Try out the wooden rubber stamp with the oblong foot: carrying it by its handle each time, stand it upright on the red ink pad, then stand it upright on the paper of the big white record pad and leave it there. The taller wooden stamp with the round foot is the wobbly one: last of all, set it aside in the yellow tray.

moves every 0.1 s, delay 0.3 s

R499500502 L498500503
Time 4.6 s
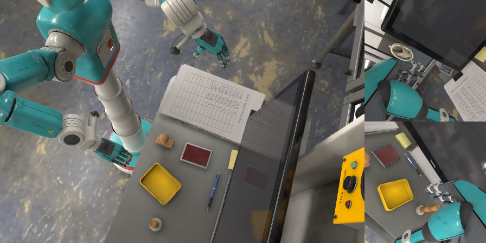C569 R454702305500600500595500467063t510492581i514569582m503570583r492570580l481569568e396634321 L516658352500600500406500533063t510508581i514431582m503430583r492430580l481431568e485651402

hold
R500502502
R500507502501499500500e499511490
R501512503502498501500e498519485
R504516503503498501500e498525481
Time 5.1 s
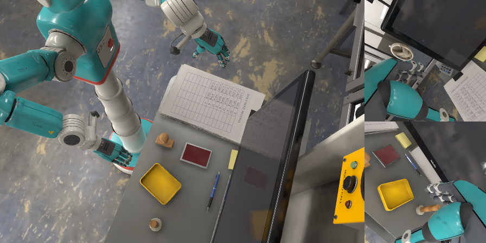C569 R455702305500600500595500467063t510492581i514569582m503570583r492570580l481569568e396634321 L516658352500600500406500533063t510508581i514431582m503430583r492430580l481431568e485651402

R507520505503497501500e500531479
R510523508502496501500e502538478
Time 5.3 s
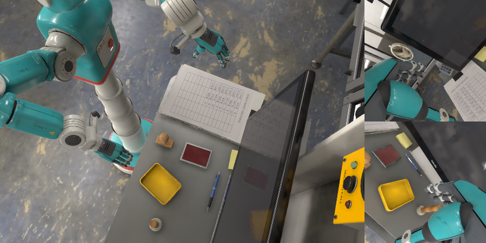C569 R455703305500600501595500468063t510492581i514569582m503570583r492570580l481569568e396636320 L516658352500600500406500533063t510508581i514431582m503430583r492430580l481431568e485651402

R514525511502495501500e505544478
R518526514502494501500e511547480
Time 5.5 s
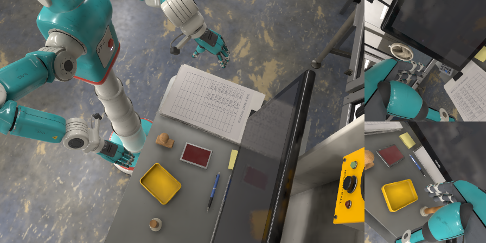C569 R456707305499600503595502469063t510492581i514569582m503570583r492570580l481569568e395641316 L516658352500600500406500533063t510508581i514431582m503430583r492430580l481431568e485651402

R522526517501494500500e517549484 L499500503
R525523521499494500500
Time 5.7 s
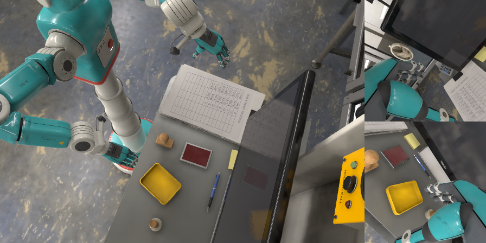C569 R458712306498600505596503472063t510492581i514569582m503570583r492570580l481569568e395648312 L516658352500600500406500533063t510508581i514431582m503430583r492430580l481431568e485651402

R527519524498493500500
R528516526498493499500e528542497
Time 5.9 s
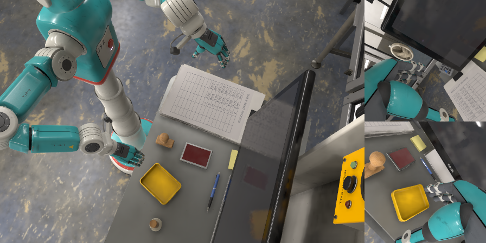C569 R462717309497600507597504477063t510492581i514569582m503570583r492570580l481569568e397658307 L516658352500600500406500533063t510508581i514431582m503430583r492430580l481431568e485651402

R527512527498494498500e529535501
R525507526497495498500e528529503
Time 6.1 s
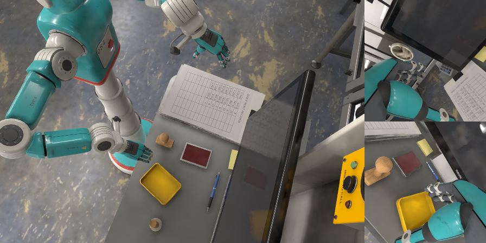C569 R468723313497600506598504481063t510492581i514569582m503570583r492570580l481569568e401668305 L516658352500600500406500533063t510508581i514431582m503430583r492430580l481431568e485651402

R521505523497496498500
R516502518498497499500
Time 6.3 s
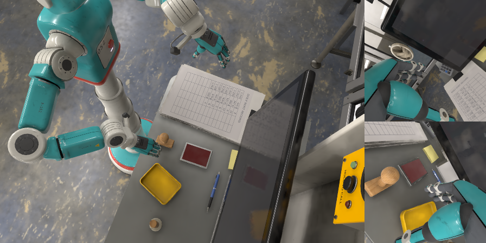C569 R474727318497600505599504486063t510492581i514569582m503570583r492570580l481569568e407678304 L516658352500600500406500533063t510508581i514431582m503430583r492430580l481431568e485651402

R510500513499498499500
R504500508
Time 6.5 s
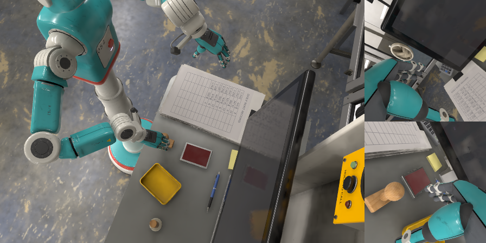C569 R480728323498600502599502490063t510492581i514569582m503570583r492570580l481569568e413684304 L517658352500600500406500533063t510508581i514431582m503430583r492430580l481431568e485651402

hold
hold
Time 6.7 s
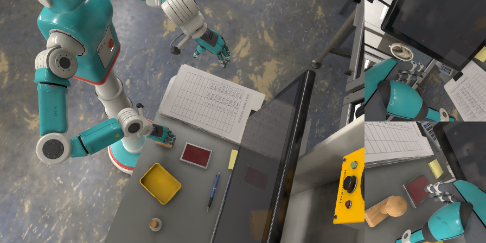C569 R484729326499600501600501492063t510492581i514569582m503570583r492570580l481569568e417688305 L517658352500600500406500533063t510508581i514431582m503430583r492430580l481431568e485651402

hold
hold
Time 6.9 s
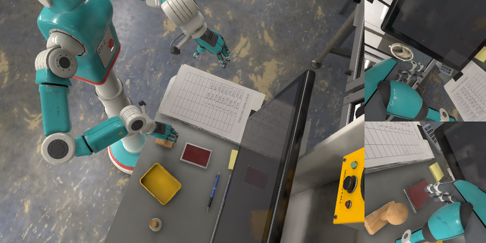C569 R485729328500600500600500493063t510492581i514569582m503570583r492570580l481569568e419689306 L516658352500600500406500533063t510508581i514431582m503430583r492430580l481431568e485651402

R499499502
R498498503
hold
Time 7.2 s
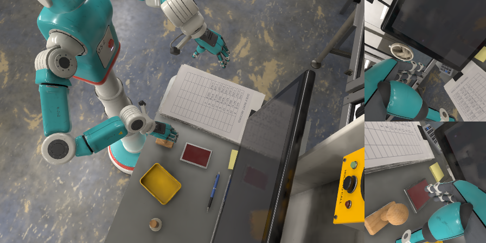C569 R485729328500600500600500493063t510492581i514569582m503570583r492570580l481569568e419689306 L516658352500600500406500533063t510508581i514431582m503430583r492430580l481431568e485651402

hold
hold
R499507501t500505501i500495501m500495500r500495500l500497502
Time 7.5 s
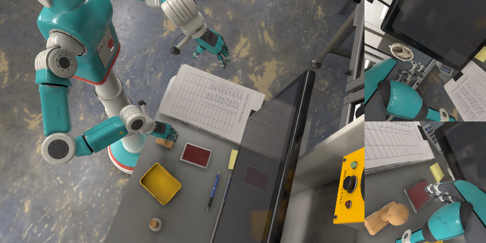C569 R485729328500600500600500493063t510492581i514569582m503570583r492570580l481569568e419689306 L516658352500600500406500533063t510508581i514431582m503430583r492430580l481431568e485651402

R499516501
R499521501499500500500t500506500i500494500m500495500r500495500l500496502
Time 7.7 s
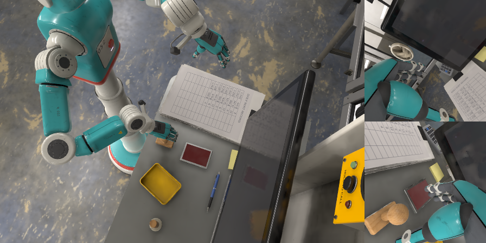C569 R485729328500600500600500493063t510492581i514569582m503570583r492570580l481569568e419689306 L516658352500600500406500533063t510508581i514431582m503430583r492430580l481431568e485651402

R499521501t500504500i500496500m500495500r500495500l500496502
R499518502t500504500i500496500m500495500r500495500
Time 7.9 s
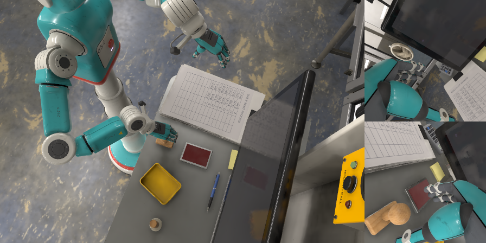C569 R485731328500600500600500493062t510495582i514566583m503567583r492567580l481567568e419690306 L516658352500600500406500533063t510508581i514431582m503430583r492430580l481431568e485651402

R499513502t500505500i500496500m500495500r500495500l500497501
R499507502t500505500i500496500m500495500r500495500l501496501
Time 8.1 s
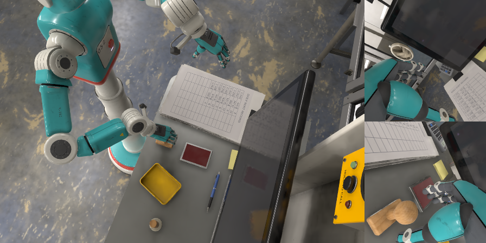C569 R485736328500600500600500493055t510499582i514563583m503564583r492565580l481565570e419692307 L516658352500600500406500533063t510508581i514431582m503430583r492430580l481431568e485651402

Rt500504500i500496500m500495500r500495500
Rt500505500i500496500m500495500r500495500l500492501
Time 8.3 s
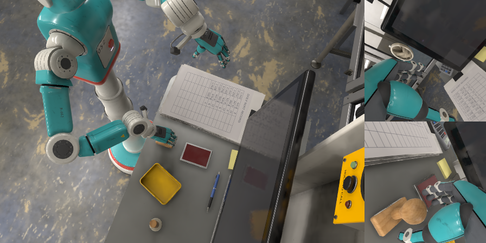C569 R485740328500600500600500493050t510501582i514561583m503561583r492561580l481563571e419693308 L516658352500600500406500533063t510508581i514431582m503430583r492430580l481431568e485651402

Ri500496500m500495500r500495500
Rt500504500i500496500m500495500r500495500l500494500
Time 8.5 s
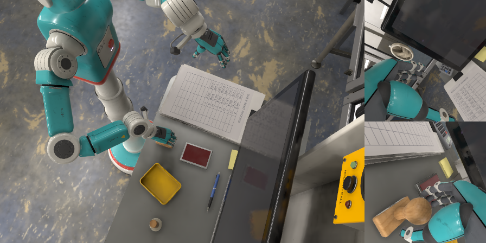C569 R485741328500600500600500493044t510504582i514558583m503558583r492558580l482560571e419694308 L516658352500600500406500533063t510508581i514431582m503430583r492430580l481431568e485651402

Rt500504500i500495500m500495500r500495500l500495500
Rt500504500i500495500m500495500r500495500l500495500
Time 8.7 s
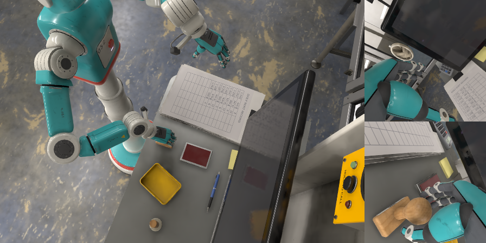C569 R485741328500600500600500493039t510506582i514555583m503555583r492555580l482555572e419694308 L516658352500600500406500533063t510508581i514431582m503430583r492430580l481431568e485651402

Rt500504500i500494500m500495500r500495500l500495500
Rt500504500i500494500m500495500r500495500l500495500
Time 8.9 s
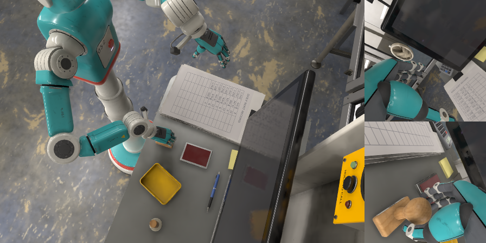C569 R485741328500600500600500493034t510509582i514553583m503552583r492552580l482552572e419694308 L516658352500600500406500533063t510508581i514431582m503430583r492430580l481431568e485651402

Rt500500499i500498500m500495500r500495500l500495500
Rt500506499i500497499m500499499r500496500
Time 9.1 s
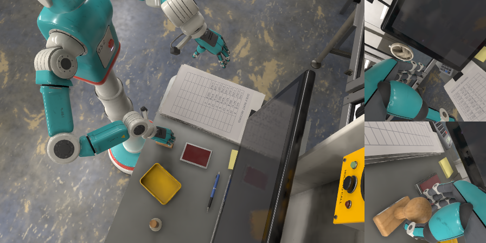C569 R485741328500600500600500493029t510511582i514550583m503549583r492549580l482549572e419694308 L516658352500600500406500533063t510508581i514431582m503430583r492430580l481431568e485651402

Rt501514497i500494498m500499499r500497500
Rt501521495i500491497m500497498
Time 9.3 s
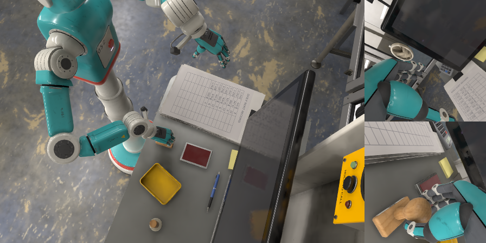C569 R485741328500600500600500493027t510510582i514548583m503547583r492545580l482546572e419694308 L516658352500600500406500533063t510508581i514431582m503430583r492430580l481431568e485651402

Rm500495499
Rt502517496i499488497m500493498r500499500l500499500
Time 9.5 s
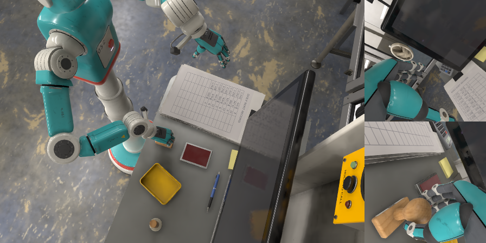C569 R485741328500600500600500493026t510511582i514547583m503547583r492543580l482543572e419694308 L516658352500600500406500533063t510508581i514431582m503430583r492430580l481431568e485651402

hold
R499498502
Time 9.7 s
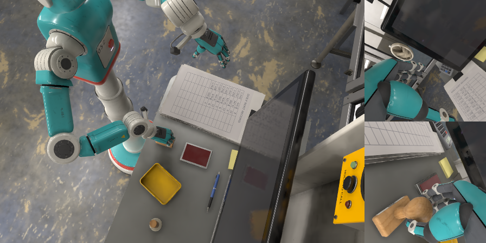C569 R485741328500600500600500493024t510514582i514548583m503548583r492542580l482543572e419694308 L516658352500600500406500533063t510508581i514431582m503430583r492430580l481431568e485651402

R499492501
R501485501
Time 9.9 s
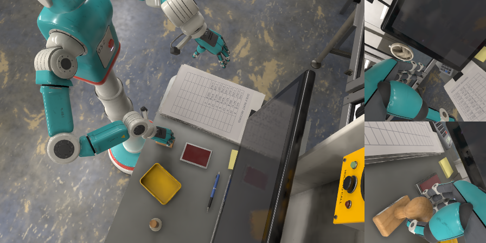C569 R485741328500600500600500493024t510514582i514548583m502547583r492541580l482543572e419694308 L516658352500600500406500533063t510508581i514431582m503430583r492430580l481431568e485651402

R506478499
R514475495
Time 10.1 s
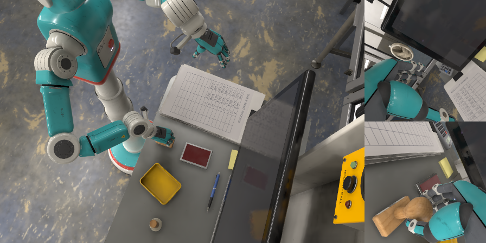C569 R485741328500600500600500493024t510514582i514548583m502547583r492541580l482542572e419694308 L516658352500600500406500533063t510508581i514431582m503430583r492430580l481431568e485651402

R525480491
R535487487
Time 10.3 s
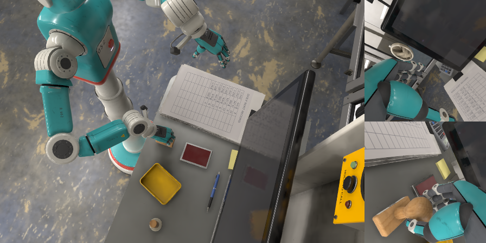C569 R486737328500600500600500493024t510514582i514547583m502547583r492541580l482542572e419693307 L516658352500600500406500533063t510508581i514431582m503430583r492430580l481431568e485651402

R540494484
R540500484500500499500t500517495
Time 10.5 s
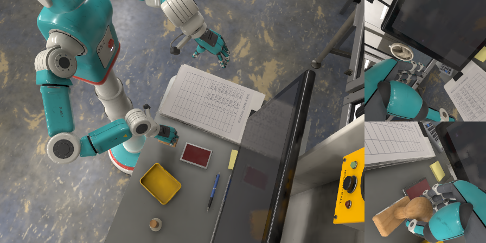C569 R490732326500600500600500493024t510514582i514547583m502547583r492541580l482542572e421692307 L516658352500600500406500533063t510508581i514431582m503430583r492430580l481431568e485651402

R533506487
R524510491
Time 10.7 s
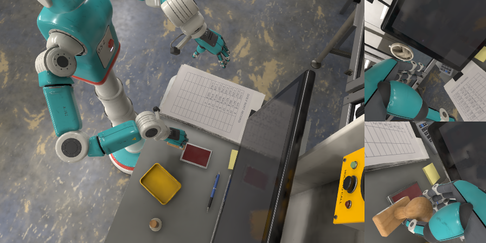C569 R498730322500600500600500493024t510514582i514547583m502547583r492541580l482542572e427692308 L516658352500600500406500533063t510508581i514431582m503430583r492430580l481431568e485651402

R513512495
R504511499
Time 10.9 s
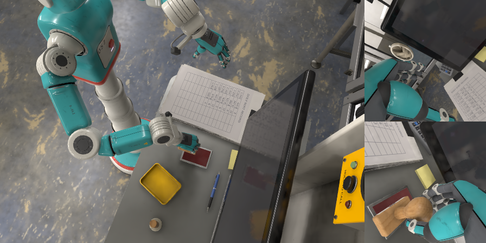C569 R507730318500600500600500493024t510514582i514547583m502547583r492541580l482542572e434693311 L517658352500600500406500533063t510508581i514431582m503430583r492430580l481431568e485651402

R499506501
hold
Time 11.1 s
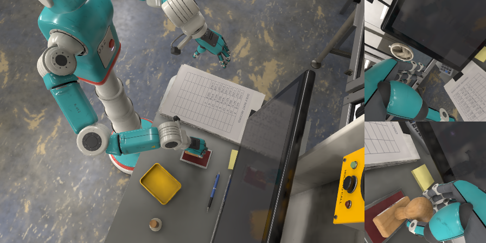C569 R512733316500600500600500493023t509514582i514547583m502547583r492541580l482542572e439694313 L517658352500600500406500533063t510508581i514431582m503430583r492430580l481431568e485651402

hold
R499499502
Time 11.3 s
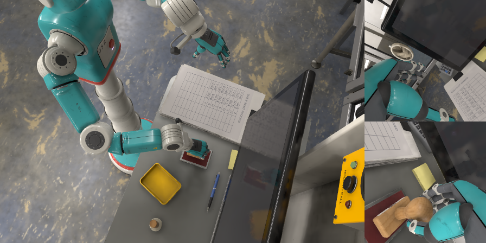C569 R512736316500600500600500493023t509514582i514547583m502547583r492541580l482542572e440695315 L516658352500600500406500533063t510508581i514431582m503430583r492430580l481431568e485651402

hold
hold
R499503502
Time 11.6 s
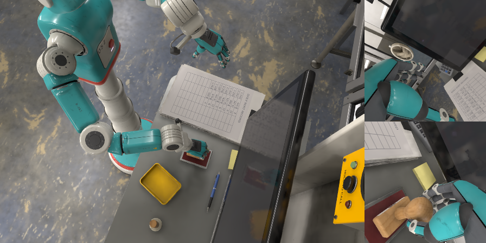C569 R512736316500600500600500493023t509514582i514547583m502547583r492541580l482542572e440695315 L516658352500600500406500533063t510508581i514431582m503430583r492430580l481431568e485651402

R499506502
R498506502
R498504502
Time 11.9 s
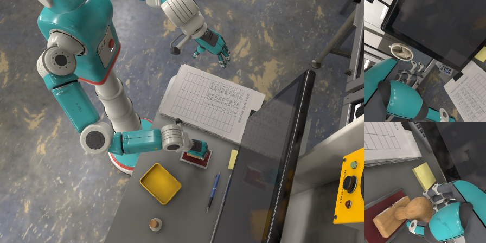C569 R513736316500600500600500493023t509514582i514547583m502547583r492541580l482542572e441695315 L517658352500600500406500533063t510508581i514431582m503430583r492430580l481431568e485651402

hold
hold
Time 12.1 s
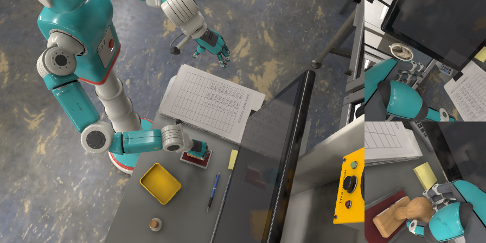C569 R513737316500600500600500493023t509514582i514547583m502547583r492541580l482542572e441696316 L516658352500600500406500533063t510508581i514431582m503430583r492430580l481431568e485651402

hold
Rt501513497i500492498m501495498
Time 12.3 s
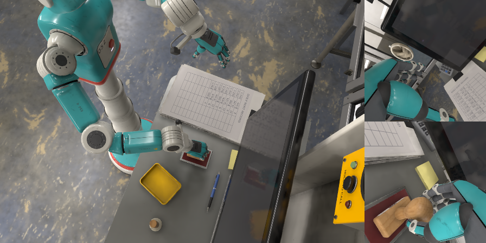C569 R513739316500600500600500493023t509514582i514547583m502547583r492541580l482542572e441696316 L516658352500600500406500533063t510508581i514431582m503430583r492430580l481431568e485651402

Rt500504500i500497500m500498500
Rt500499500i500501500m500501500r500501500l500501500
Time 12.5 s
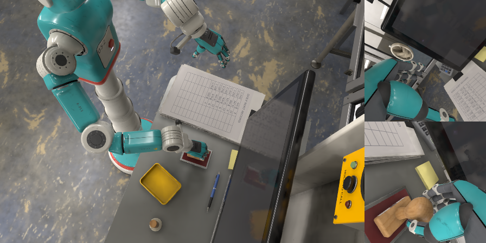C569 R513739316500600500600500493023t509514582i514547583m502547583r492541580l482542572e441696316 L516658352500600500406500533063t510508581i514431582m503430583r492430580l481431568e485651402

Rt500497500i500503500m500503500r500504500l500504500
Rt500496500i500505500m500505500r500506500l500506500
Rt500489500i500511500m500511500r500514500l499517500
Rt501492500i500509500
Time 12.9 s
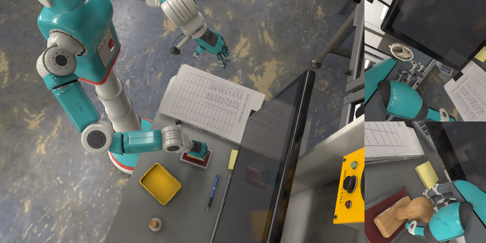C569 R513739316500600500600500493026t509512582i514548583m502548583r492542580l482543572e441696316 L516658352500600500406500533063t510508581i514431582m503430583r492430580l481431568e485651402

Ri500505500r500511500l501509499
Rl501502499
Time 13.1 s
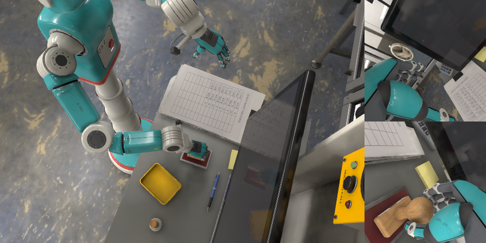C569 R513739316500600500600500493032t509509582i514552583m502551583r492546580l481547572e441696316 L517658352500600500406500533063t510508581i514431582m503430583r492430580l481431568e485651402

hold
hold
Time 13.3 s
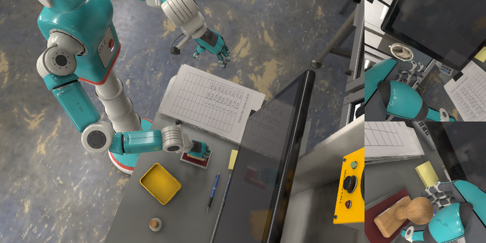C569 R513739316500600500600500493045t510503582i514558583m502558583r492555580l480559572e441696316 L516658352500600500406500533063t510508581i514431582m503430583r492430580l481431568e485651402

hold
hold
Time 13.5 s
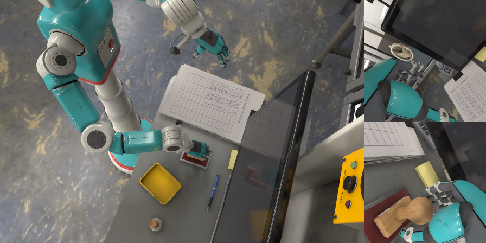C569 R513739316500600500600500493046t510502582i514559583m502559583r492559581l482559572e441696316 L516658352500600500406500533063t510508581i514431582m503430583r492430580l481431568e485651402

hold
hold
R498499503
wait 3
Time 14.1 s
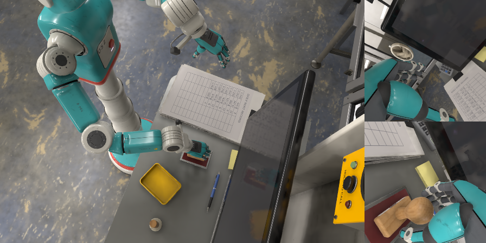C569 R513739316500600500600500493047t510502582i514559583m502559583r492559581l482558572e441696316 L516658352500600500406500533063t510508581i514431582m503430583r492430580l481431568e485651402

R499497501t500506500i500496500m500495500r500496500l500497500
R499495501l500497500
Rt500506500i500496500m500495500r500496500l500498499
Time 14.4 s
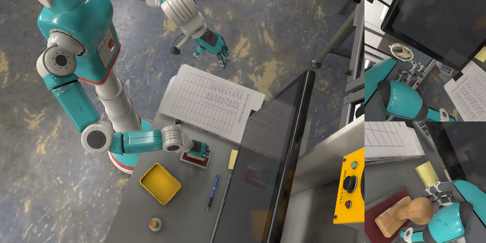C569 R512739316500600500600500493047t510502582i514559583m502559583r492559581l482558572e441696316 L516658352500600500406500533063t510508581i514431582m503430583r492430580l481431568e485651402

Rt500505500i500496500m500495500r500495500l499501499
Rt500505500i500495500m500495500r500495500l499502499
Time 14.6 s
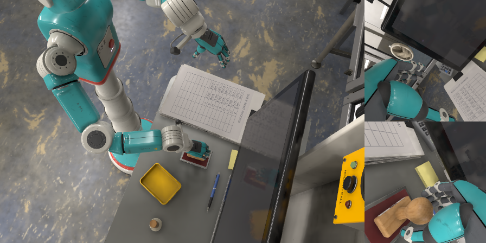C569 R513738316500600500600500493042t510505582i514557583m502556583r492557581l482555573e441696316 L516658352500600500406500533063t510508581i514431582m503430583r492430580l481431568e485651402

Rt500504500i500495500m500495500r500495500l499503499
Rt500504500i500494500m500495500r500495500l500507498
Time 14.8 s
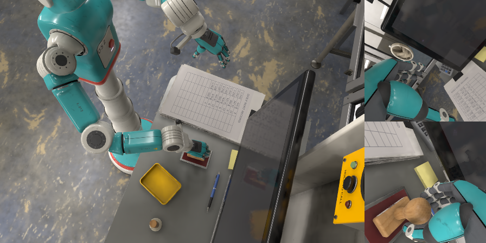C569 R513738316500600500600500493036t510508582i514554583m502554583r492555581l483553574e441696316 L516658352500600500406500533063t510508581i514431582m503430583r492430580l481431568e485651402

Rt500499500i500494500m500495500r500495500
Rt500504500i500498500m500499500r500494500
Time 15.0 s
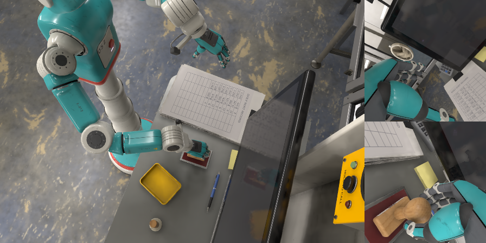C569 R513738316500600500600500493030t510511582i514551583m502550583r492551581l482553574e441696316 L516658352500600500406500533063t510508581i514431582m503430583r492430580l481431568e485651402

Rt501512498i500496499m501499499l499503499
Rt501520495i500494498m501498499
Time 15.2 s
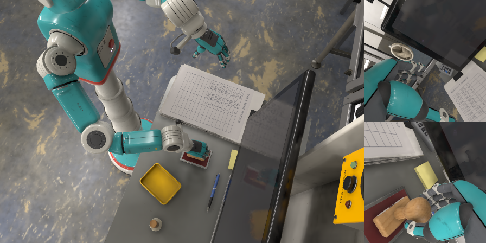C569 R513738316500600500600500493028t510511582i514549583m502548583r492548581l482555573e441696316 L516658352500600500406500533063t510508581i514431582m503430583r492430580l481431568e485651402

Rt501519495i500491498m500496499
R498498502i499488497m500492498r500498500
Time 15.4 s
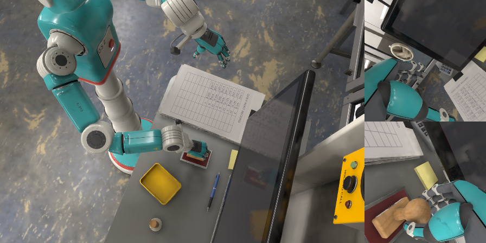C569 R513738316500600500600500493028t510510582i514548583m502548583r492545581l483557573e441696316 L516658352500600500406500533063t510508581i514431582m503430583r492430580l481431568e485651402

R498491502i499487497
R499484504500499500500
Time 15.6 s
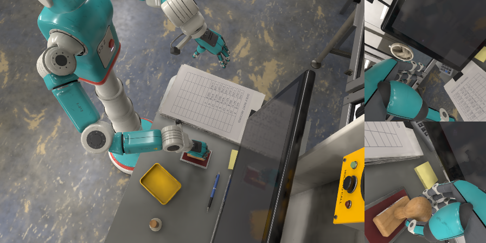C569 R513738316500600500600500493025t510514582i514550583m503549583r492543581l482557573e441696316 L516658352500600500406500533063t510508581i514431582m503430583r492430580l481431568e485651402

R501477510500498501500t502516496m500493498r500499500
R503473519500496501500e509489500
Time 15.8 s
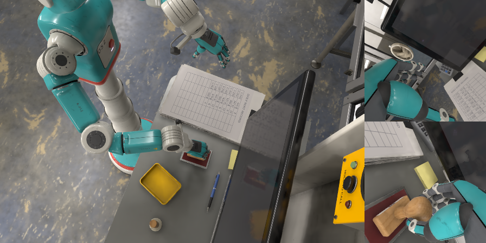C569 R512737316500600500600500493025t510514582i514549583m502549583r492543581l482557573e441696316 L516658352500600500406500533063t510508581i514431582m503430583r492430580l481431568e485651402

R505479532500494500500e512492504
R507487542500492500500
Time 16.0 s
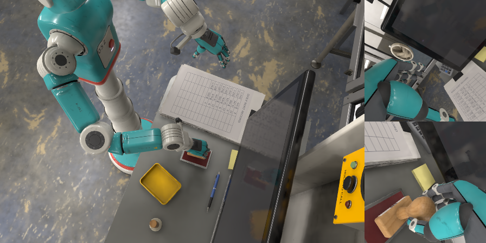C569 R513733317500600500600500494021t510516582i514547583m502547583r492542581l482557573e441695315 L516658352500600500406500533063t510508581i514431582m503430583r492430580l481431568e485651402

R509494547500491500500
R509497549500491500500
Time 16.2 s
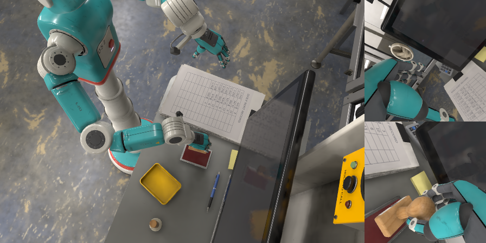C569 R514728321500600500600500497021t511516582i514547583m502547583r492541581l482557573e442693314 L516658352500600500406500533063t510508581i514431582m503430583r492430580l481431568e485651402

R509499549500491500500
R509500548501490500500t500516495m501494498
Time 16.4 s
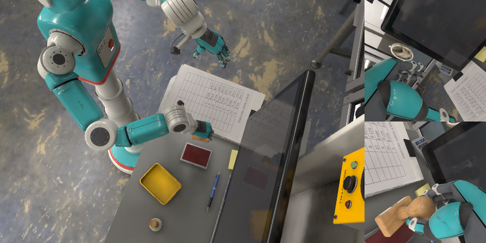C569 R516726330500600500600500503021t511516582i514547583m502547583r492541581l482558572e445692316 L517658352500600500406500533063t510508581i514431582m503430583r492430580l481431568e485651402

R509500548501490500500
R509502547500491500500
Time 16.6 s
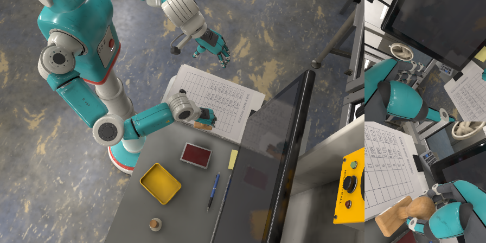C569 R519726341500600500599500510021t511516582i514547583m502547583r492541581l482558572e449693320 L517658352500600500406500533063t510508581i514431582m503430583r492430580l481431568e485651402

R507508540500493500500
R505514530500495500500
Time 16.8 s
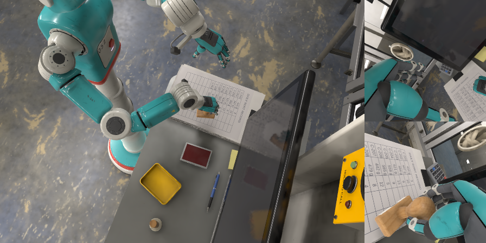C569 R521726351499600501598501518021t511516582i514547583m502547583r492541581l482558572e453694324 L517658352500600500406500533063t510508581i514431582m503430583r492430580l481431568e485651402

R501516517500497500500
R499513507
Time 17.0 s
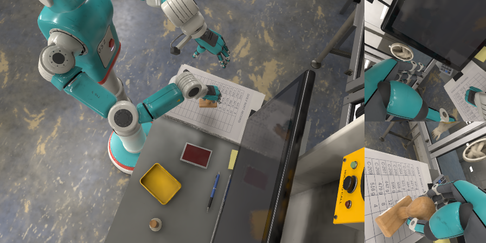C569 R523727360499600500597501524021t510516582i514547583m502547583r492541581l482558572e457694330 L516658352500600500406500533063t510508581i514431582m503430583r492430580l481431568e485651402

R498507502
hold
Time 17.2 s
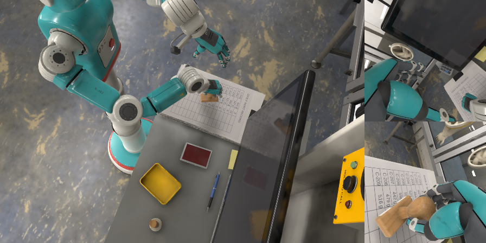C569 R525731366499600500596501527021t510516582i514547583m502547583r492541581l482558572e460695335 L517658352500600500406500533063t510508581i514431582m503430583r492430580l481431568e485651402

hold
hold
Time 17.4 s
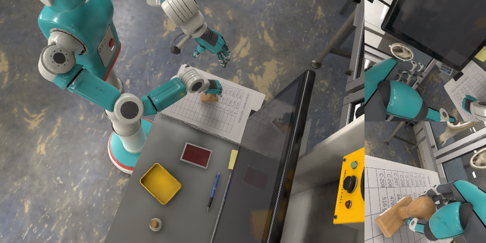C569 R525733367499600500596501527021t510516582i514547583m502547583r492541581l482558572e460696337 L517658352500600500406500533063t510508581i514431582m503430583r492430580l481431568e485651402

hold
hold
R498499500
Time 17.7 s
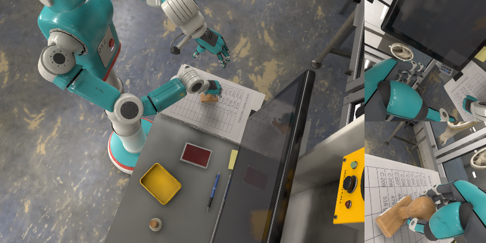C569 R525733367499600501596501527021t510516582i514547583m502547583r492541581l482558572e460697337 L517658352500600500406500533063t510508581i514431582m503430583r492430580l481431568e485651402

hold
R498499500
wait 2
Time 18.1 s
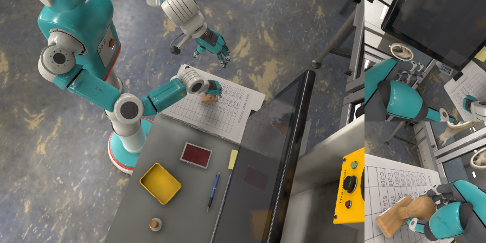C569 R525733367499600501596501527021t510516582i514547583m502547583r492541581l482558572e460697337 L517658352500600500406500533063t510508581i514431582m503430583r492430580l481431568e485651402

R498502501
R498505501
R498507501
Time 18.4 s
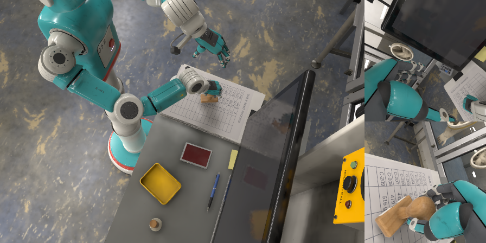C569 R525733366499600501596501527021t510516582i514547583m502547583r492541581l482558572e460697337 L517658352500600500406500533063t510508581i514431582m503430583r492430580l481431568e485651402

R498506501
R498504501
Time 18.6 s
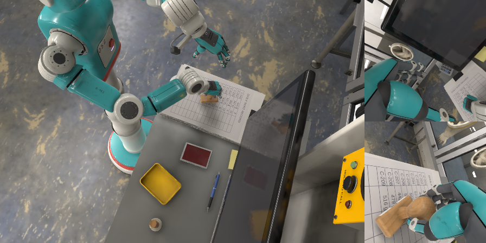C569 R525734366499600501596501527021t510516582i514547583m502547583r492541581l482558572e460697337 L517658352500600500406500533063t510508581i514431582m503430583r492430580l481431568e485651402

R498502501
hold
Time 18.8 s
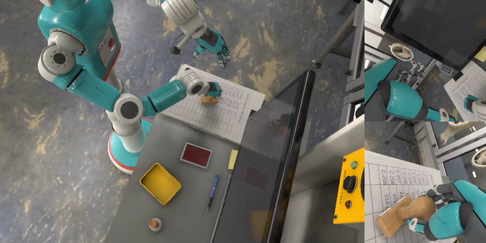C569 R525736366499600501596501527021t510516582i514547583m502547583r492541581l482558572e459697337 L517658352500600500406500533063t510508581i514431582m503430583r492430580l481431568e485651402

hold
hold
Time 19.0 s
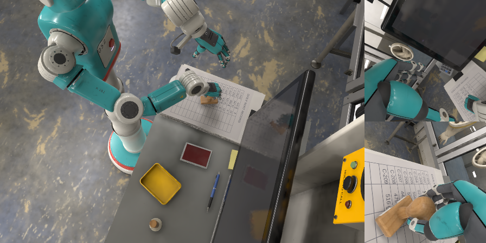C569 R525737366499600501596501527021t510516582i514547583m502547583r492541581l482558572e459698338 L517658352500600500406500533063t510508581i514431582m503430583r492430580l481431568e485651402

hold
R498500501t501512497i500492499m500495499
Rt500504499i500497499m500498499l500501500
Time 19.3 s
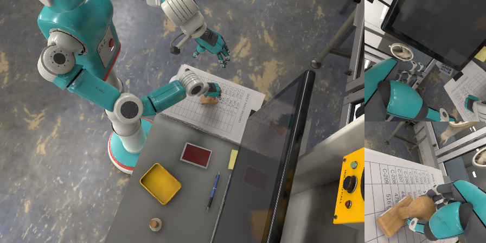C569 R525737366499600501596501527021t510516582i514547583m502547583r492541581l482558572e459698338 L516658352500600500406500533063t510508581i514431582m503430583r492430580l481431568e485651402

Rt500499500i500501500m500501500r500501500
Rt500497500i500503500m500503500r500504500l500503499
Rt500495500i500506500m500506500r500506500l500505498
Rt500483500i500516500m500516500r500520500l500507497
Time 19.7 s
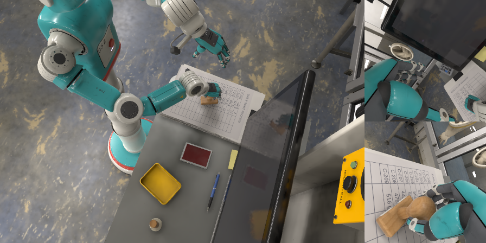C569 R525737366499600501596501527022t510515582i514547583m502547583r492541581l482558572e459698338 L516658352500600500406500533063t510508581i514431582m503430583r492430580l481431568e485651402

Rt500485500i500514500r500518500l500506497
Rr500514499l500506497
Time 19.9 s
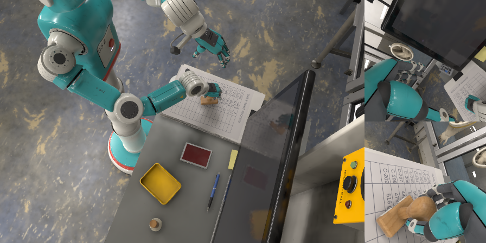C569 R525737366499600501596501527025t510514582i514548583m502548583r492543581l482559572e459698338 L517658352500600500406500533063t510508581i514431582m503430583r492430580l481431568e485651402

Rl500502499
Rt500499500l500499500
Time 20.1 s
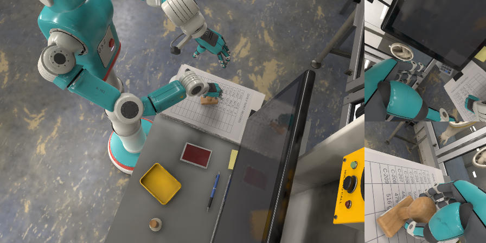C569 R525737366499600501596501527037t510508582i514555583m502554583r492550581l482562571e459698338 L517658352500600500406500533063t510508581i514431582m503430583r492430580l481431568e485651402

R498497501
R498490501
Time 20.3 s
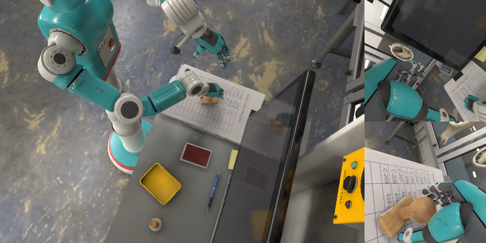C569 R525737366499600501596501527055t510499582i514563583m502563583r492562581l482565570e459698338 L517658352500600500406500533063t510508581i514431582m503430583r492430580l481431568e485651402

R498481501
R497469499500501499500
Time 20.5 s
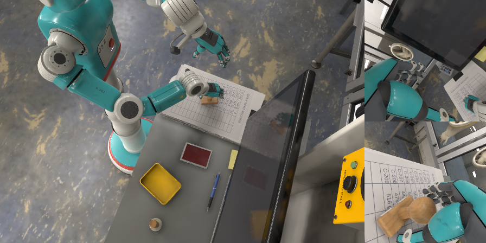C569 R525737366499600501596501527056t510498582i514564583m502564583r492564580l482565570e459698338 L517658352500600500406500533063t510508581i514431582m503430583r492430580l481431568e485651402

R497461495500502499500l499503499e505482489
R496465485500505500500
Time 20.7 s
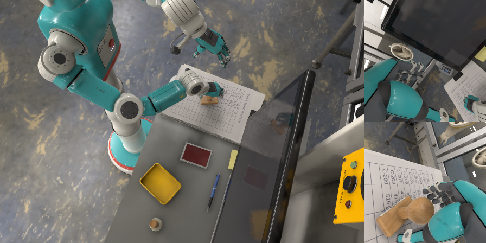C569 R525736366499600501596501527056t510498582i514564583m502564583r492564580l483562571e459697337 L517658352500600500406500533063t510508581i514431582m503430583r492430580l481431568e485651402

R495475473500509500500
R494486461500513500500
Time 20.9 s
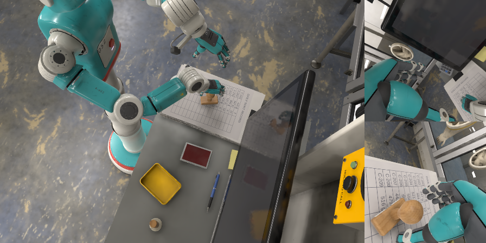C569 R525729366500600501596500527056t510498582i514564583m502564583r492564580l483562571e460695336 L517658352500600500406500533063t510508581i514431582m503430583r492430580l481431568e485651402

R494494453500516500500
R493499450499517500500
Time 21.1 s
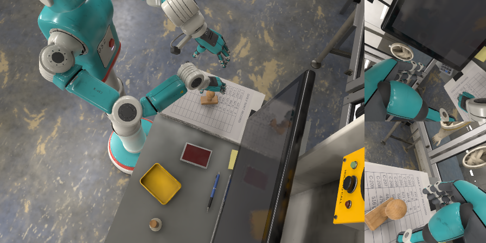C569 R524722363500600501597500524056t510498582i514564583m502564583r492564580l482564570e460692332 L517658352500600500406500533063t510508581i514431582m503430583r492430580l481431568e485651402

R492500450499517500500
R490499451500517500500
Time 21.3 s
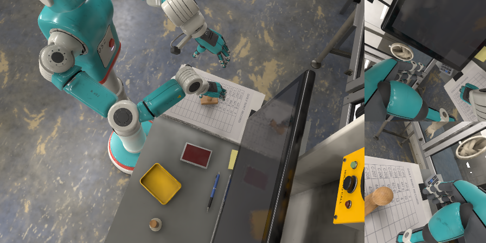C569 R523718355500600501599500514056t510498582i514564583m502564583r492564580l482564570e458690328 L517658352500600500406500533063t510508581i514431582m503430583r492430580l481431568e485651402

R488499452500517500500
R484500453499517500500
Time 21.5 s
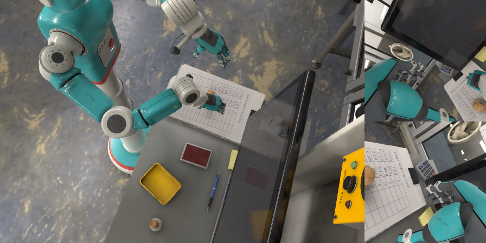C569 R522718344500600501600500502056t510498582i514564583m502564583r492564580l482565570e454690323 L516658352500600500406500533063t510508581i514431582m503430583r492430580l481431568e485651402

R481499454499517500500
R479499455500517500500
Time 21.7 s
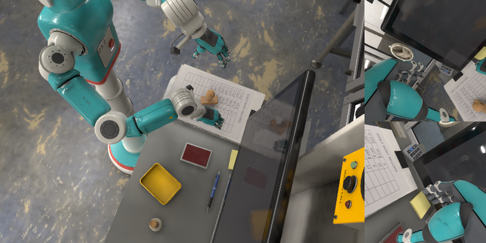C569 R520718332500600501599500489056t510498582i514564583m502564583r492564580l482565570e451690319 L516658352500600500406500533063t510508581i514431582m503430583r492430580l481431568e485651402

R479499455500517500500
R479499454499517500500e486493490
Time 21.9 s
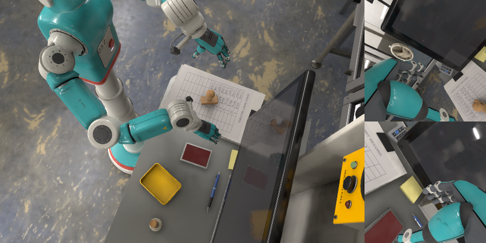C569 R517718322500600500597500476056t510498582i514564583m502564583r492564580l482565570e447690316 L516658352500600500406500533063t510508581i514431582m503430583r492430580l481431568e485651402

R479499455499517500500e488492491
R478499456500517500500
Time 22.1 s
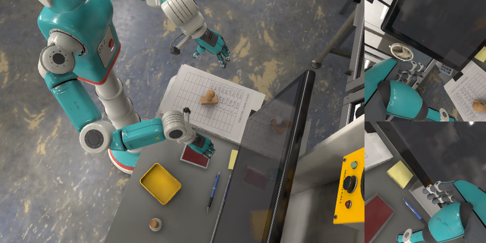C569 R513718311500600501593500464056t510498582i514564583m502564583r492564580l482565570e442689313 L516658352500600500406500533063t510508581i514431582m503430583r492430580l481431568e485651402

R475499457500517500500
R471499459499517500500
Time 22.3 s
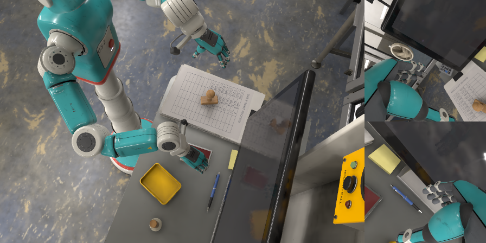C569 R508718301500600500588500452056t510498582i514564583m502564583r492564580l482565570e438688310 L516658352500600500406500533063t510508581i514431582m503430583r492430580l481431568e485651402

R468499461499517500500
R467499462500517500500
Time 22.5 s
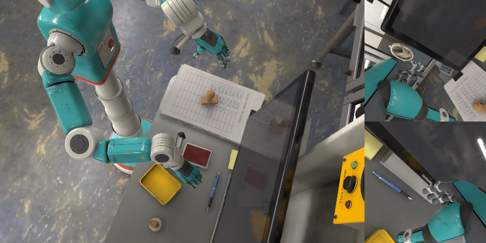C569 R504718291500600501581500441056t510498582i514564583m502564583r492564580l482565570e435686308 L516658352500600500406500533063t510508581i514431582m503430583r492430580l481431568e485651402

R467500463500516500500
R469502465499513500500
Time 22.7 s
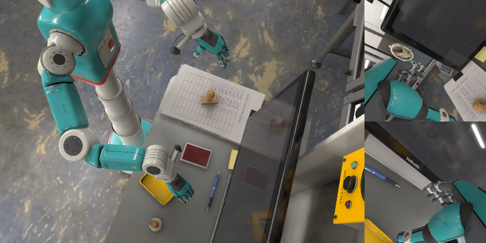C569 R498718281500600500573500432056t510498582i514564583m502564583r492564580l482565570e431685307 L517658352500600500406500533063t510508581i514431582m503430583r492430580l481431568e485651402

R473505470499509500500
R481510481500505500500
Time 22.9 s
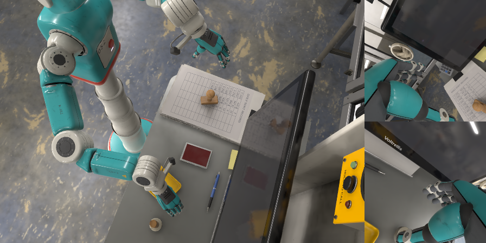C569 R491718273500600500564500423056t510498582i514564583m502564583r492564580l482565570e428684306 L516658352500600500406500533063t510508581i514431582m503430583r492430580l481431568e485651402

R490512492
R496508499
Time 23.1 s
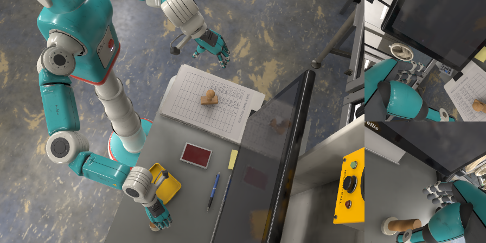C569 R484719264500600500555500417056t510498582i514564583m502564583r492564580l482565570e426684305 L516658352500600500406500533063t510508581i514431582m503430583r492430580l481431568e485651402

R498502502
hold
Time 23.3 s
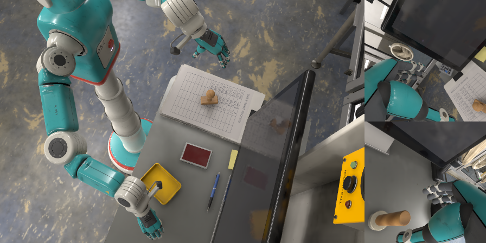C569 R480721259500600500552500414056t510498582i514564583m502564583r492564580l482565570e425684305 L516658352500600500406500533063t510508581i514431582m503430583r492430580l481431568e485651402

hold
hold
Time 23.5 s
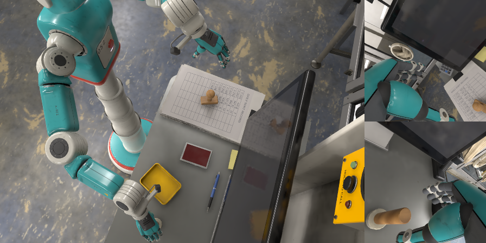C569 R479723258500600500552500414056t510498582i514564583m502564583r492564580l482565570e425685305 L517658352500600500406500533063t510508581i514431582m503430583r492430580l481431568e485651402

hold
R499499504
R499499505
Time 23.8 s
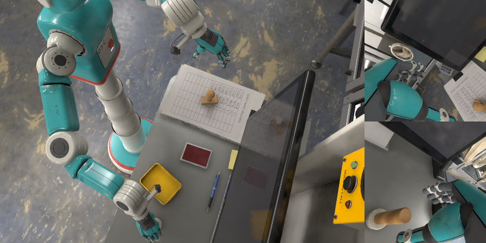C569 R479723258500600500552500414056t510498582i514564583m502564583r492564580l482565570e425685305 L516658352500600500406500533063t510508581i514431582m503430583r492430580l481431568e485651402

hold
hold
hold
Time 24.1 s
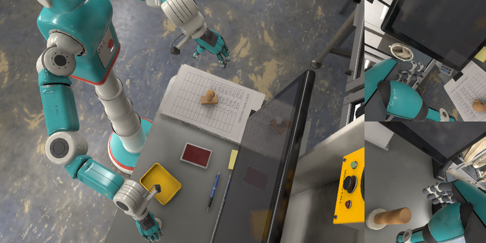C569 R479723258500600500552500414056t510498582i514564583m502564583r492564580l482565570e425685305 L516658352500600500406500533063t510508581i514431582m503430583r492430580l481431568e485651402

R497506503t500505500i500495500m501495500r500495500l500496502
R496513502
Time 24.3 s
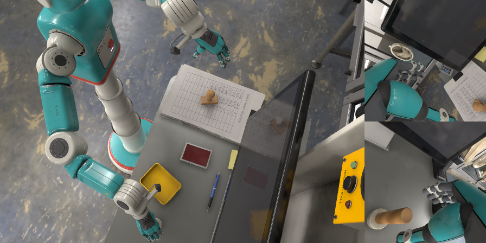C569 R479723259500600500552500414056t510498582i514564583m502564583r492564580l482565570e425685305 L516658352500600500406500533063t510508581i514431582m503430583r492430580l481431568e485651402

R496518502i500496500m500495500r500495500l500496502
R497520503t500504500i500496500m500495500r500495500l500495501
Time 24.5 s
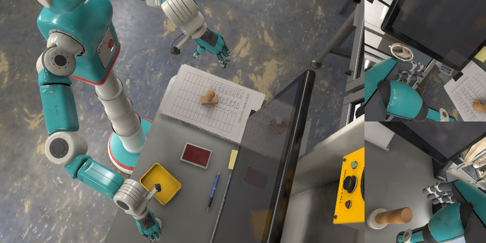C569 R479724259500600500552500414056t510498582i514564583m502564583r492564580l482564570e425685305 L516658352500600500406500533063t510508581i514431582m503430583r492430580l481431568e485651402

R498517503t500504500i500495500m500495500r500495500l500495501
R499512503t500504500m500495500r500495500l500495500
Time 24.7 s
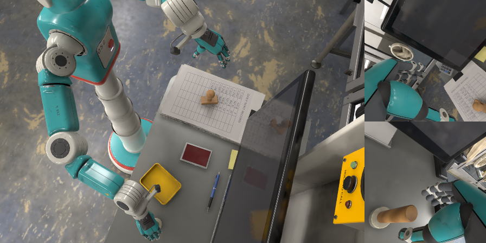C569 R479727258500600500552500414048t510502582i514560583m503560583r492560580l481561571e425686305 L516658352500600500406500533063t510508581i514431582m503430583r492430580l481431568e485651402

Rt500504500i500495500m500495500r500495500l500496500
R498501503t500504500i500495500m500495500r500495500l500496500
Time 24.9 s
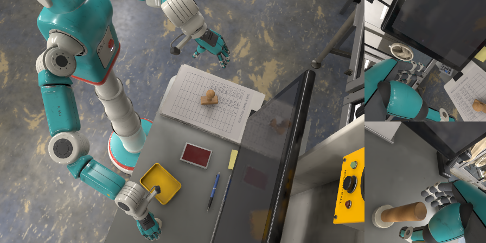C569 R479732259500600500552500414043t510504582i514557583m503557583r492557580l482558572e426687306 L516658352500600500406500533063t510508581i514431582m503430583r492430580l481431568e485651402

Rt500504500i500495500m500495500r500495500l500496500
Rt500504500i500495500m500495500r500495500l500496500
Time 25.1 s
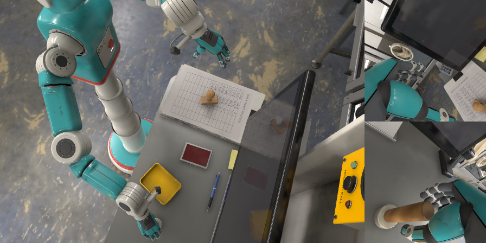C569 R479735258500600500552500414038t510506582i514555583m503554583r492554580l482554572e427689307 L517658352500600500406500533063t510508581i514431582m503430583r492430580l481431568e485651402

R498498503t500504500i500495500m500495500r500495500l500496500
Rt500504500i500495500m500495500r500495500l500496500
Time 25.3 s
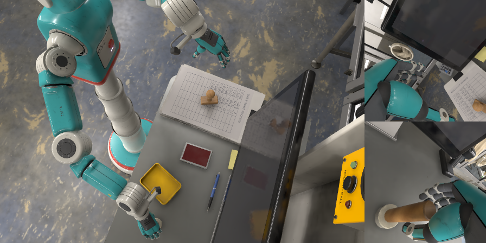C569 R479735258500600500552500414032t510509582i514551583m503551583r492550580l482552572e427689307 L517658352500600500406500533063t510508581i514431582m503430583r492430580l481431568e485651402

Rt500505500i500494500m500495500r500495500l500495500
Rt500505500i500494500m500495500r500495500l500495500
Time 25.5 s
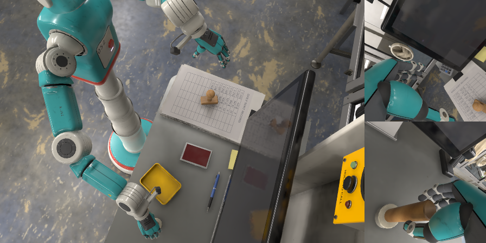C569 R479735258500600500552500414027t510511582i514548583m503547583r492547580l481550572e427689307 L516658352500600500406500533063t510508581i514431582m503430583r492430580l481431568e485651402

Rt500506500i500494500m500495500r500495500l500494500
Rt500502500i500498500m500498500r500494500l501493500
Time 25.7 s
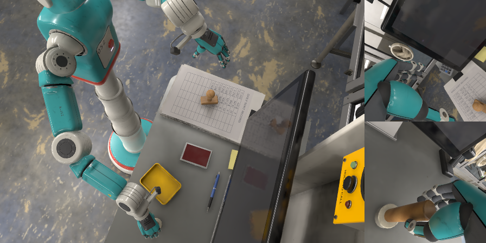C569 R479735258500600500552500414022t510513582i514545583m503544583r492544580l481547572e427689307 L516658352500600500406500533063t510508581i514431582m503430583r492430580l481431568e485651402

Rt501511497i499495498m500498499
Rt502519494i499491497m500496498
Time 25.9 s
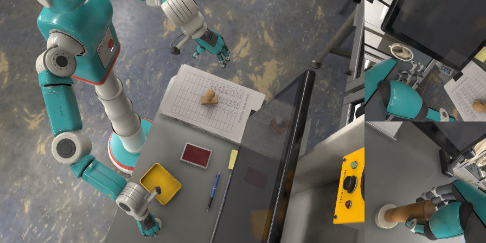C569 R479735258500600500552500414018t510514583i514543583m503542583r492541580l481544572e427689307 L516658352500600500406500533063t510508581i514431582m503430583r492430580l481431568e485651402

Rt502524491i499488495m500494497
Rt502522492i499487495
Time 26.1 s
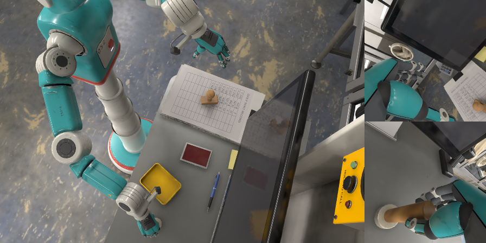C569 R479735258500600500552500414018t510514583i514542584m503542583r492538580l482539572e427689307 L516658352500600500406500533063t510508581i514431582m503430583r492430580l481431568e485651402

Ri499485495m501492497r500498500l500498500
hold
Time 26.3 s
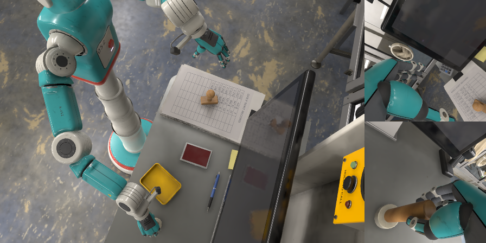C569 R479735258500600500552500414016t510517582i514543583m502542583r492536580l482538572e427689307 L516658352500600500406500533063t510508581i514431582m503430583r492430580l481431568e485651402

R498497503
R498490503
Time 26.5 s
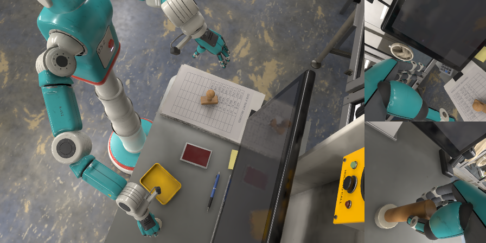C569 R479735258500600500552500414015t510517582i513543583m502542583r492536580l482537572e427689307 L516658352500600500406500533063t510508581i514431582m503430583r492430580l481431568e485651402

R499481504
R500471511499496500500
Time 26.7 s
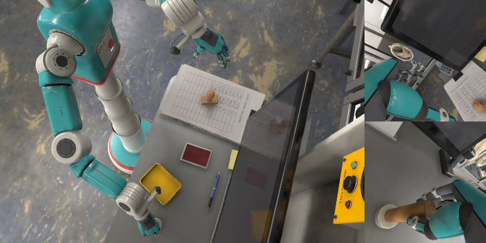C569 R479735258500600500552500414015t510517582i513543584m503542583r492534580l482536572e427689307 L516658352500600500406500533063t510508581i514431582m503430583r492430580l481431568e485651402

R500466520499492500500
R501473534500489500500
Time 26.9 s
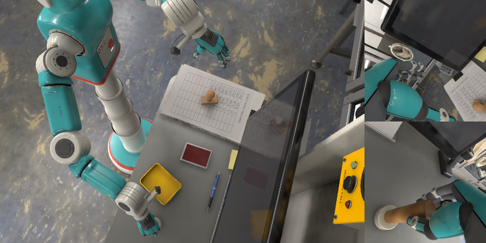C569 R479732258500600500552500414015t510517582i513542584m503542583r492534580l482536572e426688306 L517658352500600500406500533063t510508581i514431582m503430583r492430580l481431568e485651402

R502484545500488500500e484489496 L498500503
R503493552500487500500t501522492i500485494
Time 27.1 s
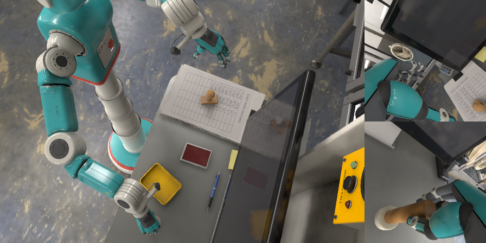C569 R479726261500600499555500416015t510517582i513542584m503542583r492534580l482536572e424686305 L517658352500600500406500533063t510508581i514431582m503430583r492430580l481431568e485651402

R504500553500487500500
R504510546500488500500
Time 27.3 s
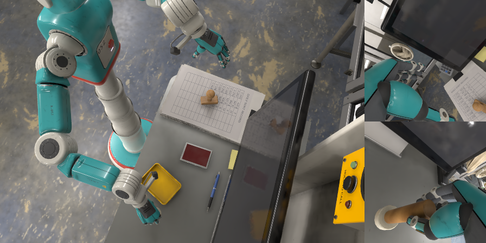C569 R480721268500600499562499422015t510517582i513542584m503542583r492534580l482536572e419683304 L516658352500600500406500533063t510508581i514431582m503430583r492430580l481431568e485651402

R503518535501490500500
R501519521501494500500
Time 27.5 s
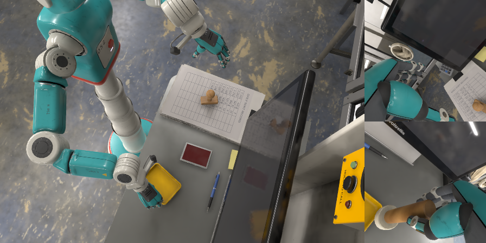C569 R481720279500600499569499428015t510517582i513542583m503542583r492534580l482536572e415681304 L516658352500600500406500533063t510508581i514431582m503430583r492430580l481431568e485651402

R500515509
R499508504
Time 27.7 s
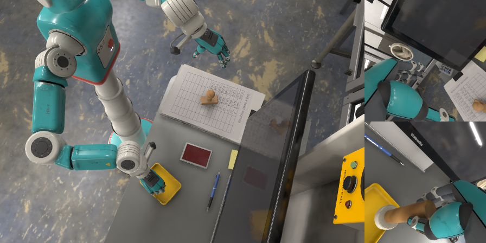C569 R482723288500600499575499434015t510517582i513542583m503542583r492534580l482536572e414681304 L516658352500600500406500533063t510508581i514431582m503430583r492430580l481431568e485651402

hold
hold
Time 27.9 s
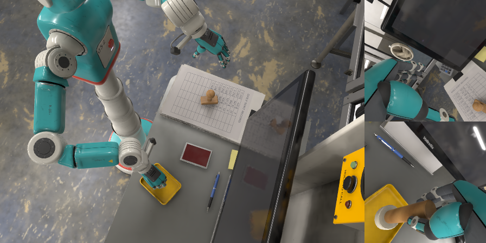C569 R482727292500600500577500437015t510517582i513542583m503542583r492534580l482536572e414683304 L517658352500600500406500533063t510508581i514431582m503430583r492430580l481431568e485651402

hold
hold
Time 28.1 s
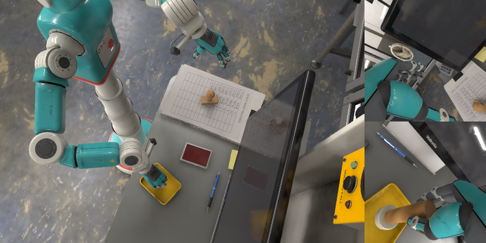C569 R482728292500600500577500437015t510517582i513542583m503542583r492534580l482536572e414684304 L516658352500600500406500533063t510508581i514431582m503430583r492430580l481431568e485651402

R499499501m500491496
R499500500
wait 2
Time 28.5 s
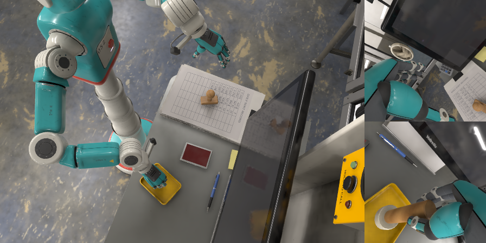C569 R482728292500600500577500437015t510517582i513542583m503542583r492534580l482536572e414684304 L517658352500600500406500533063t510508581i514431582m503430583r492430580l481431568e485651402

hold
R499503502
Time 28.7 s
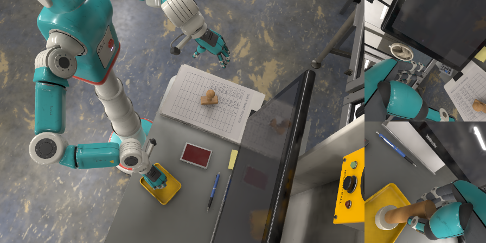C569 R482729291500600500577500437015t510517582i512542583m502542583r492534580l482536572e414684304 L517658352500600500406500533063t510508581i514431582m503430583r492430580l481431568e485651402

R499508502
R499510502
R499509502
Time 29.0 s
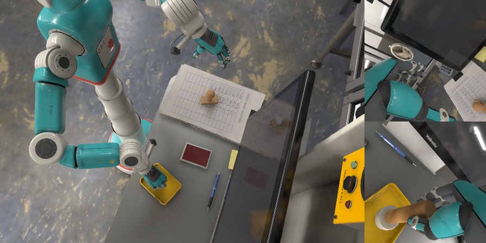C569 R482729291500600500577500437015t510517582i512542583m502542583r492534580l482536572e414684304 L516658352500600500406500533063t510508581i514431582m503430583r492430580l481431568e485651402

R499506502
R499503502
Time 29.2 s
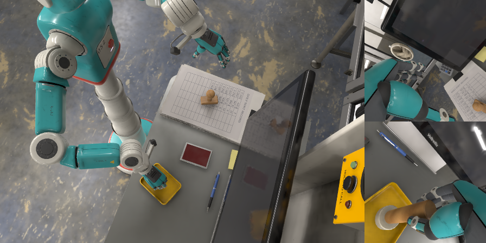C569 R482730291500600500577500437015t510517582i512542583m502542583r492534580l482536572e415685304 L516658352500600500406500533063t510508581i514431582m503430583r492430580l481431568e485651402

R499501502
hold
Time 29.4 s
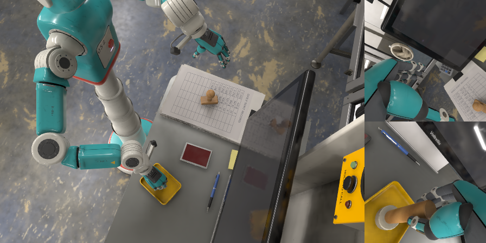C569 R482733291500600500577500437015t510517582i512542583m502542583r492534580l482536572e415686305 L517658352500600500406500533063t510508581i514431582m503430583r492430580l481431568e485651402

hold
hold
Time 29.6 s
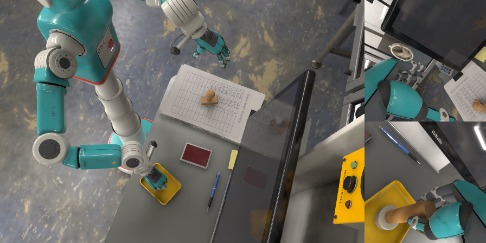C569 R483734291500600500577500437015t510517582i512542583m502542583r492534580l482536572e415686305 L516658352500600500406500533063t510508581i514431582m503430583r492430580l481431568e485651402

Rt500512497i501492498m500496499
Rt500501500i500500501m500499500
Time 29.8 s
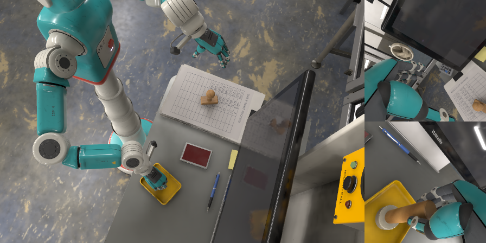C569 R482734291500600500577500437015t510517582i512542583m502542583r492534580l482536572e415686305 L516658352500600500406500533063t510508581i514431582m503430583r492430580l481431568e485651402

Rt500498500i499502500m500502500r500502500l500502500
Rt500496500i499504500m500504500r500505500l500505500
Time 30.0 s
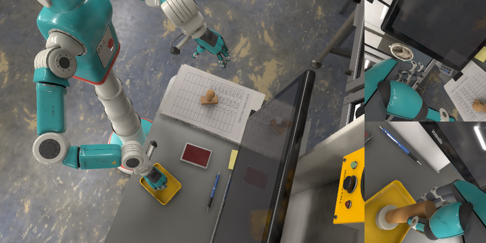C569 R483734291500600500577500437015t510517582i513542583m502542583r492534580l482536572e415686305 L516658352500600500406500533063t510508581i514431582m503430583r492430580l481431568e485651402

Rt501491499i499511498m500510499r500515500l500513500
Rt501481499i500521499m500518500r500526500l500525499
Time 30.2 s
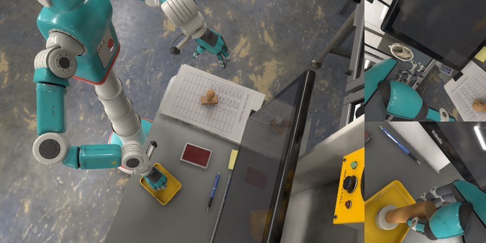C569 R483734291500600500577500437018t509515583i513543584m502542583r492534580l482536572e415686305 L516658352500600500406500533063t510508581i514431582m503430583r492430580l481431568e485651402

Rt501484500i501518499m501517500r500523501
Rt500491500m501512500r500514500l500514497
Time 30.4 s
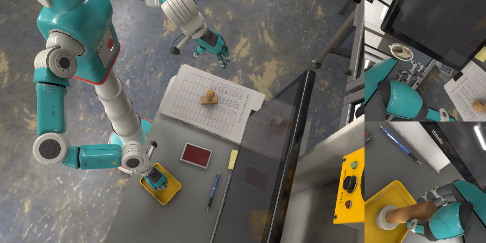C569 R483734291500600500577500437022t509513582i512545584m502545583r492538580l482539572e415686305 L517658352500600500406500533063t510508581i514431582m503430583r492430580l481431568e485651402

Rr500507499l500506498
Ri501500500
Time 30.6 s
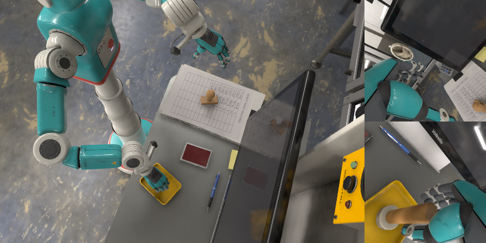C569 R483734291500600500577500437046t510502582i512559583m502556583r492554581l482556573e415686305 L517658352500600500406500533063t510508581i514431582m503430583r492430580l481431568e485651402

R499495502
R499488502
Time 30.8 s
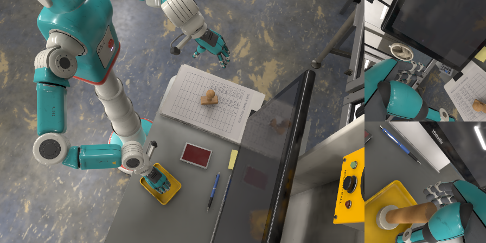C569 R483734291500600500577500437058t510496582i513565583m503563583r492562581l482562571e415686305 L516658352500600500406500533063t510508581i514431582m503430583r492430580l481431568e485651402

R498477502
R498465502
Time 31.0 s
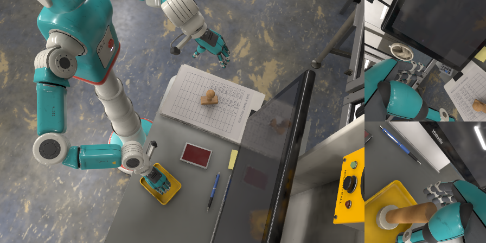C569 R483734291500600500577500437058t510497582i513565583m503564583r492565580l482564570e415686305 L516658352500600500406500533063t510508581i514431582m503430583r492430580l481431568e485651402

R494460507
R487461514
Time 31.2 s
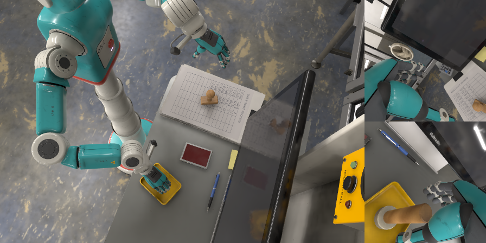C569 R483730291500600500577500437058t510497582i514565583m503564583r492565580l482564570e415685305 L517658352500600500406500533063t510508581i514431582m503430583r492430580l481431568e485651402

R480467520
R475475525
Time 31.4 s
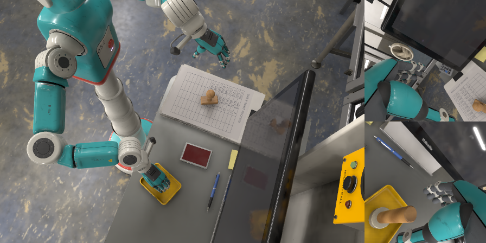C569 R482722292500600500577500437058t510497582i514565583m503564583r492565580l482564570e414683304 L516658352500600500406500533063t510508581i514431582m503430583r492430580l481431568e485651402

R475483524
R481489518
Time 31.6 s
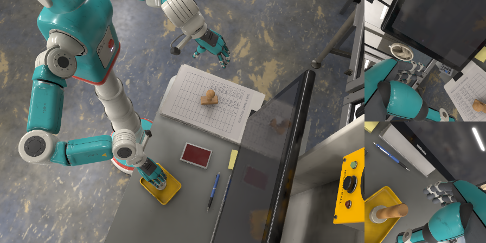C569 R479714295500600500577500437058t510497582i514565583m503564583r492565580l482564570e411679303 L517658352500600500406500533063t510508581i514431582m503430583r492430580l481431568e485651402

R489494511
R496497506
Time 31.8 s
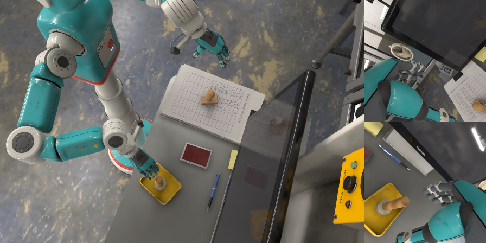C569 R474710300500600500577500437058t510497582i514565583m503564583r492565580l482564570e407674303 L516658352500600500406500533063t510508581i514431582m503430583r492430580l481431568e485651402

hold
hold
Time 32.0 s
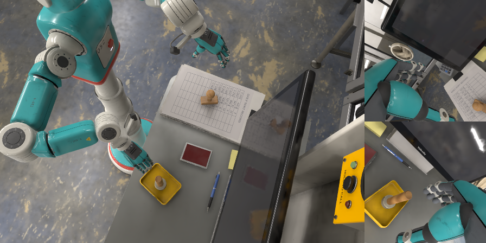C569 R470708303500600500577500437058t510497582i514565583m503564583r492565580l482564570e403670304 L516658352500600500406500533063t510508581i514431582m503430583r492430580l481431568e485651402

hold
hold
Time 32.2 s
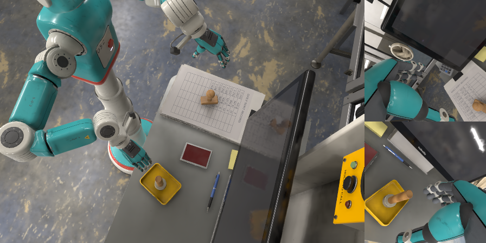C569 R470708304500600500577500437058t510497582i514565583m503564583r492565580l482564570e403669304 L516658352500600500406500533063t510508581i514431582m503430583r492430580l481431568e485651402

hold
hold
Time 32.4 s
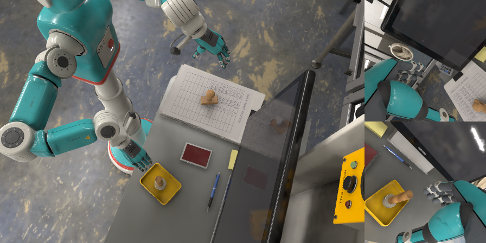C569 R470708304500600500577500437058t510497582i514565583m503564583r492565580l482564570e403669304 L517658352500600500406500533063t510508581i514431582m503430583r492430580l481431568e485651402

hold
hold
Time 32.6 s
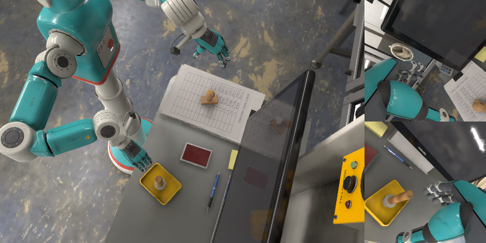C569 R470708304500600500577500437058t510497582i514565583m503564583r492565580l482564570e403669304 L516658352500600500406500533063t510508581i514431582m503430583r492430580l481431568e485651402

hold
hold
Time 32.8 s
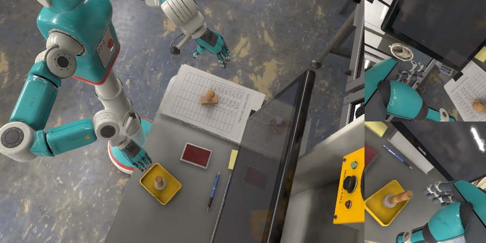C569 R470708304500600500577500437058t510497582i514565583m503564583r492565580l482564570e403669304 L516658352500600500406500533063t510508581i514431582m503430583r492430580l481431568e485651402

hold
hold
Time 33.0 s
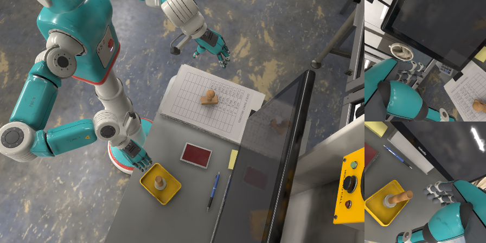C569 R470708304500600500577500437058t510497582i514565583m503564583r492565580l482564570e403669304 L516658352500600500406500533063t510508581i514431582m503430583r492430580l481431568e485651402

done
